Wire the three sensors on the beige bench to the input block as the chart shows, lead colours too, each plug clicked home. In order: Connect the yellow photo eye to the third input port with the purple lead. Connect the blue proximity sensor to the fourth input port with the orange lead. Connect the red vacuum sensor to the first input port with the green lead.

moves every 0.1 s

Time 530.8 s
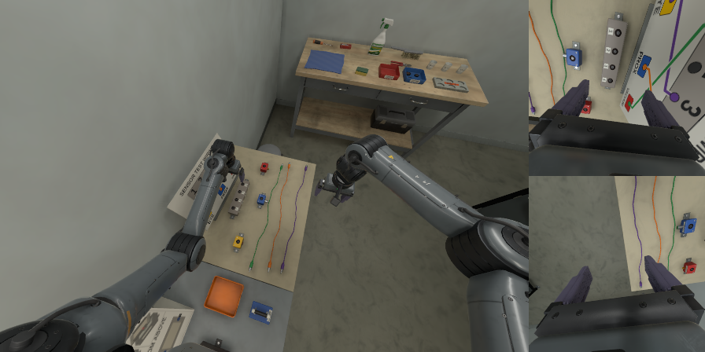C560 R569671323500600500404500529094e599583260 L465691358500600500404500530094e445644270

hold
R500497500 L500497500
R500490500e500491500 L500490500e500491500
R500482500e500482500 L500482500e500482500
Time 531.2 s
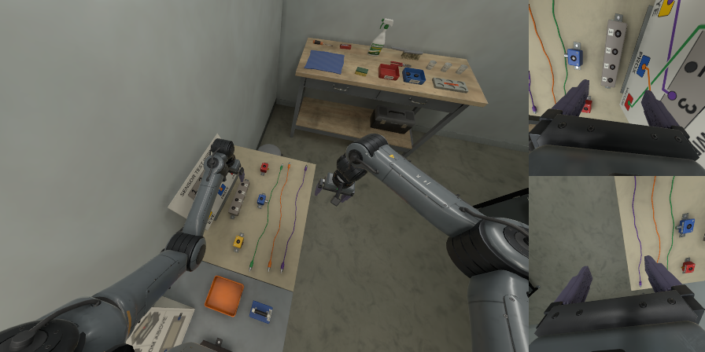C561 R569669323500600500404500529094e600582260 L465689358500600500404500530094e445644270

R500476501e500477500 L500476501e500478500
R500476500e500478500 L500476500e500479500
R500478500e500479500 L500477500e500479500
R501481500e500480500 L500480500e500479500
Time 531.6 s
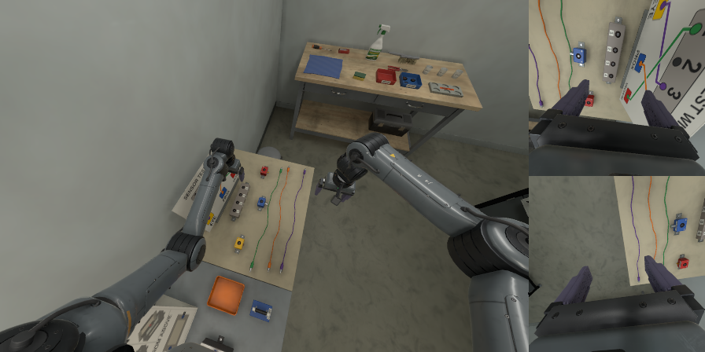C561 R565665323500600500404500528094e596579260 L460685356500600500404500528094e441640267

R500486500e499482500 L500486500e500480500
Le500488500
hold
hold
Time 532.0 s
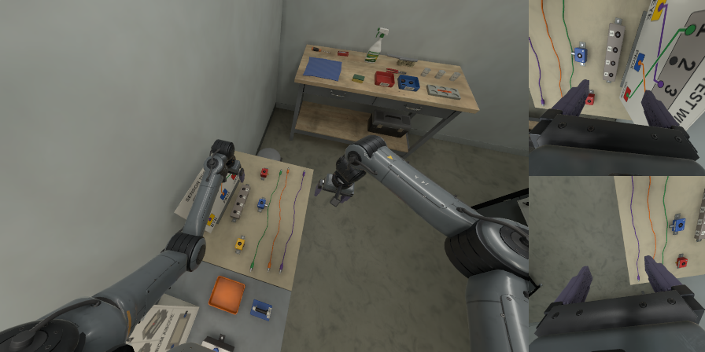C562 R559672315500600500405500530094e589584252 L455692350500600500405500530094e434644263

hold
hold
R501505492498499501500e504498497 L499503493501501500500
R503512483496497503500e508498495 L497508484502503500500
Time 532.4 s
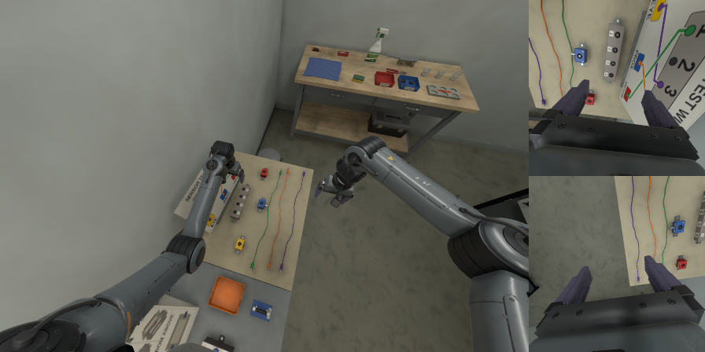C562 R560673313499600498404499529094e589583252 L455692348500600501405500531094e434645261

R505520474493493505500e509498493 L495514473501508500500
R505524468491489507500e508497494 L493516469500513500500
R505527464490487507500e506501496 L492517466500515501500
R506528462490486507500e505506496 L493518463501515503500
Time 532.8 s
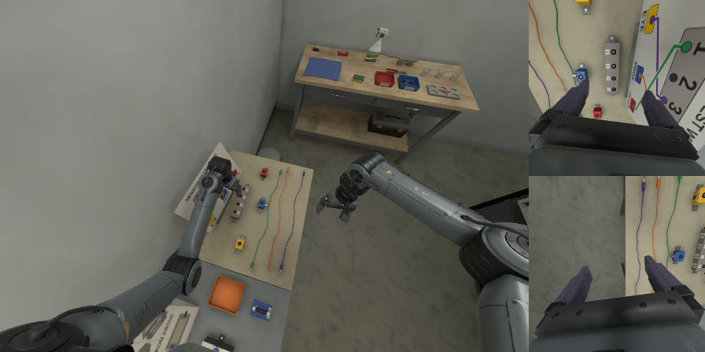C562 R562684299491598484401493513094e593583250 L452700335499600502413498549094e431652248

R506528461490485507500 L493519462500515504500
R506528460491485507500 L492519461500515504500
R506530458491485507500 L491519460500515504500
R506530456491485506500 L492519458499516505500
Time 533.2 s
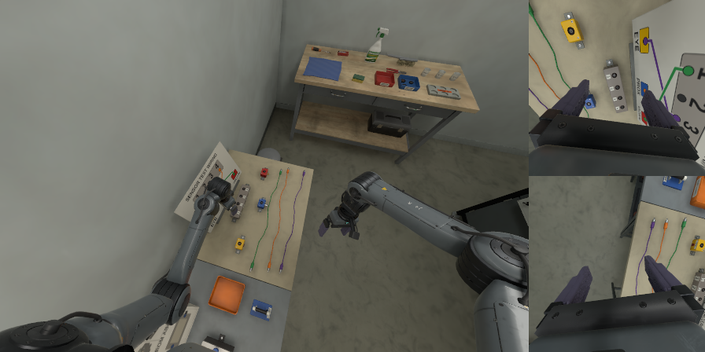C562 R564697281486594468402482491094e595589247 L448708317493600504427493567094e424656232

R506530455493484505500 L493519458499516506500
R505530455494483505500 L493519457500515507500
R504530454494483504500 L494520456499515508500
R503527458495485503500 L494518459498514508500
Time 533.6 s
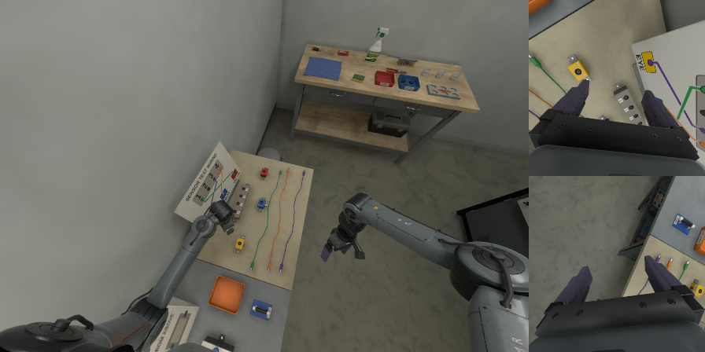C562 R566710261489589456409473469094e596596244 L445716298483598505446486583094e410656219

R503519469497489502500 L496512471499511506500
R502511481499493501500 L498508482499507503500
R501505493 L499503493
R500501498500499500500
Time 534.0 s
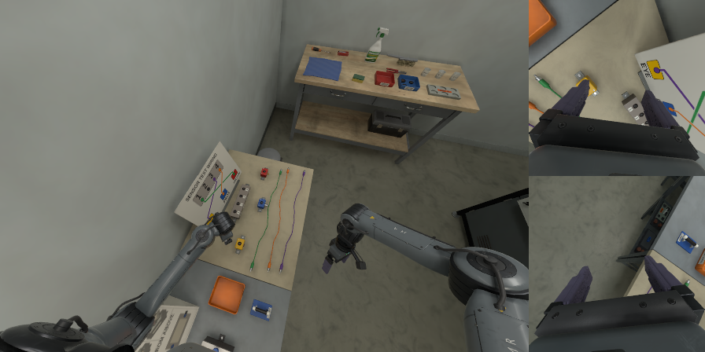C562 R566715253492588453412472462094e596600242 L444719291479598506454484587094e402654216

hold
hold
R500500501
B501498503
B503494509
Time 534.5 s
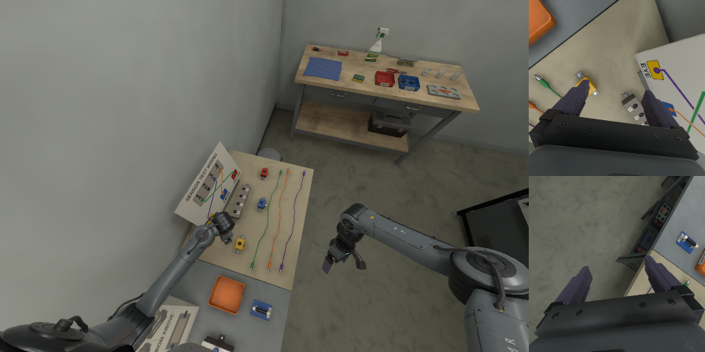C562 R566715254492588453412471461094e596600242 L443719291479598506453485587094e403654216

B505489517
B507484523
B509480529
B511476536
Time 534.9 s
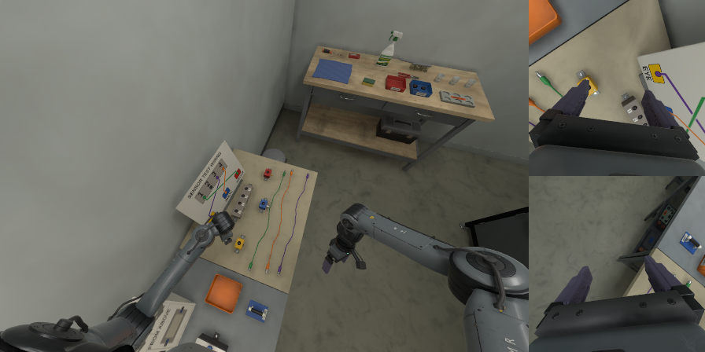C560 R572710261493588453413471459094e603595250 L449715295479598505451485586094e410650218

B513472542
B514468548
B516464553
L500500500500500501500 B518461558
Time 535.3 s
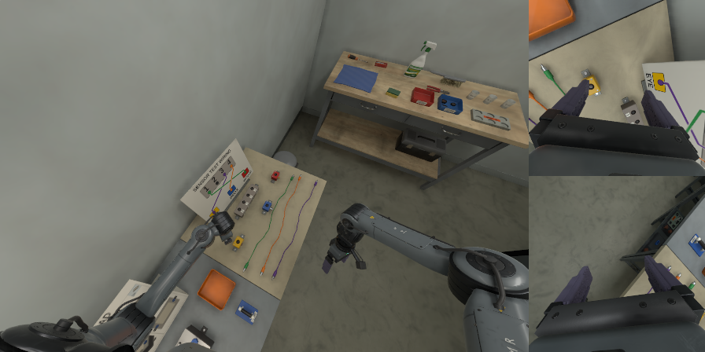C561 R576710259494588453414471458094e606595249 L452714292479598505450485585094e414649216

B520458563
B522455567
B523453571
B524451574
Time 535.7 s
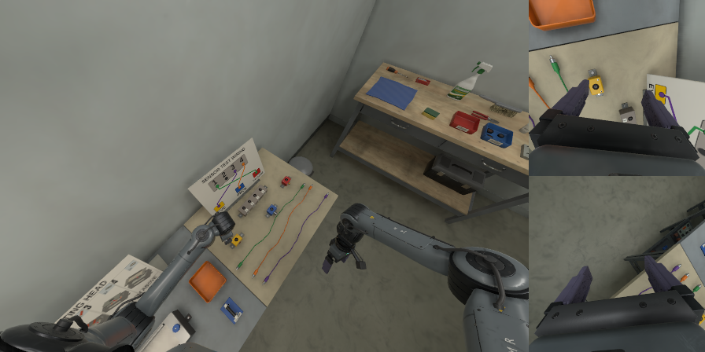C561 R574711262494588453414471457094e605597252 L450716293478598505449484585094e413651216

L500500500 B526449577
B527447579
B527446582
B527446583
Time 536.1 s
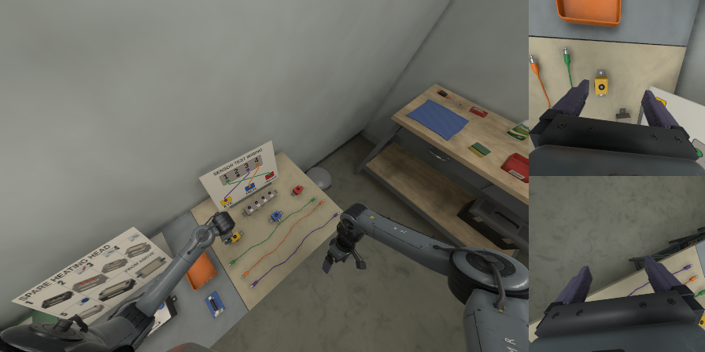C560 R577714267494588453414471457094e607599257 L452719299479598505449484585094e415653222

B528445584
L500500501 B528445584
B528445583
B527446582
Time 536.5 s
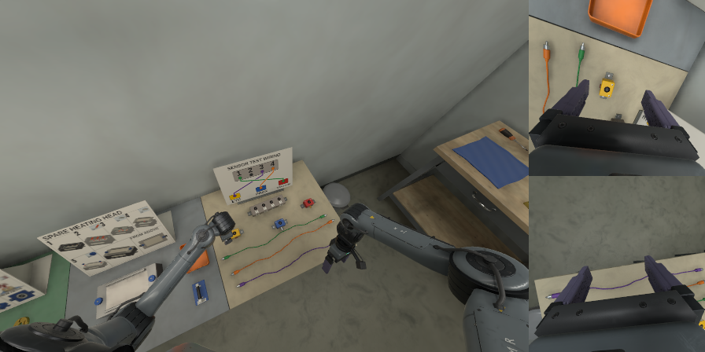C561 R577710258494588453414471457094e608595247 L453714289479598505449484585094e415649212

B527446581
B526448579
B525449577
B524451574
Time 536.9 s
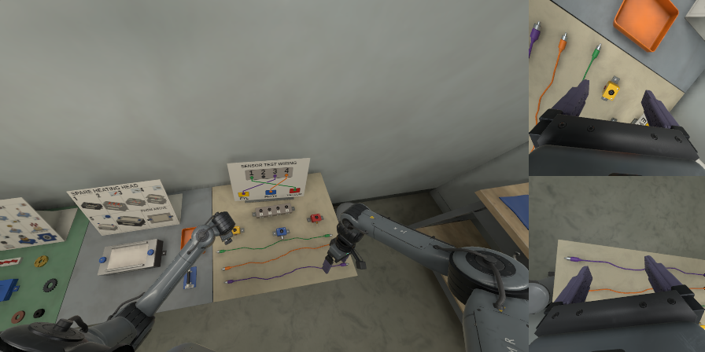C560 R576712261493588453413471460094e607597253 L452716296479598506452485586094e415651218

B523453571
B522456567
B520459562
B518462557
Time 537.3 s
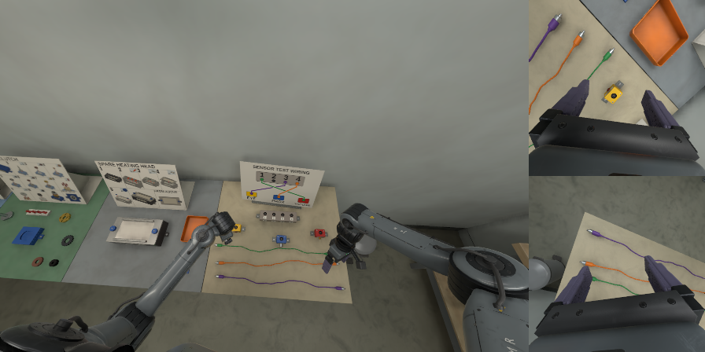C561 R575712261493588453413471459094e606597253 L451717295479598505451484586094e414652217

B516465552
B514469547
B513473541
B511477535
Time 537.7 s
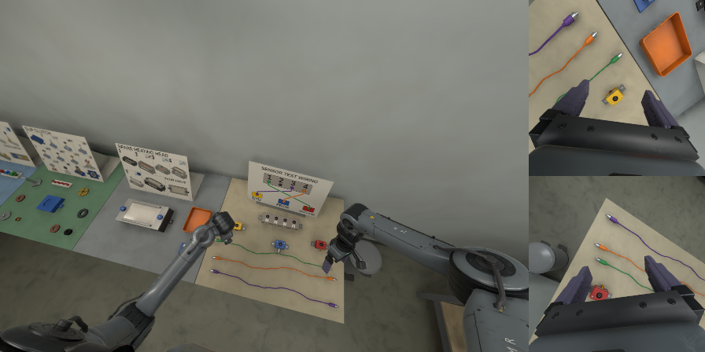C561 R572710262493588453413471459094e602595251 L448715295479598505451484586094e409650219

B508480529
B506485522
B504489515
B503494509
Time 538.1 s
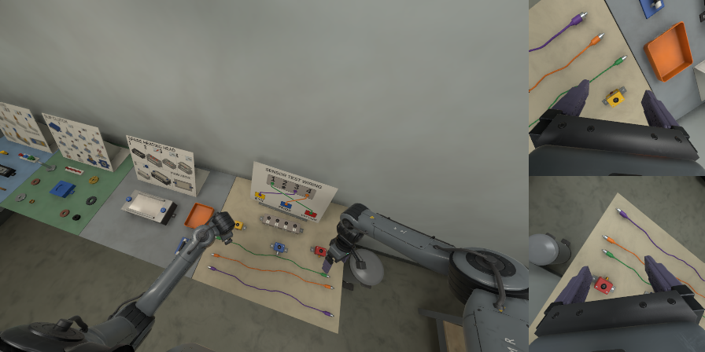C560 R576713255492588453413472461094e606599243 L453718291479597506453484587094e412653216

hold
hold
hold
hold
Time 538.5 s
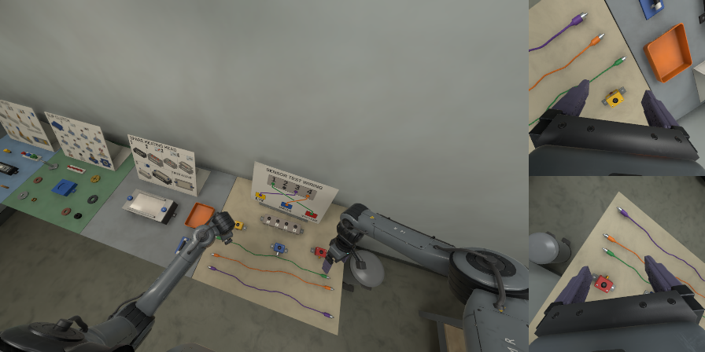C560 R575714254492588453412472461094e605599243 L453718291478597506453484587094e412653216

hold
hold
R501503494502499502500 L497502496500502499500
R502506487504498505500 L493504490500505498500
R504510476506494507500 L488508480500510498500
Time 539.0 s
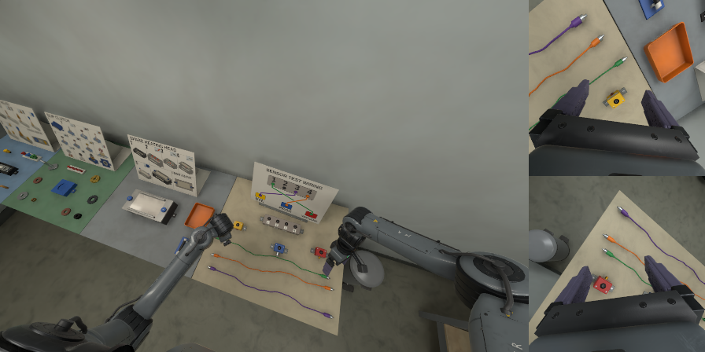C560 R576715252490589456414470459094e609599239 L451719289480598507456485588094e410653213

R505512470509490508500 L484510475500515499500
R505513464511488507500 L481511472500518501500
R504514461512488506500 L482511470500518503500
R502514459511488502500e521506462 L482511470500517505500
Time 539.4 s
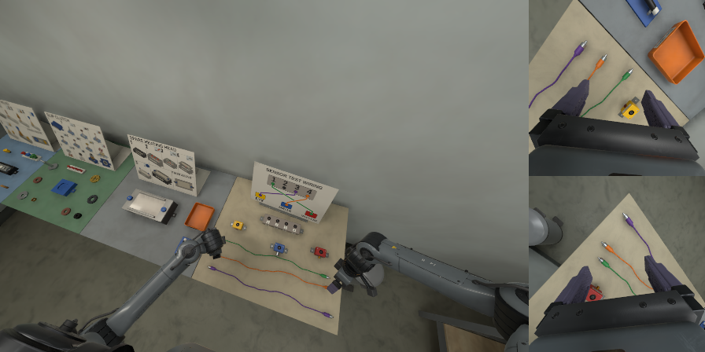C560 R578720239487593466424469443094e620599225 L445723279481598511476485596094e395646208

R502514460509487498500e515508467 L483510470500517507500
R500515463507487494500e507513475 L485511471500516510500
R499515466506488491460e500516485 L487512474499514511460
R498515469504488488460e492518499 L489512477499512513460
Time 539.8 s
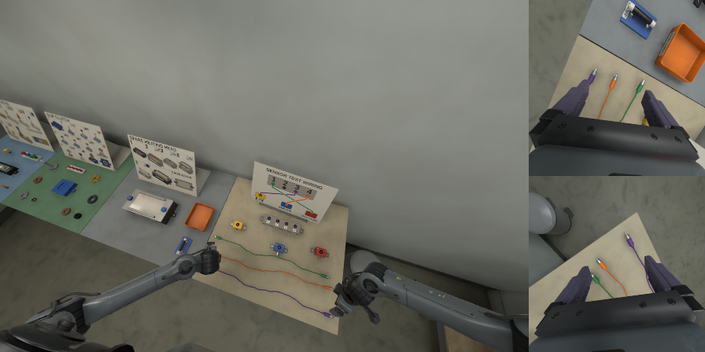C560 R578727220500597478437482424094e623604214 L437728265471594517505483598094e379636223

R497515473501488486460e484525506 L492513479498510514460
R496514479499489485463e477532509 L494512485498508513500
R495513483498490484500 L498512487497507513500
R495512487496491484500 L500510490497505513469
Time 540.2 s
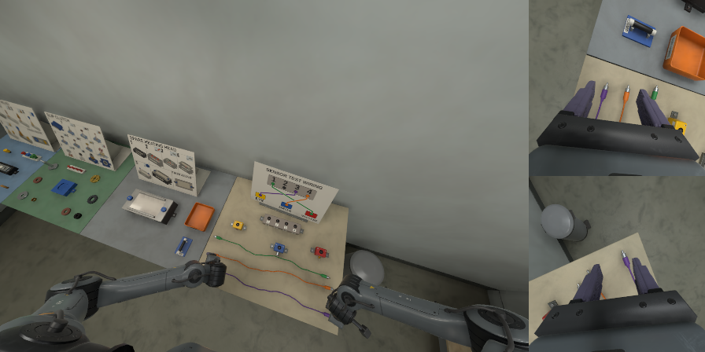C560 R576733210525595479449495414054e614616218 L434734258455587520521489597067e383638234

R495511491495491484500 L502509494497504512500
R495511492495491485500 L501511495497504512500
R495512493496492486500e451528517 L501512495497504511500
R497513496497493489500e457522513 L502512497498504509500
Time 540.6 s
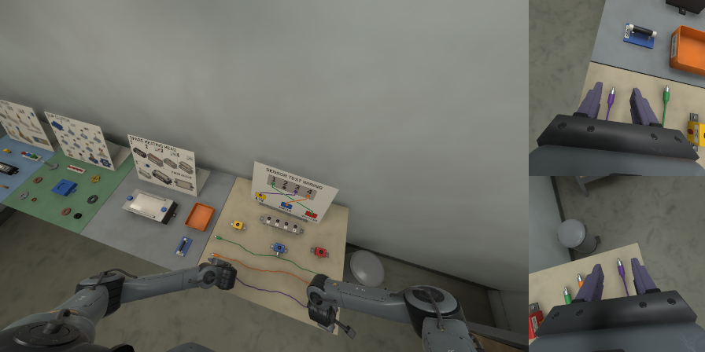C560 R574738207545586478458498409050e595630226 L434738256442579520528496596050e393644236

R497512498499493492500 L501511498499505507500
R500509498 L501509499
R500506499500498498500 L500506499500501501500
R501503500 L500503500
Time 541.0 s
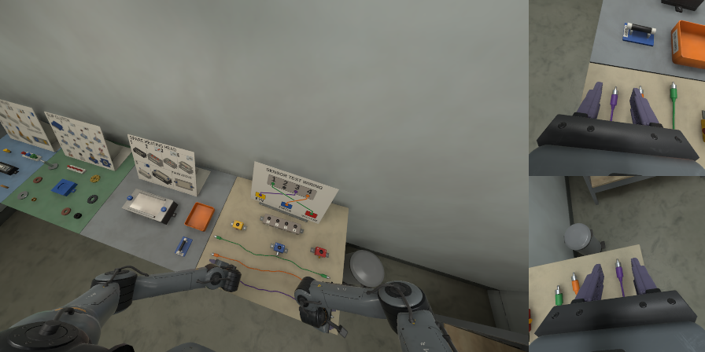C560 R573743206555581480466500406050e586635228 L434742255437574522533500594050e398646238

hold
hold
hold
R500502501500500500478 L500502500500500500478
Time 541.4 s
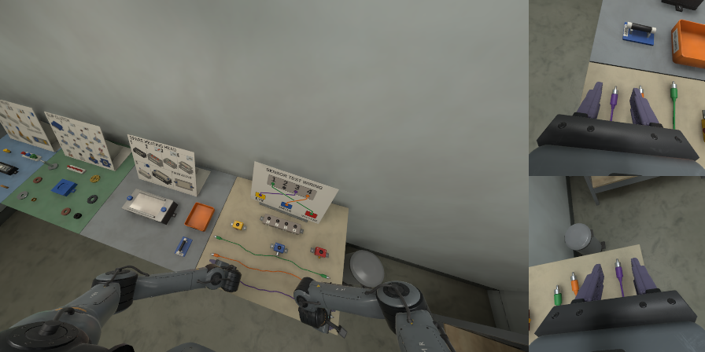C560 R573743205556581480466500406050e586635228 L434743255437574522533500594050e398646238

R500505500 L500505500
R500510500499500501500 L501510500
R500513500 L501513500
R501515500 L502515500
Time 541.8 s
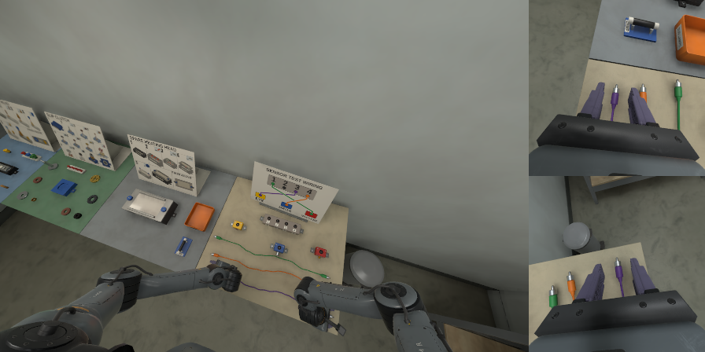C560 R573747206555581480466499406040e584636227 L435747255437574522533500594036e401647238

R500515500500499500500 L501515500
R500513501 L501513500
R499510501 L500510500
R500507500e500504493 L500506500
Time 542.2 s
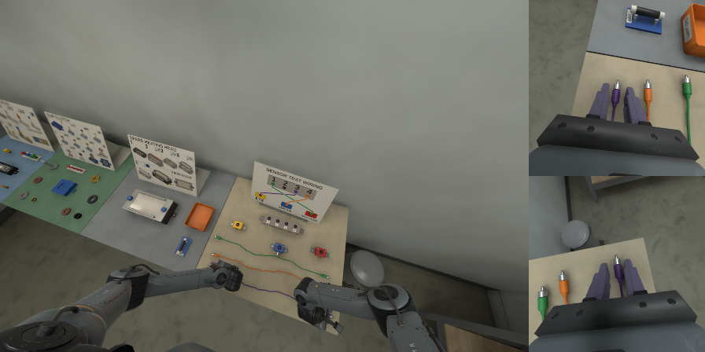C560 R573753206555581480467499406028e581638226 L435752255437574522533500594028e405649239

R500504499e503503492 L500503500
Re503501495
hold
hold
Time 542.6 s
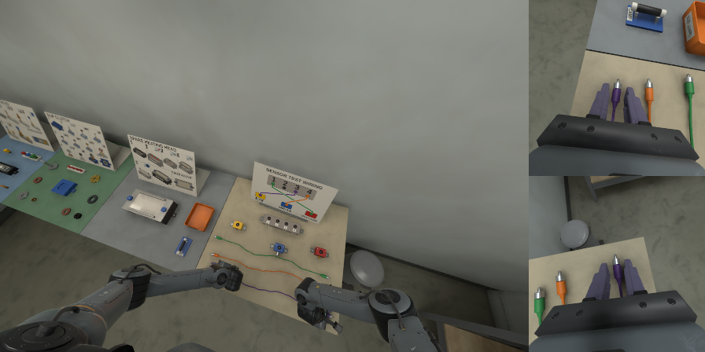C560 R573754206555581480467499406028e582639223 L435753255437574522533500594028e406649239

R499500500500500500472 L500500500500500500472
R500500500
hold
hold
hold
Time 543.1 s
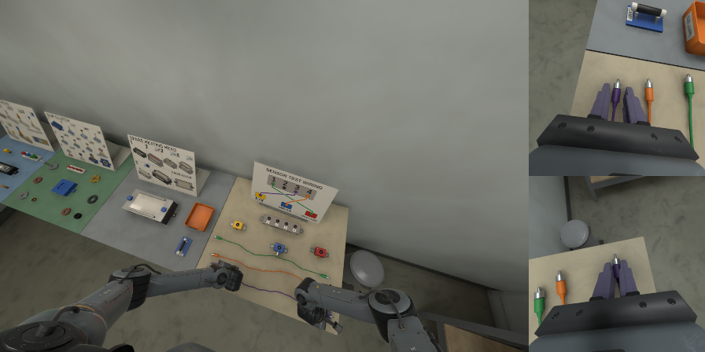C560 R573754206555581480467499406014e582639223 L435753255437574522533500594019e406649239

hold
hold
hold
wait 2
R496492501501501502500 L500493500500499499500
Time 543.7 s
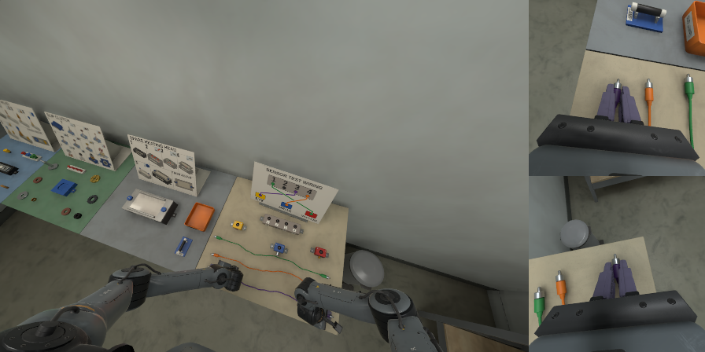C560 R573753206555581480467499406013e582639223 L435753255437574522533500594013e406649239

R492484503502502505500 L501485500501498496500
R489479505503503509500 L502478500501496492500
R486474507504505513500 L502474500501495488500
R486470511505506515500 L503471503502494485500
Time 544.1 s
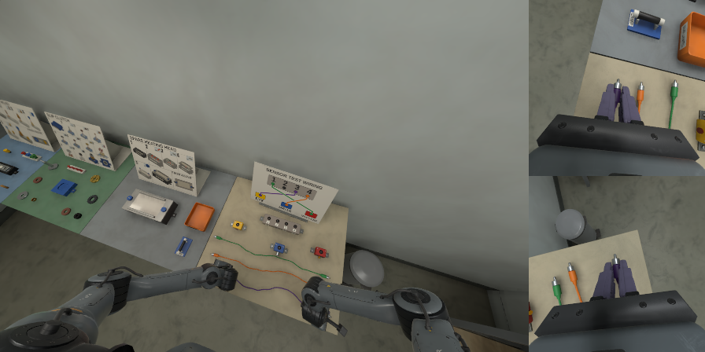C560 R568743208541590482462499408013e593632224 L436743255447583520527494596013e395645237

R486469516506507516500 L505469507503494485500
R487468522507507516500e539466496 L507468511503495485500
R489469527507506516500 L508469514504495484500
R489471534507506516500 L509471519505495484500
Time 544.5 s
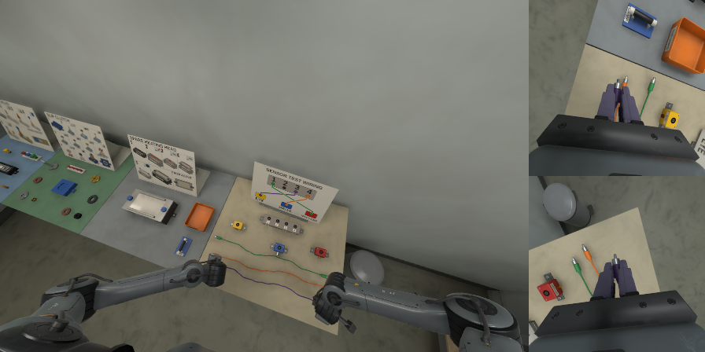C560 R562729219517598489453498412013e610618222 L439729260467592521516484597013e381637232

R489474540507506515500 L511475522505496484500
R489480546508506515500 L513480525504496484500
R489486550508506515500 L513485528504496483500
R490492552508507514500e508488498 L514492530503496483500
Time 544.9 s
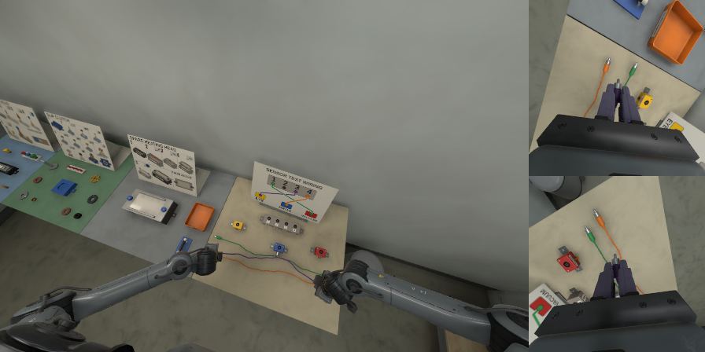C560 R558721239495600500445497416013e620608217 L445721271489596524505476597013e375633225

R489497554508507514500e503493502 L514497531503497484500
R487499554508506513500 L514499530502496484500
R486500553508506512500 L514500530502496484500
R485501552508507511500 L514501529501496485500
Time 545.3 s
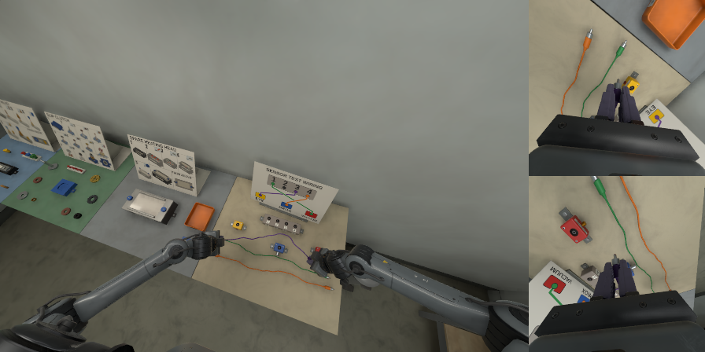C560 R553720260479597512439496421013e619607219 L450721283508596527494474596013e378635221

R484501553509507511500 L515500529500496485500
R484500553509507510500e488509511 L515500529499495484500
R483500552509507509500e486509513 L515500528498495484500
R481501550510508509500e484513511 L514501526498494484500
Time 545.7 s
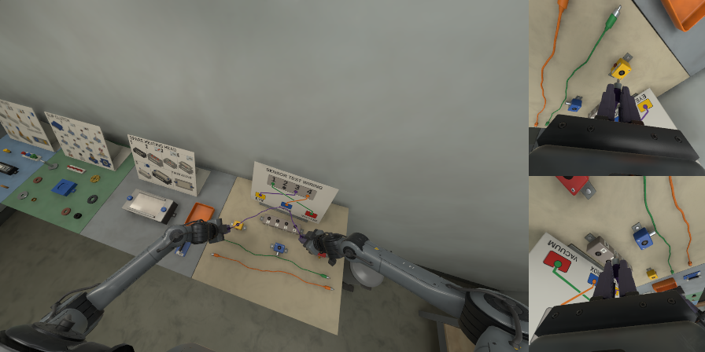C560 R545721286465589529430497428013e614611224 L458721297531591527480479596013e383640223

R480503546510508509500 L513503524498493484500
R480509539510508509500 L512508520498492484500
R482513534511508509500 L510512517498492484500
R484518525512508508500 L508517512499492484500
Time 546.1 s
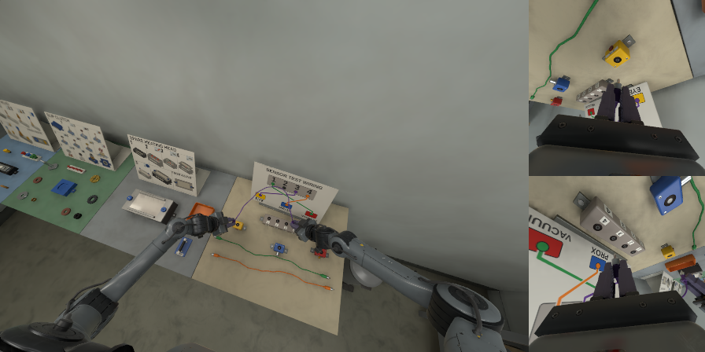C560 R537724303458578547423497436013e605620227 L463725305549582528465489593013e389643225

R487521518512508508500 L506520508500491485500
R490522510512508508500 L504521504500491486500
R493521505512508507500 L502520501501491487500
R496519500510506505500 L500517500502492489500
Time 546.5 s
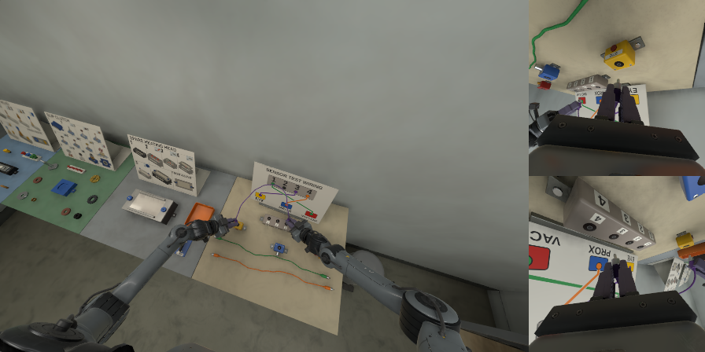C560 R533733308457563564417499445013e595632222 L465734307561571536451498587013e396647223

R498516498507504504500 L499515499502494492500
R500511499504503502500 L500510500500497496500
R500507499 L501506501
hold
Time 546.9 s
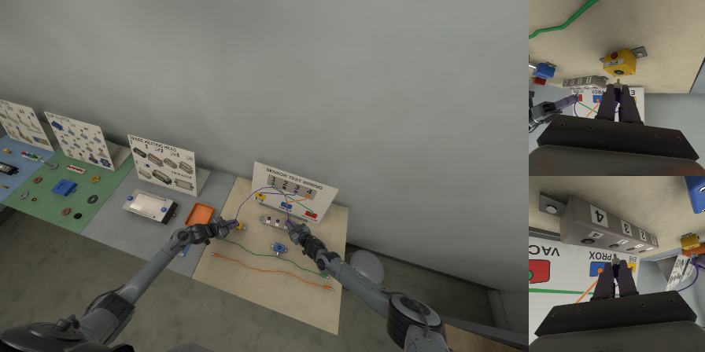C560 R533737307457559569415500448013e589638219 L465738307563567539448500585013e399648222

hold
hold
R500502500 L499502499
R500504500 L499504499
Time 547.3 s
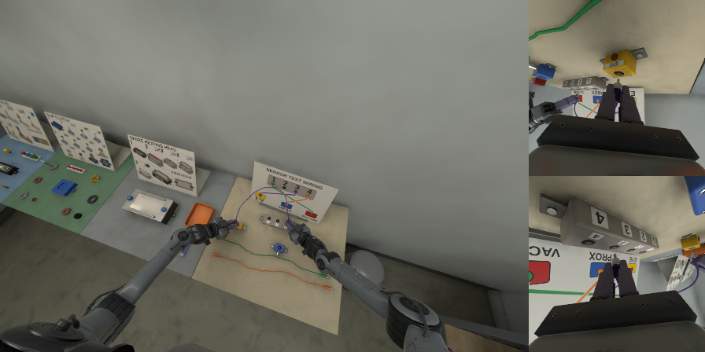C560 R533738307457559569415500448013e589638219 L465739307563567539448500585013e399648222

R500505500 L500505500
R500505500 L500504500
R500505500 L500505500
R499506499 L499506499
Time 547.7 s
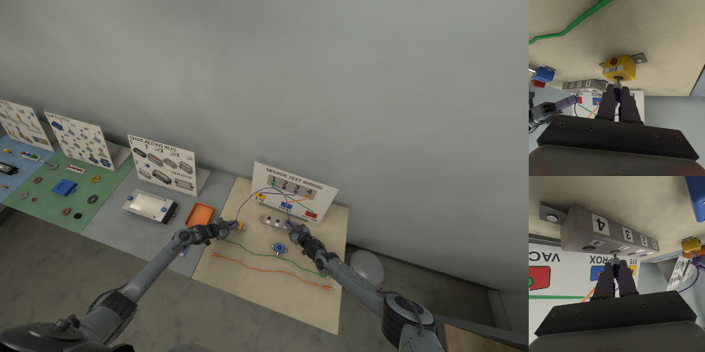C560 R533740307457559569415500448013e587639220 L465741307563567539448500585013e400649223

R500506499 L500505500
R501506499 L499505499
R501506499 L499506499
R501507499 L498508499
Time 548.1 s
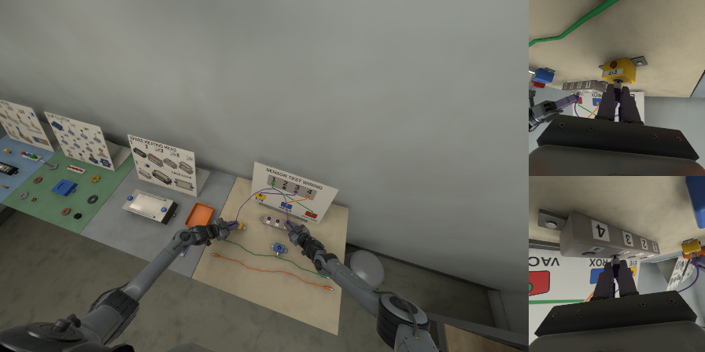C560 R533742307457558569415499448013e584640219 L465742307564566539448500585013e401649224

R502508498 L498508499
R502510498 L498510499
R502509498 L498508499
R502507498 L498507498499499502500
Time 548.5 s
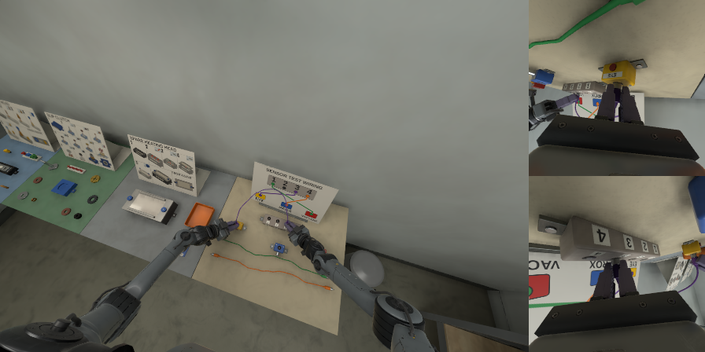C560 R533743307456557569415499447013e582641219 L465743307565566539448500586013e401649225

R501500499499500499500 L499500499500499501500
hold
hold
hold
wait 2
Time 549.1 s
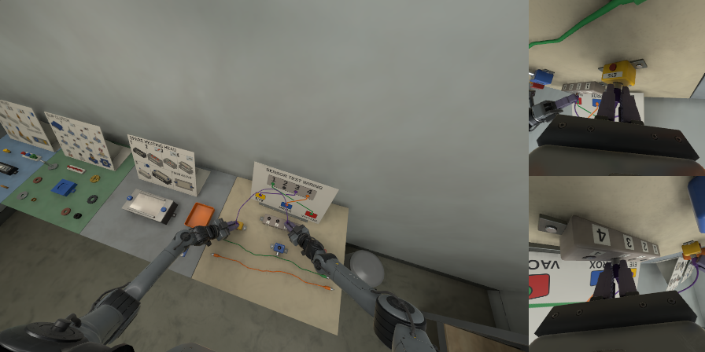C560 R533743307457558569415499447013e583641219 L465743307564566539448500585013e401649224

L498500499499500501500
R501499499499501499500 L499499499
hold
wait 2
R501500499500500500515 L498500499500500500515
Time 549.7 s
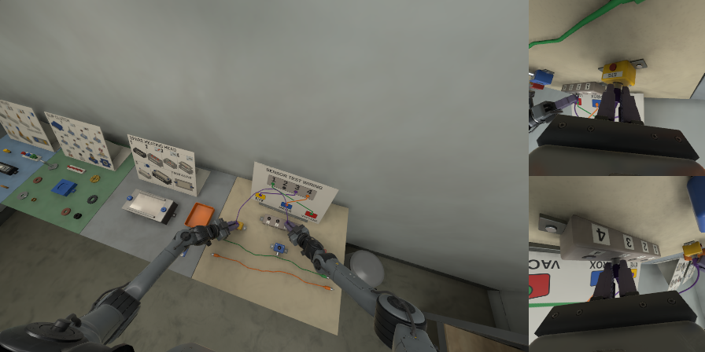C560 R533743307458559569415500448013e583641220 L465743307563567539448500585013e401649224

hold
R502501498
hold
R500500500
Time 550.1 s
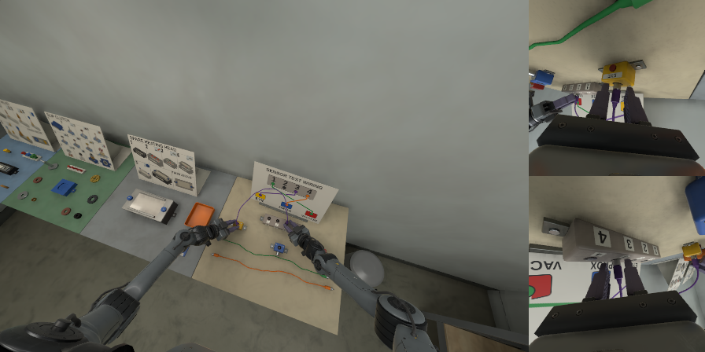C560 R533743307458559569415500448028e583641219 L464743307563567539447500585028e401649224

hold
hold
hold
R502492496 L497493497
R505483491500500499500 L492484494500500501500
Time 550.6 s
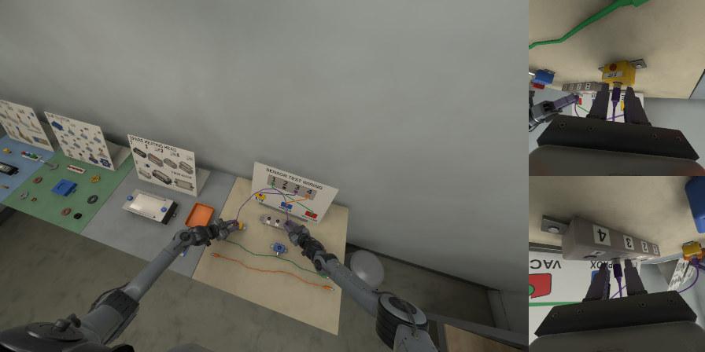C560 R533742307458559569415500448028e585640219 L464742306563567539447500585028e400649223

R509477484497499493500 L488477491499503506500
R509474479495498487500 L487473489499507510500
R508476478496499484500 L488475490500508511500
R506481477498501483500e521485496 L490482489501507511500
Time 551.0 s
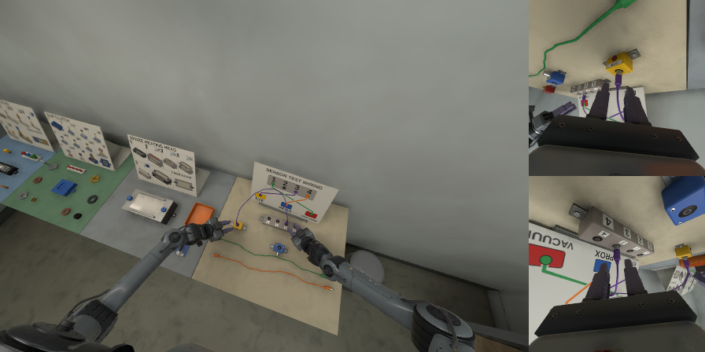C560 R537732298468568565416511447028e601632215 L458731302557575534455495589028e390644218

R505485478500503482500e512491497 L492486489503506510500
R506487480501505482500 L493487490505506509500
R505489479500506482500 L493489489505505510500
R506491477499506482500 L493490489504505511500
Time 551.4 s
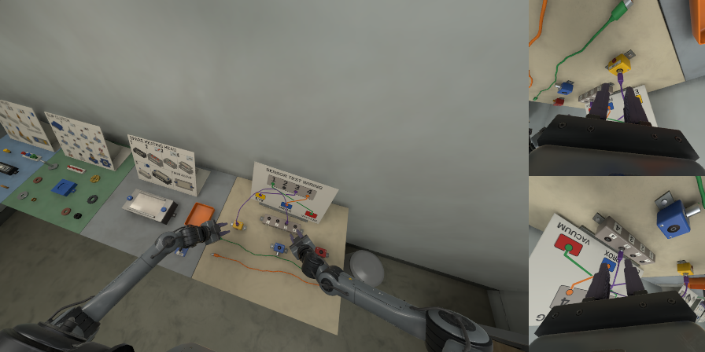C560 R540725289491574566419533452028e604630213 L455726297548581534464483592028e383639215

R509491475496505483500 L493490488503505512500
R512491473493505484500 L492490488502505514500
R515492472492505484500 L492493486501504516500
R516494471490505485500 L492494487500504516500
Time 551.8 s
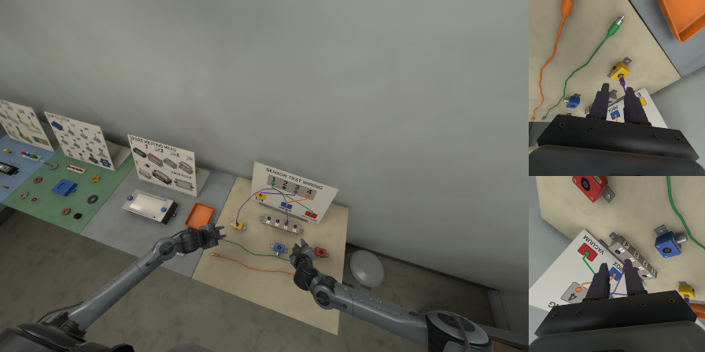C560 R544721277515579559426548454028e605630213 L451722292533588534476473593028e379636213

R517497470488505486500 L492497486499503517500
R518499469487504486500 L492499485499503517500
R519501468487503487500 L492501485499503517500
R519503469486503489522 L491502485498503518522
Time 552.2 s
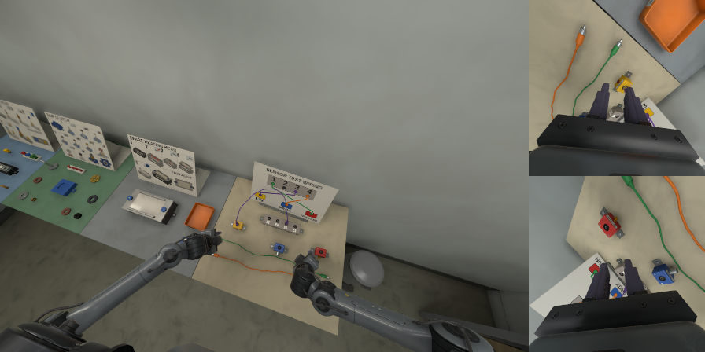C560 R552720263534584542433553448028e606632207 L447721285511594532488470594028e378635214

R520506470484502489500 L492504486498502518500
R520507470484500490500 L492507486498502517500
R520508472484499491500 L491509486497502517500
R521510474484499492500 L492509487496502517500
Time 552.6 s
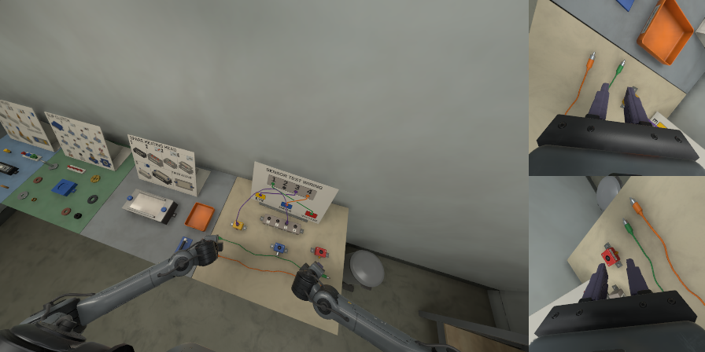C560 R560723251546586524440550438035e603637194 L444723280490595529498471596030e379636222

R520511475483498492500 L492510488496503517500
R518511477483497493500 L492512489496503517500
R516512481484495494500 L493512491495502516500
R516512484484494496500 L495511492494502514500
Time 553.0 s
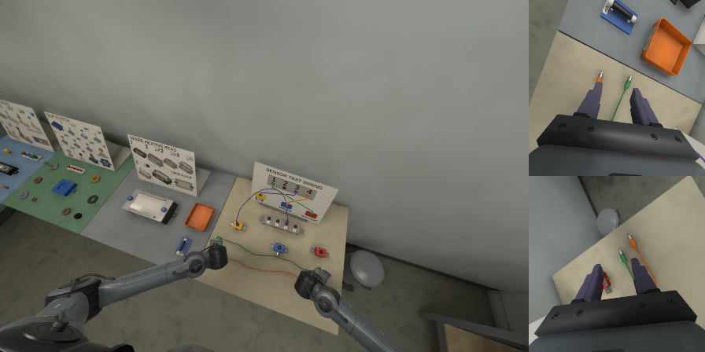C560 R568728241554584504447538424050e598642185 L441728275467591525509477597050e384639232

R515511488483493498500 L496511493493502513500
R513511490483492499500 L496510495493502512500
R513511492484491499500 L497511496493503512500
R513512493485490499500 L497513496494503512500
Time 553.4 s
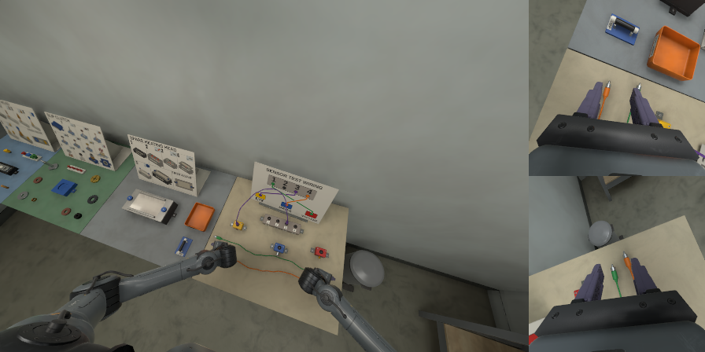C560 R575733235558581488460515410050e593645180 L438733272448584517516491598050e393644234

R511514493487490497500 L498514496495504513500
R509515494489490494500 L498515496496505513500
R506514496492492493500 L498514497499505511500
R504513497495495494500 L498513498500504508500
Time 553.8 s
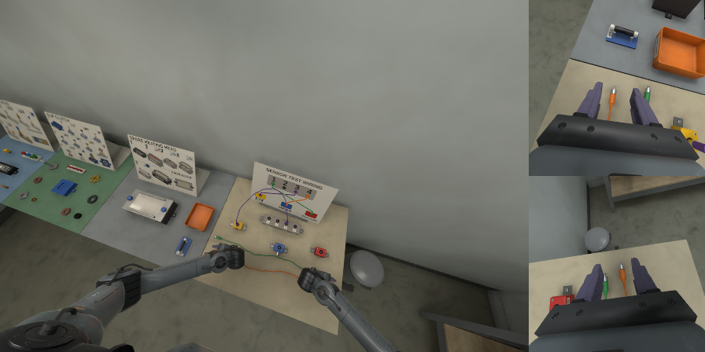C560 R579740233566574483474502404050e590646186 L437740270434574517524499597050e402647239

R501510498498498496500 L499510499500502505500
R500506499499499498500 L500506499
R500503500 L500503500
hold
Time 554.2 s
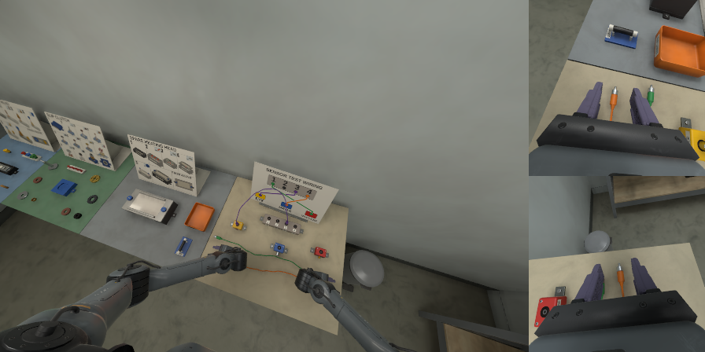C560 R579743232569570483476500403050e588647189 L437743270431570518526500597050e406648241

R500500500
hold
R500500500500500500478 L500500500500500500478
R500502500 L500502500
R500505500 L500505500
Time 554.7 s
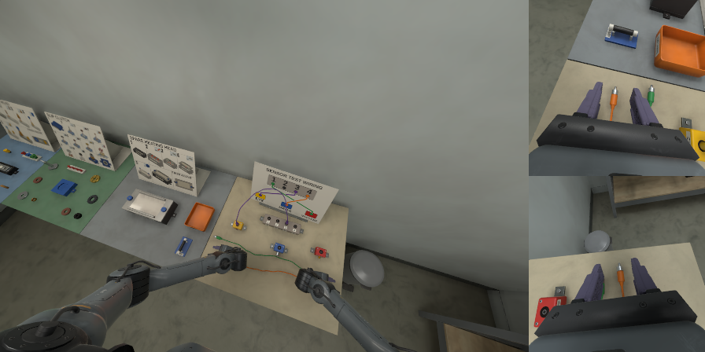C560 R580743232569571483476500403050e588647189 L437743270431571518526500597050e406648241

R499509499501501500500 L500509500
R499513499500502501500 L500513501
R500515499 L500514500
R499515500500501500500 L500514500
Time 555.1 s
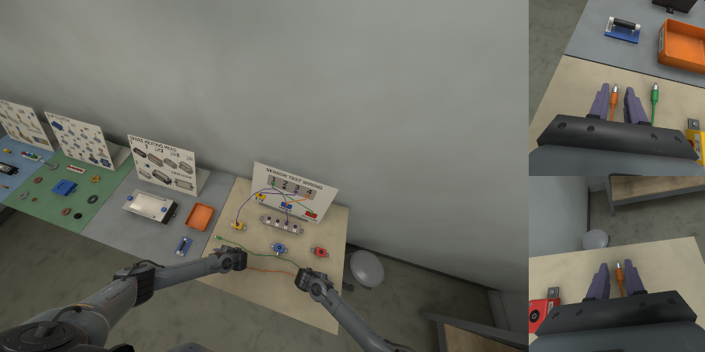C560 R579748232568571482474500403028e585648191 L437748270431570518526500597028e410649241

R500513500 L500513500
R500510500 L500511501
R500506500 L500507500
R499503500
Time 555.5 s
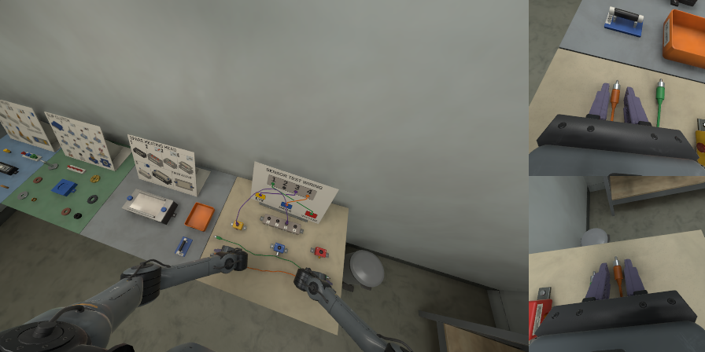C560 R579753231568571481474500404028e582649193 L437753270431571518526500597028e413650241

L500501500
R500501500
hold
R500500500500500500472 L500500499500501500472
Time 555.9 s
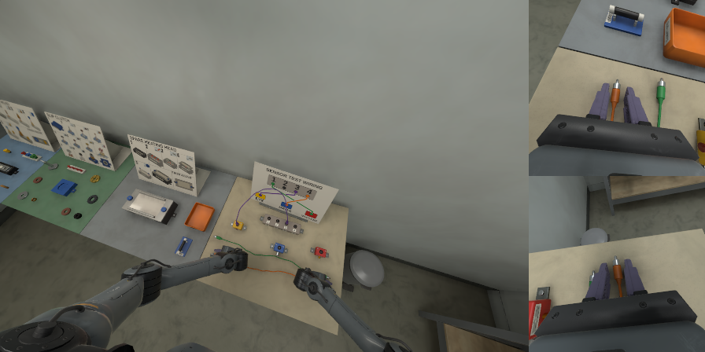C560 R579753231568571481474500404028e582649193 L437753270432571518526500597028e413650241

hold
L499500500
hold
hold
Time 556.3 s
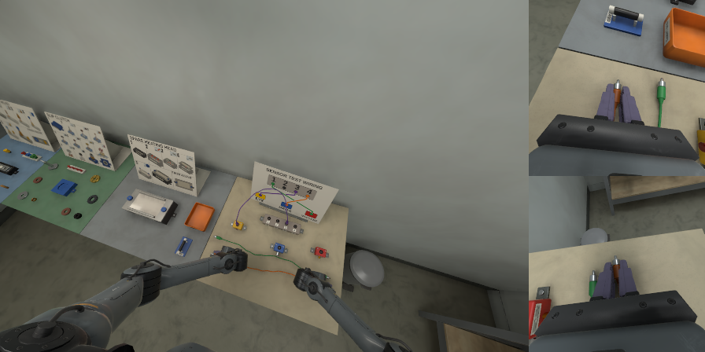C560 R579753232568571481474500404013e582649193 L437753270432571519526500596014e413650242

hold
hold
hold
R497492501501500501500 L505492499501499499500
R493483502503501503500 L510483497501498496500
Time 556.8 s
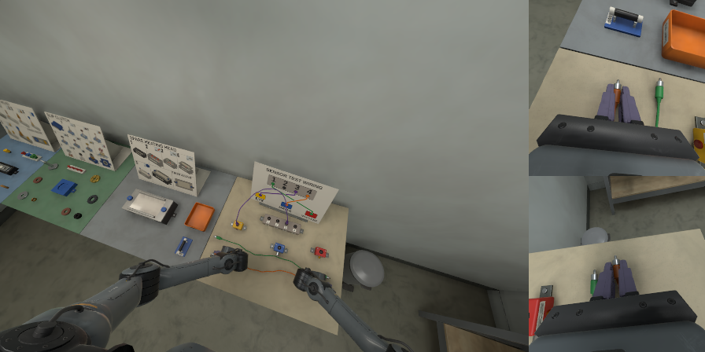C560 R578751232567572482474501404013e583649193 L438751270433572519526499597013e412650241

R490474504505504507500 L516475495500497491500
R487467507508506511500 L520467495500495487500
R486461513510505512500 L525461497500495484500
R487459519511505511500 L528458500501495484500
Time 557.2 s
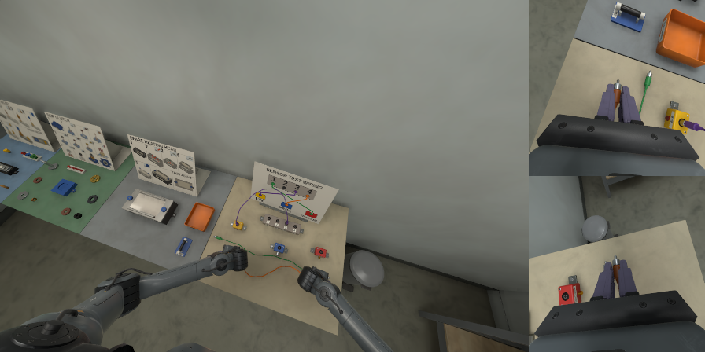C560 R572736236554584488466509406013e590646181 L448736268448584514518495598013e401648235

R488460527512505511500 L530460503502495484500
R488464533513504512500 L533465506503496483500
R488473538513503512500 L537473508503496483500
R487482543513503512500 L540482510503496483500
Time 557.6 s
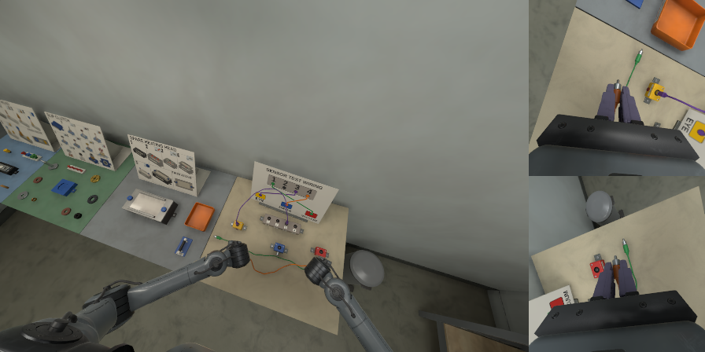C560 R567722251537593502457519412013e589646174 L463722270470594515510488599013e398648228

R488490545512503513500 L541491511502496483500
R487497545511503514500 L542497511502496483500
R485501543511504514500 L542500509501496483500
R485500543510504515500 L543500508501496483500
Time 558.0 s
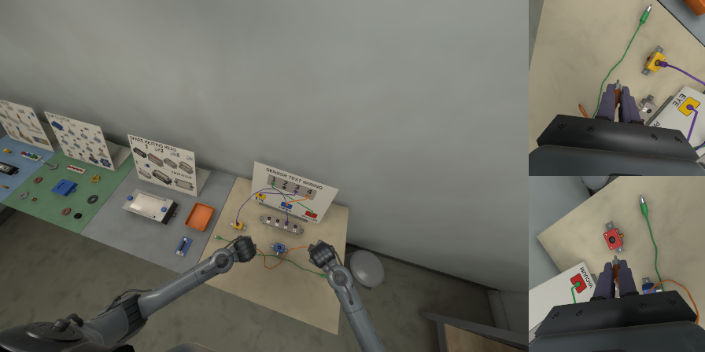C560 R561720271518597516448523418013e578651176 L482720275494599515500485599013e407652221

R485500542509504515500 L542501507501496483500
R484501540509504515500 L541501506500496483500
R484500537509504515500 L540500506500495483500
R485500534508505515500 L539501504500495483500e530503476
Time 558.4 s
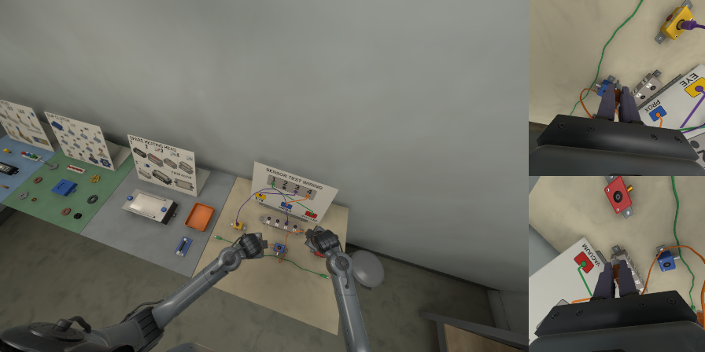C560 R556721286499596527439521424013e562655183 L498721277515598515490486599013e419654213

R484503530507506516500 L536503503500495483500e530502477
R485507526507506516500 L533506501500495483500
R486511522507506515500 L529510501500494484500
R487513518508506515500 L525514500500494484500
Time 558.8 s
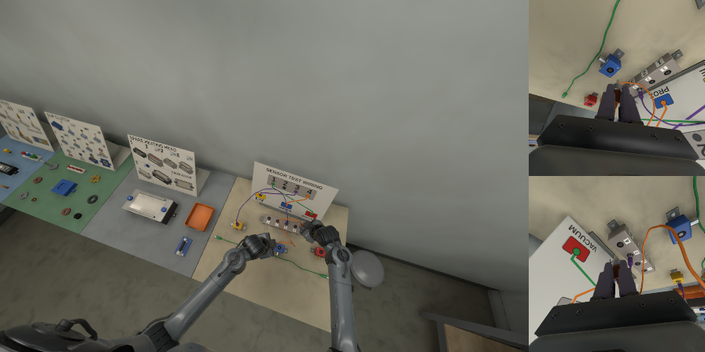C560 R549724299478589540427512432013e550656191 L514724278540590517478491597013e431655205

R489516513508507515500 L521517499500494483500
R491518509508507514500 L516519499501494483500
R494519505508507513500 L511519498501494484500
R496518503508507512500 L506518498502494486500
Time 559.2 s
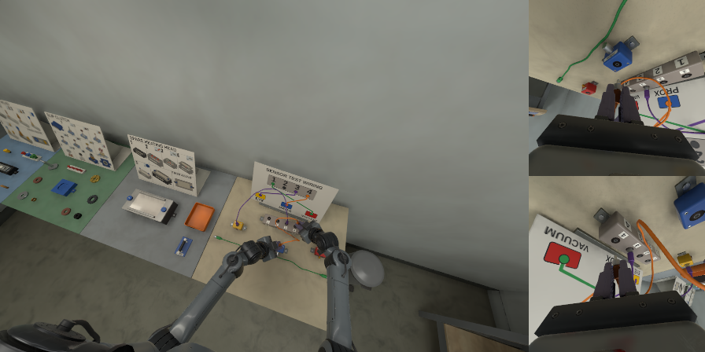C560 R545731303467579551420505441013e547655195 L520731277557580521469496595013e436654201

R498515501507506509500 L502516498502495488500
R499513500505505507500 L500514499501496491500
R500510500503503504500 L500509501500498495500
R501506500 L500505501
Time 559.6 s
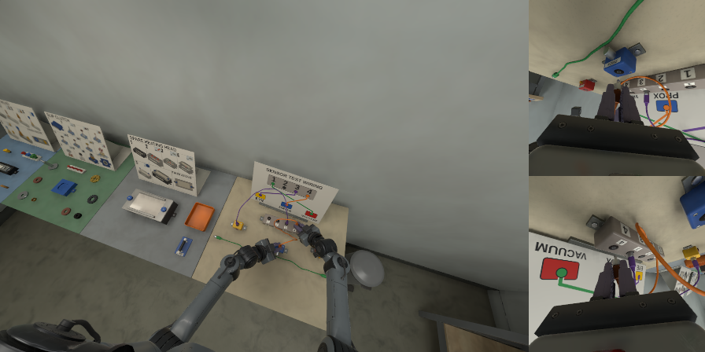C560 R545737303462570560415500447013e547655196 L521737277566571526463500593013e436654201

L500503500
hold
R500500500
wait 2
R500502500500500501500 L500500500500499500500
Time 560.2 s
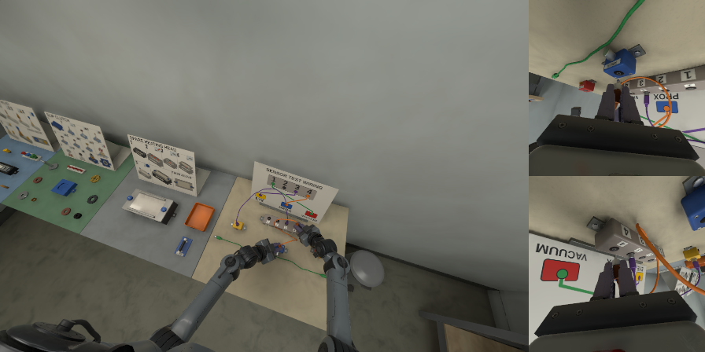C560 R545738303463570560415500447013e547655196 L521738277566571526463500593013e437654202

R500504500
R500505500 L500502500
R500505501 L499504500
R500505501 L499505500
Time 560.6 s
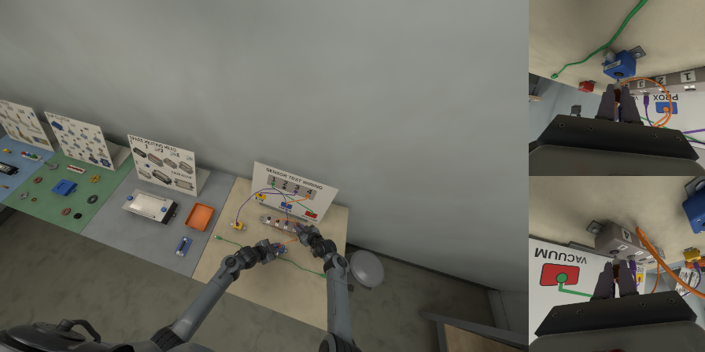C560 R545740303462570560415500447013e549655198 L520739277565571527462500593013e437654202

R500505500 L500506500
R500505499 L500506500
R500504500 L500505500
R500505499 L500505500
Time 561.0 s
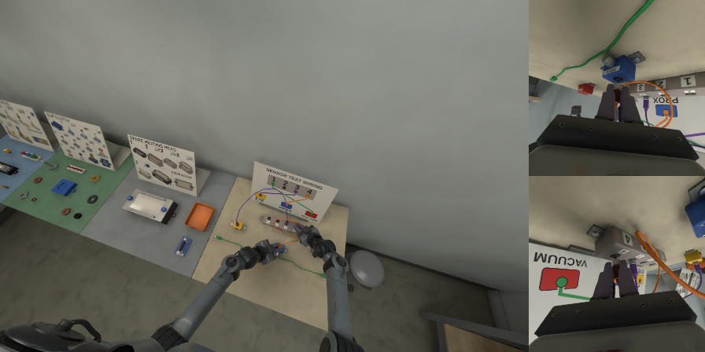C560 R545742303462570560415500447013e549654199 L521741277566571527462500593013e437654203

R501506499 L499506500
R501507499 L498506500
R501507499 L498507500
R501509498 L498509499
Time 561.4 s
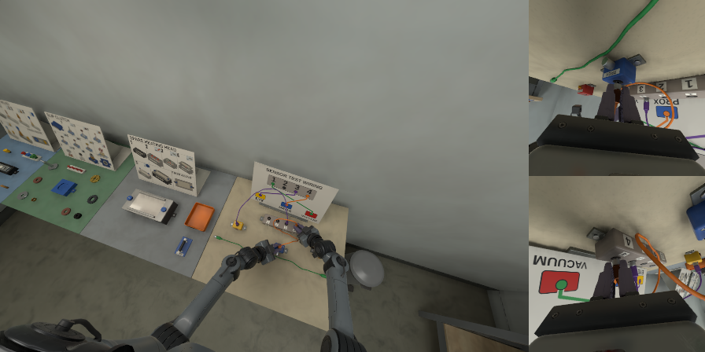C560 R545743303461569561415500447013e550654200 L521743277566570527463500593013e437655204

R501509498 L498510499
hold
hold
R500504499 L498503500
R500501500 L499501500
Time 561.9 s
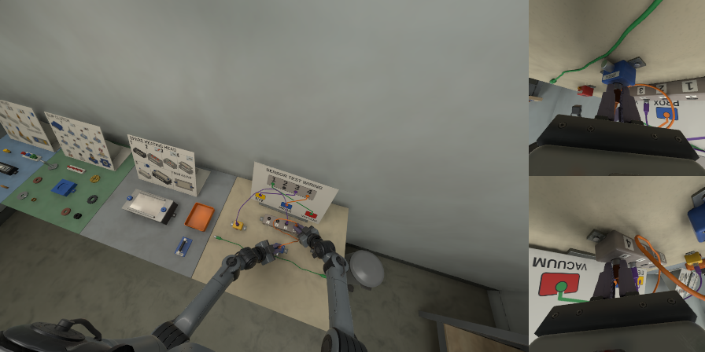C560 R545743303461569561415500447013e551654200 L521744277566570527463500593013e437655205

R500500500 L499499500
R500499500 L500498500
hold
hold
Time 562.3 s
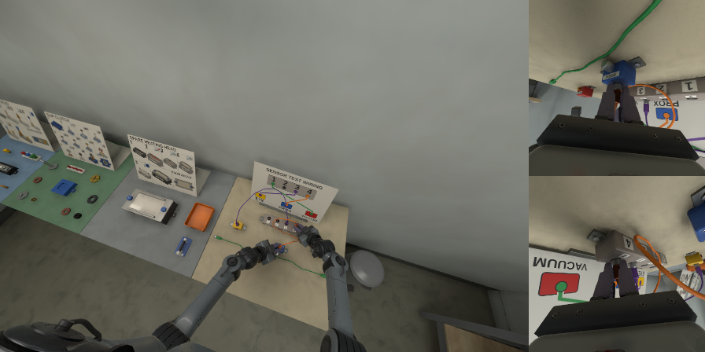C560 R545743303462570560415500447013e550654200 L521743277565571527462500593013e438655204

R500500500500500500515 L499499500500500500515
R500501500 L499500500
hold
hold
hold
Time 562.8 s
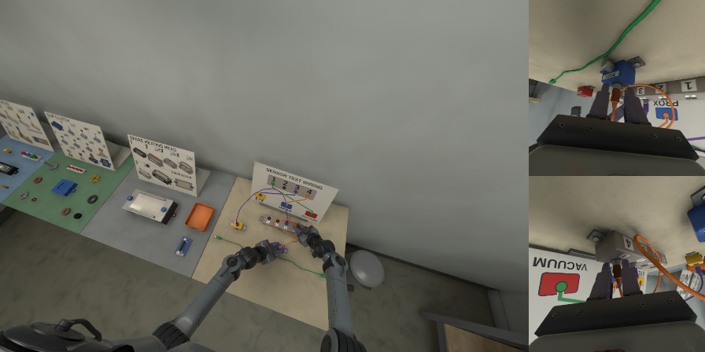C560 R545744303462570560415500447027e550654200 L520743277565571527462500593028e438655204

hold
hold
hold
R503492495 L495493498
R506484491499500499500e490502482 L490484497500501501500
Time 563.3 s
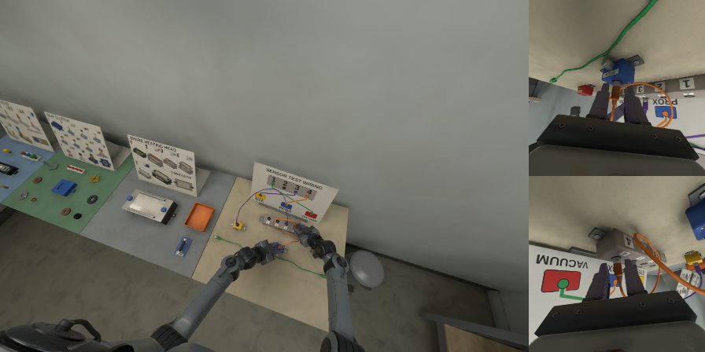C560 R546741302462570560415500447028e550655199 L519741276565571527462500593028e437654203

R507477485495498495500 L484477496499503507500e489496484
R508473484492496490500 L480473497498505513500e489496485
R510474483492495487500 L479474498499506516500
R509479483492496486500 L478479500500505518500
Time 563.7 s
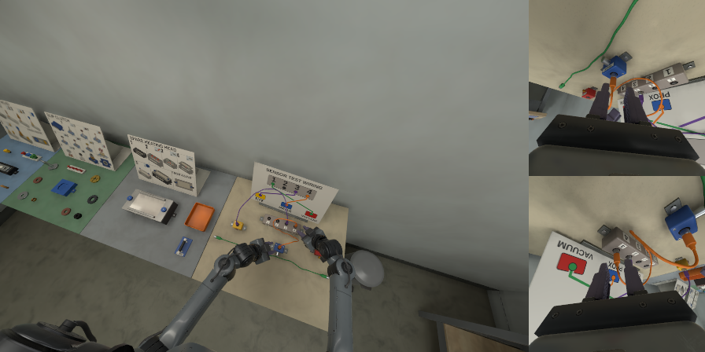C560 R550731294471582550419507442028e546656188 L510730275552583521470494595028e431653197

R507483483493497485500 L478483501501505518500
R507485483493497484500 L478486502501505518500
R508488481492497485500 L475488503501504519500
R509489480491497486500 L473489505500504519500
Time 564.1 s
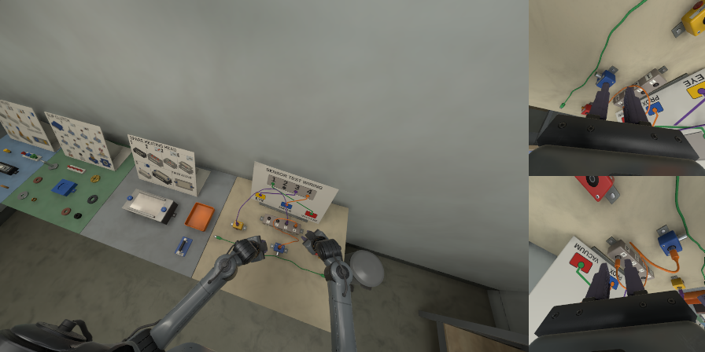C560 R553724286489592539424517437028e549656179 L500724276528594520479486597028e423653201

R510490479490497486500 L470491506499504518500
R511493477489497486500 L468493508499504518500
R512496476489497486500 L466496509498505519500
R513498476489496486522 L465498509498505519522
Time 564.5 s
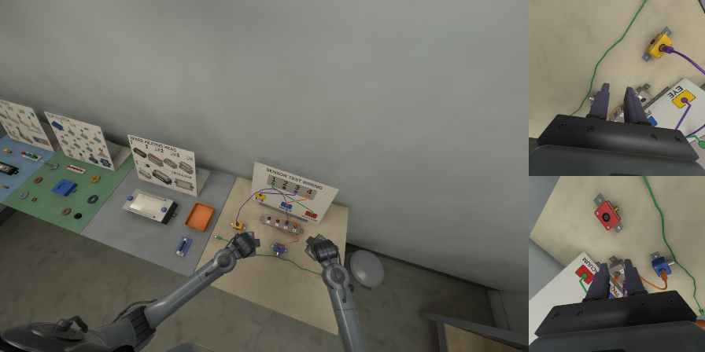C560 R558721276508597523432522430028e562655175 L485721280503598517491483598028e413653214

R514500475488496486500 L463501509498504518500
R514503474487497486500 L461504510498504518500
R514506473487497487500 L461506511498505518500
R515508473487496487500 L461507510498506518500
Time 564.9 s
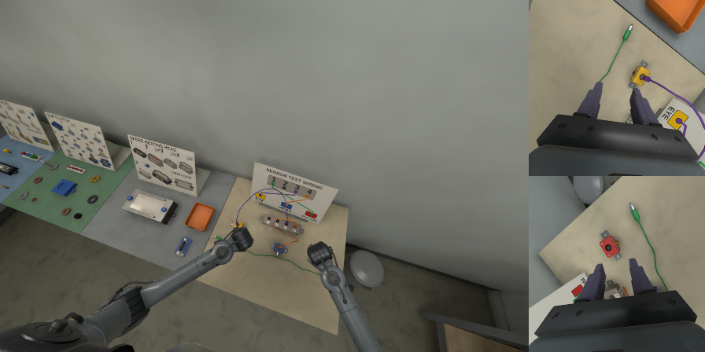C560 R564723264527596505440521423050e577652177 L468723284477596516502484599050e407651226

R515510473487495487500 L461510509497506517500
R516512475487495488500 L462512510497505517500
R516514476486495488500 L464514509498506516500
R514515477486494489500 L466515509498507515500
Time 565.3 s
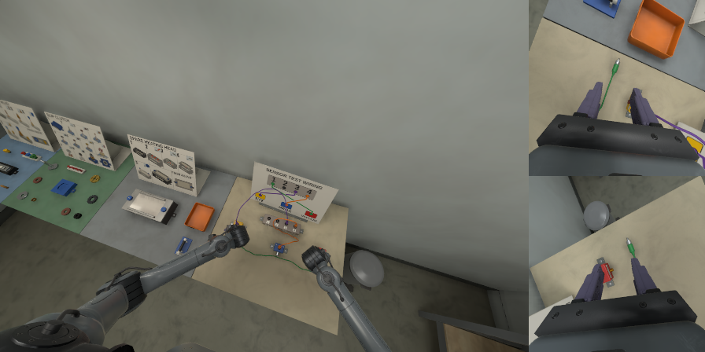C560 R571729253545589489450515415050e584649182 L452729288455588516515489598050e404649236

R513516479486493490500 L468516508496507514500
R513517482485492491500 L472517507496507513500
R510518485487492491500 L477519506497507513500
R507519488489493491500 L482519505499507513500
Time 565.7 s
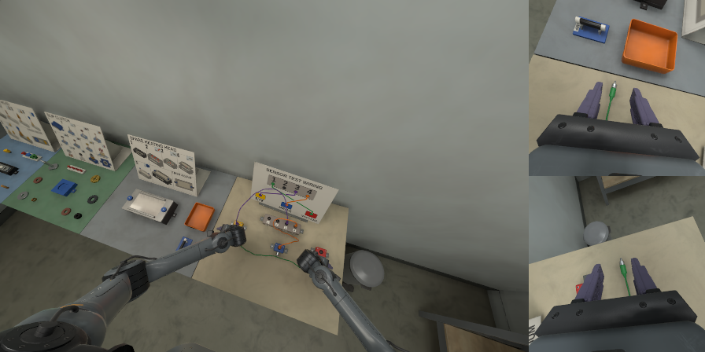C560 R575736245559578478462503407050e584649188 L440737292440578518527498596050e405647243

R505518492492494491500 L489518503501506510500
R504515496496496492500 L494515502501505508500
R501510498498498496500 L497510501501503505500
R501506499499499499500 L500506500
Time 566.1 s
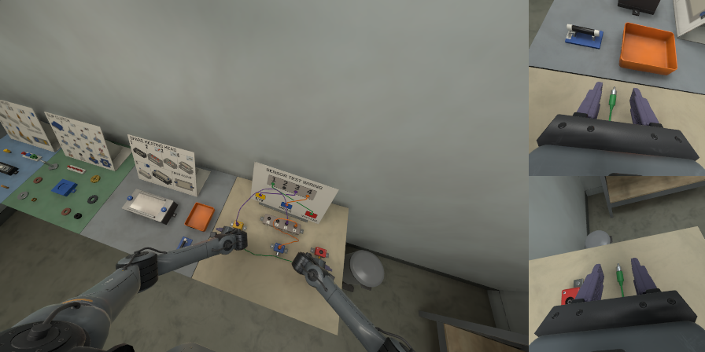C560 R577742244567570477467500406050e581650196 L438743292433571523533500595050e410647249

hold
hold
hold
R500500500
R500501500500500500478 L500501500500500500478
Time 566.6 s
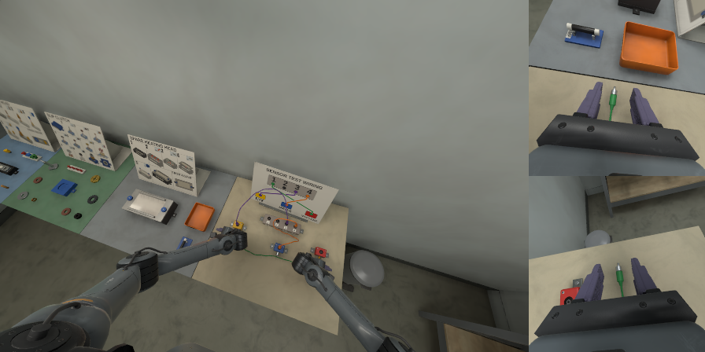C560 R577743244567571477467500405050e581650196 L438743292433571523533500595050e411647249

R500503500 L500503500
R500505500 L500505500
R500509500 L500509499
R500513501500501500500 L500512499
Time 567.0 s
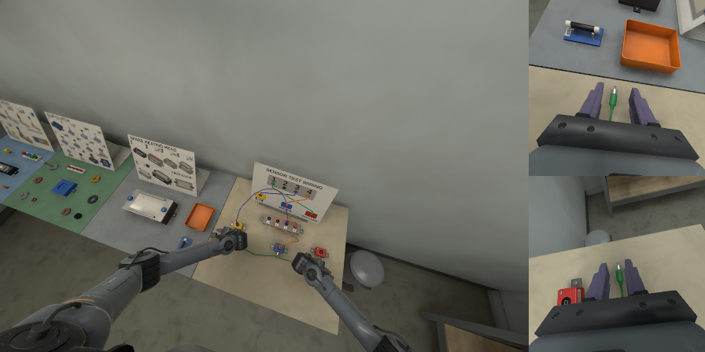C560 R577745244567571477467500405028e579650197 L438745292433571523533500595039e412647249

R500515501 L501514499
R500515501 L500515499
R500513500 L500513499499500500500
R500510500 L500510500
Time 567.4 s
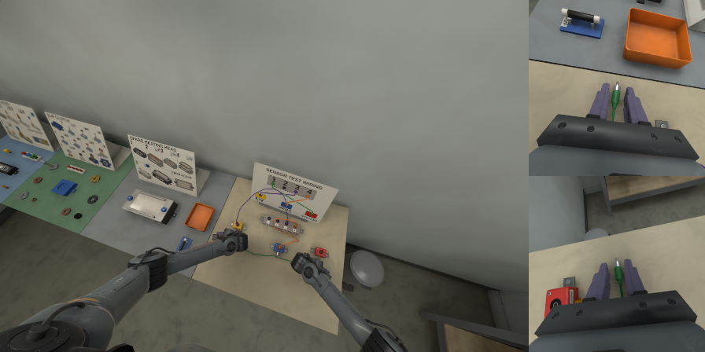C560 R577751244567570476466500406028e575651201 L438751292433571523532500595028e417649249

R500507500 L501506500
R499504500 L500503500
hold
R500500500
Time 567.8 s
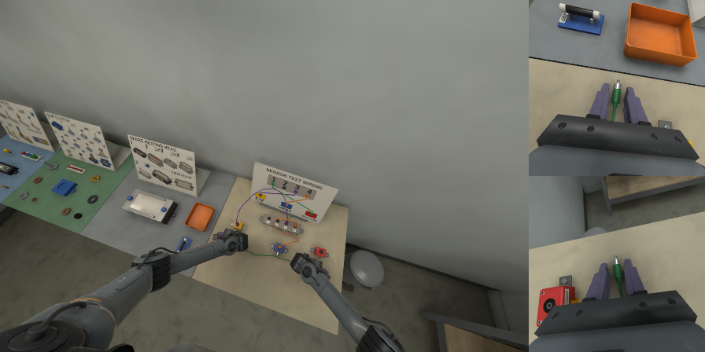C560 R577753244567570476467500406028e573651202 L438753292433571523533501595028e419649249

R501500500500500500472 L501500500500500500472
hold
hold
hold
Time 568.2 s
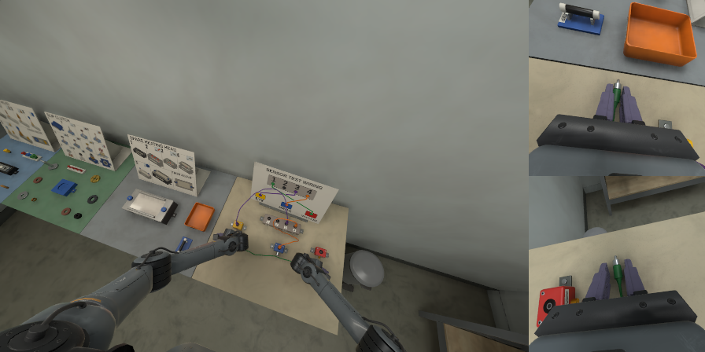C560 R577753244567570476467500406028e573651202 L438753292433571523533501595016e419649249

hold
hold
hold
hold
R499491500502501501500 L503492499501499499500
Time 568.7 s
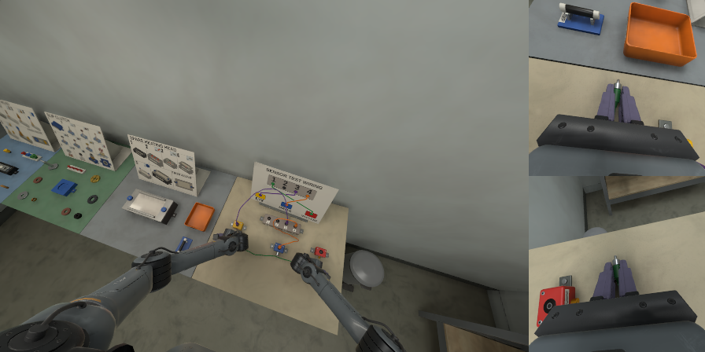C560 R577753244567570476467500406013e573651202 L438753292433571523533501595013e419649249

R499483500505502502500 L508483497501497498500
R499475500509504505500 L512475496501494494500
R499469501513505508500 L515469496502492490500
R499465503515505509500 L516465500503491489500
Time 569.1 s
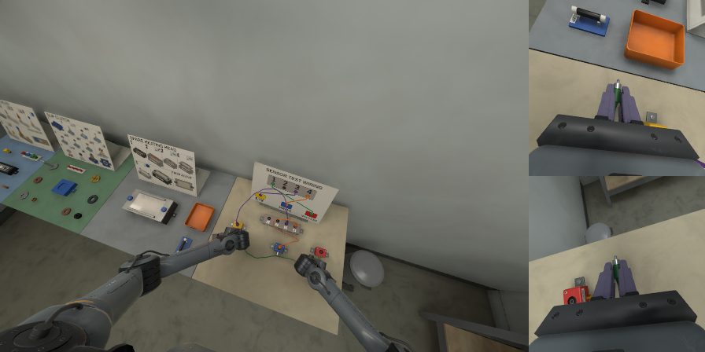C560 R576745244562577481462508408013e584649191 L442745291437575520526497596013e411648246

R499464505516504509500 L519464503504491489500
R500465508516504509500 L521465507505491490500
R500468509517503508500 L522467509506492490500
R500472512517502508500 L526472512507493489500
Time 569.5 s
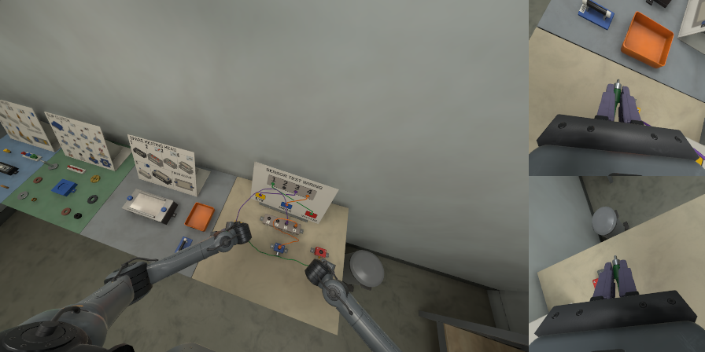C560 R576728247549587501454526415013e596643179 L452728293450585517511486598013e406648242

R501478513517501509500 L528478515507493488500
R501486515516501510500 L531485517507493486500
R501493516515501511500 L533492518507494485500
R500497517515501513500 L534497518506495484500
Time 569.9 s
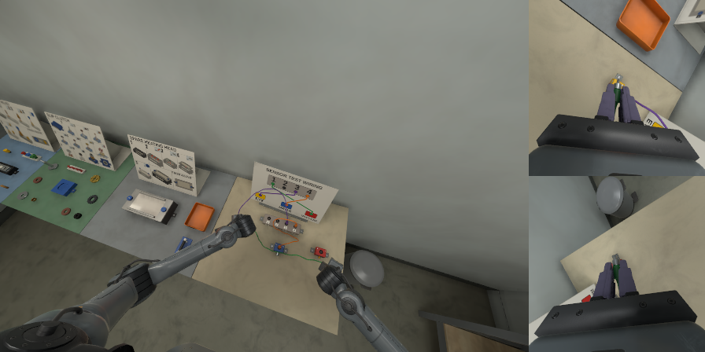C560 R576721254536591521447538424013e603638171 L465721300466591522496475597013e409649241

R500499517514501513500e495499476 L535499519506494483500
R500500516512501514500e490503478 L536501517505494483500
R499501516510502514500 L535501516504495482500
R501500515508502515500 L534500515503495481500
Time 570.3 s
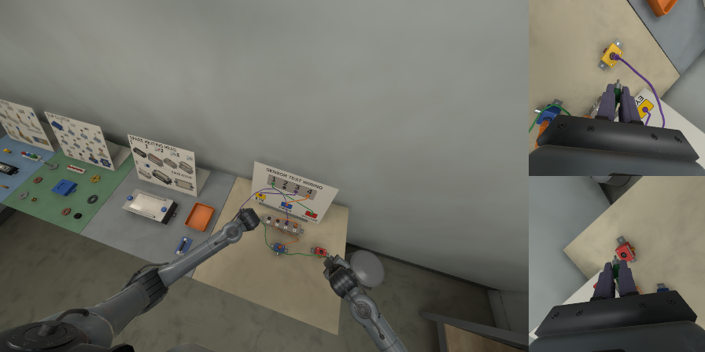C560 R576720261518591538438540433013e600638162 L481720307488596526481472594013e418653237

R500500514507502515500 L532500514503495482500e526507480
R500501512506503515500 L530501512503494482500
R499502511505504515500 L530502509502494482500
R498505509504505515500 L527504508502494482500
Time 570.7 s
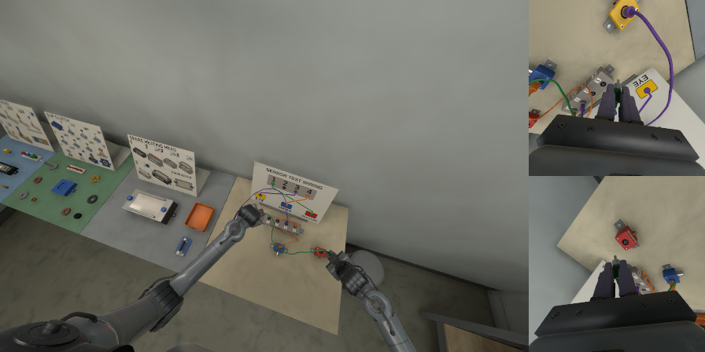C560 R576721266499589546426531440013e596639160 L495721312512595529465476591013e430655228

R498507508504505515500 L525507506502494482500
R498510507505505515500 L521511504502493482500
R499513506505506514500 L518514503502492482500
R499516504505507514500 L515517502502492483500
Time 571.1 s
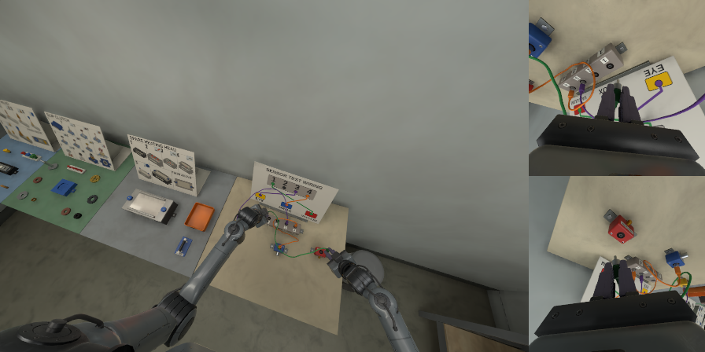C560 R576726270484583553416517448013e594641161 L504725315534588534450486586013e440656221

R499518503505507513500 L512518501503492483500
R499518501506507512500 L508518500504492484500
R499517500507507511500 L504517498504492486500
R499515500505506508500 L501515499503493488500
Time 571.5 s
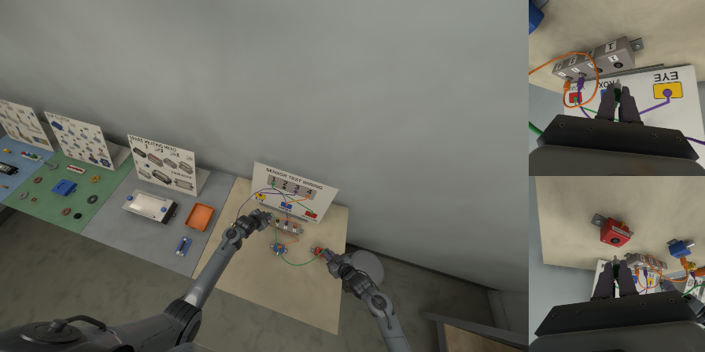C560 R575733270475574562409505458013e589644161 L508733315549576543438495578013e444655217

R500513501503505506500 L500513500502494491500
R500509501 L500509501501497495500
R501506500500501502500 L501505500500499498500
L500503500
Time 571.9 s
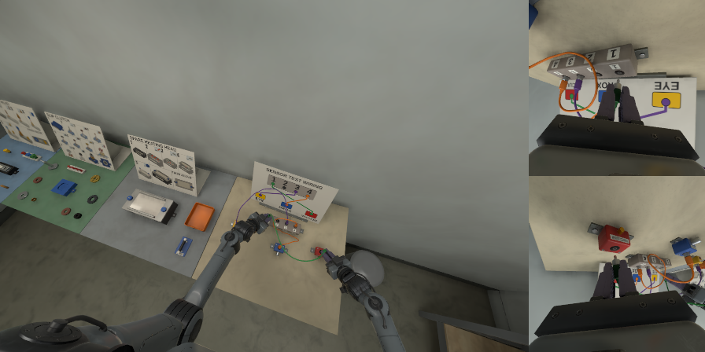C560 R575737270474571566407500462013e586646163 L508737315553571547434500575013e445655218

hold
R499500499
hold
hold
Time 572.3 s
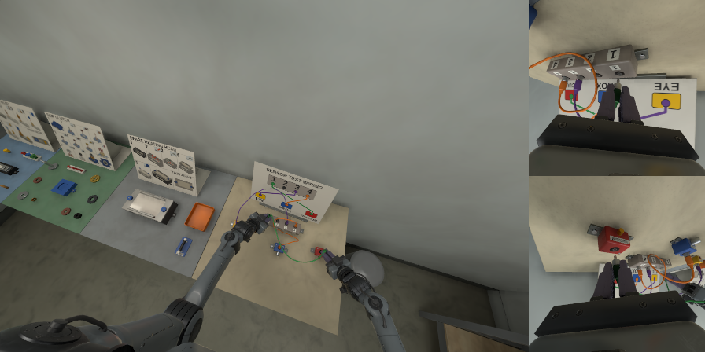C560 R575738270473571565407500463013e586646163 L508738315553571547434500575013e445655218

hold
hold
hold
hold
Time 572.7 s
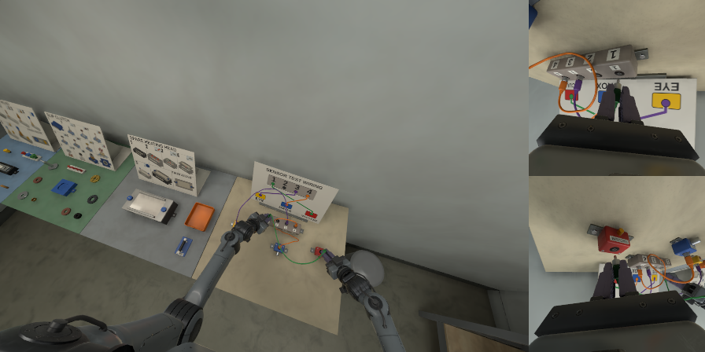C560 R575738270473571565407500463013e586646163 L508738315553571547434500575013e445655218

hold
R500502501 L500502500
R500505501 L500504500
R500506501 L500505501
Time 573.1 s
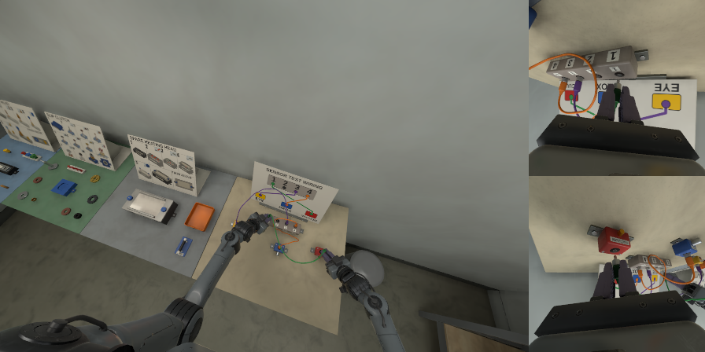C560 R575739271473571566407500463013e586646164 L508739315553571547434500575013e445655219

R500506500 L500506501
R500505500 L500506500
R500505500 L500505500
R501505499 L500505500
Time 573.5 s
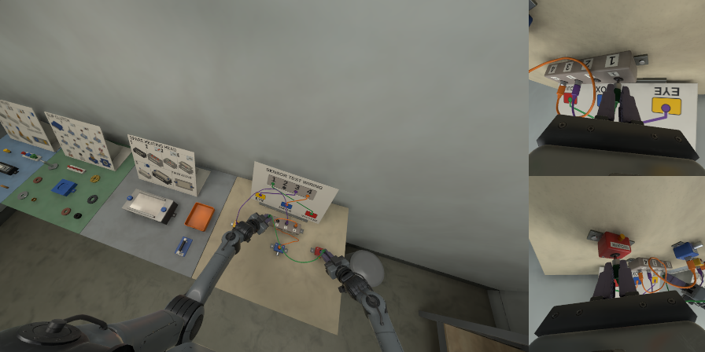C560 R575741271473571565407499463013e585647165 L508741315553571547434500575013e445655220

R501505500 L499506499
R501506499 L499506499
R501507499 L499507499
R501509499 L499509499
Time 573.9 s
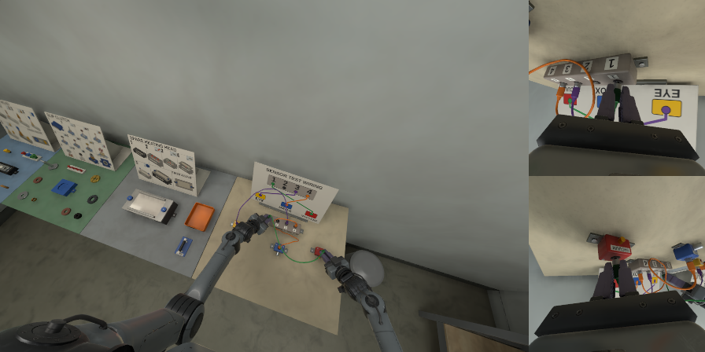C560 R575743270473570566407499462013e585647166 L508742315553570547434500575013e445655221

R501509499 L498510499
R501507499
hold
hold
R501503499 L499503499
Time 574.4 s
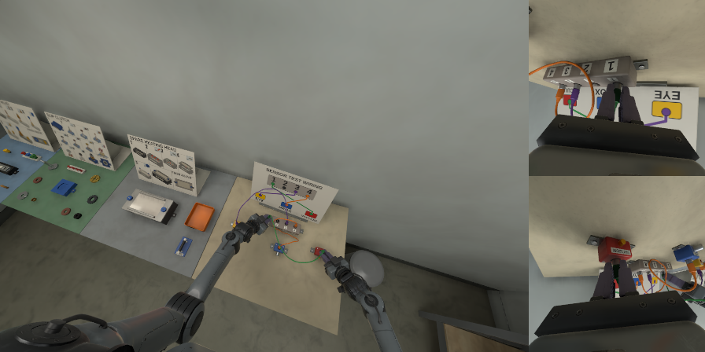C560 R575743270472570566407499462013e585647167 L508743315554570547434500575013e445655222

R501501500 L500501500
R501500501 L500499500
R501499501
L500498500
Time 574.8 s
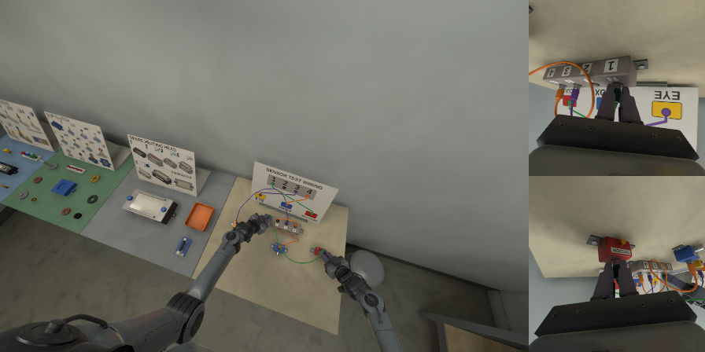C560 R575743271473571565407499462013e585647166 L508743315553571547434500575013e445655222

hold
hold
R501499500500501499515 L500499500500500500515
R501500500 L500500500
R501500500501500500500
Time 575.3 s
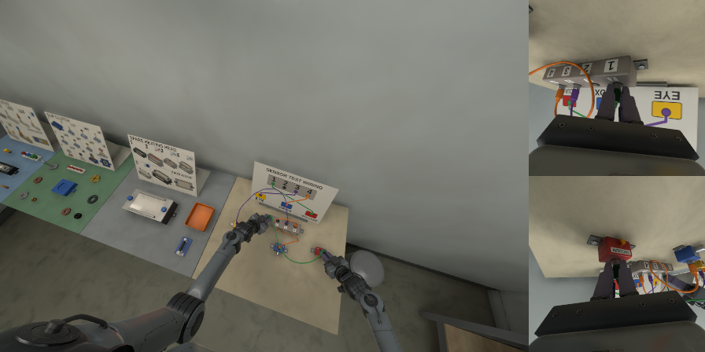C560 R575743271474571565407500463013e585647166 L508743315553571547434500575013e445655222

hold
hold
hold
hold
hold
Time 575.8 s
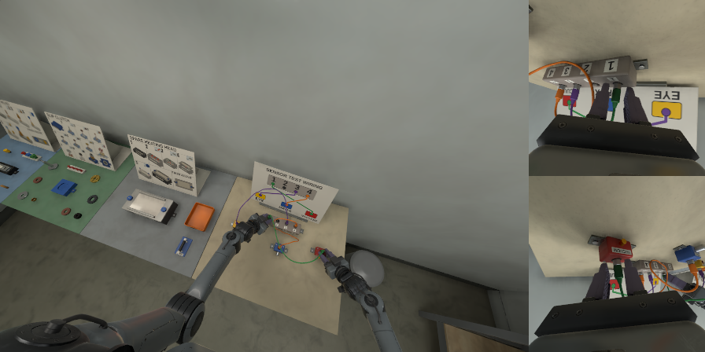C560 R575743271474571566407500463028e585647166 L508743315553571547434500575028e445655222

R501494496 L496494497
R503487490499500500500 L492487492
R505478481498500499500 L485478483499500501500
R505470474496500498500 L479471476497500503500
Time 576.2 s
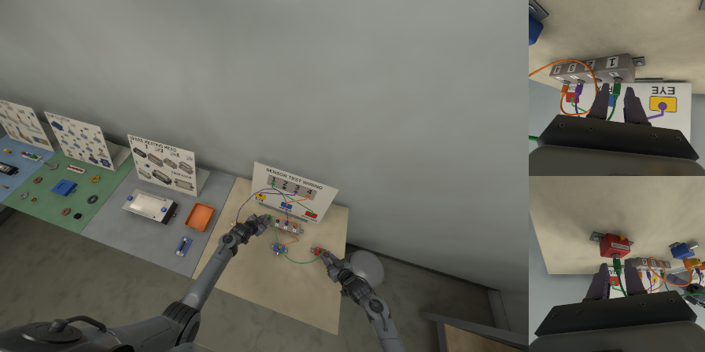C560 R576739268474571565407500463028e587645160 L506739312553571547434500575028e442655214

R503469469492500497500 L473469469494500507500e487495457
R501471468488500495500 L471471464491500510500e489493459
R499474468485500493500 L470475462489500512500
R496478467483499493500 L469479459488500513500
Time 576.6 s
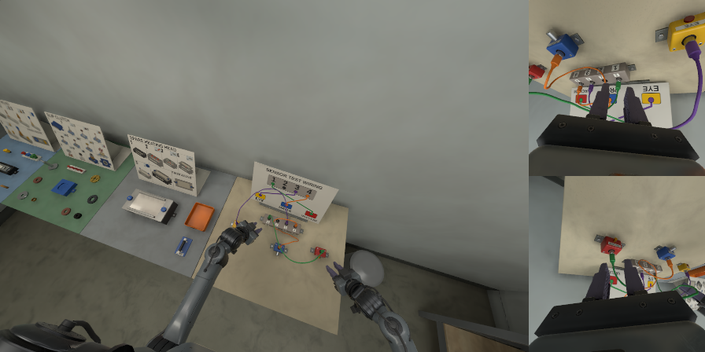C560 R577725252480583552407500463028e593635147 L492725296542583537434500575028e436653197

R493483467483500494500 L468483456488500513500
R492486466485500494500 L468486455489500512500
R490489466487500495500 L468490454490500510500
R489492468489500496500 L470493453492500508500
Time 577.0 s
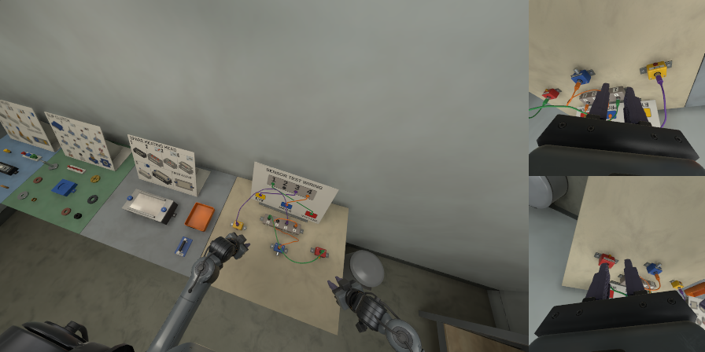C560 R573718238487594532407500463028e597630143 L478718277526594523434500575028e426648184

R489495472492500497500 L472495456495500506500
R489497475495499498500e497493487 L475497462497500504500e480481473
R493498483 L483499475498500502500
R497499491 L492500487
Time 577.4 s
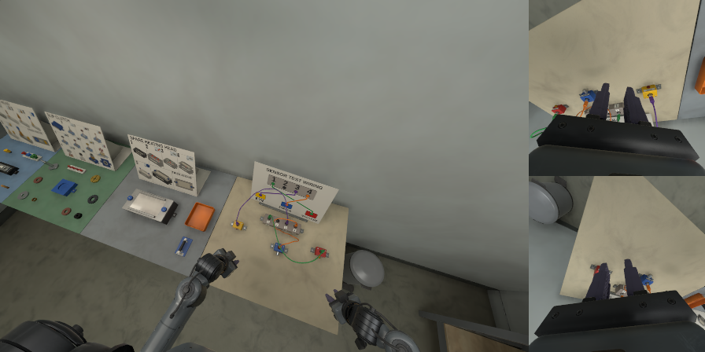C560 R569716227490597524407500462028e597627138 L467717261520596518433500575028e418640173

R499500498 L497500496
hold
hold
L501500500
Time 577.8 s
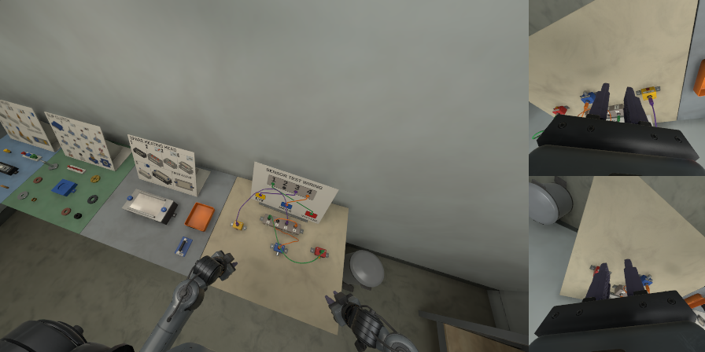C560 R568716226490597524407500462028e597627138 L467717260520596518433500575028e417640172

hold
hold
hold
hold
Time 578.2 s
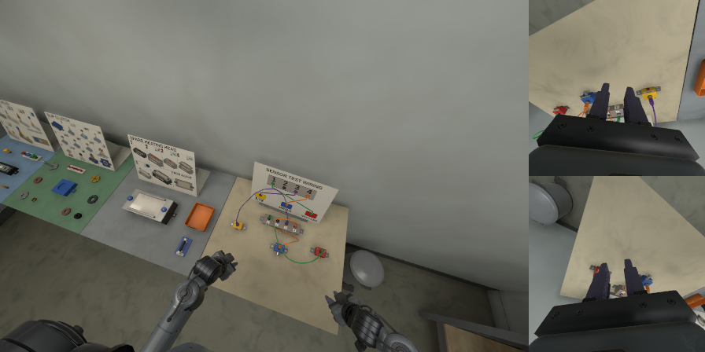C560 R568716226490597524407500462028e597627138 L467717260520596518434500575028e417640172

hold
hold
hold
hold
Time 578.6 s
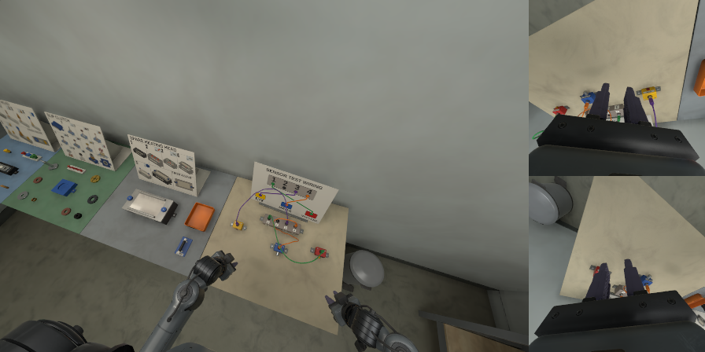C560 R568716226490597524407500462028e597627138 L467717260520596518434500575028e417640172

done
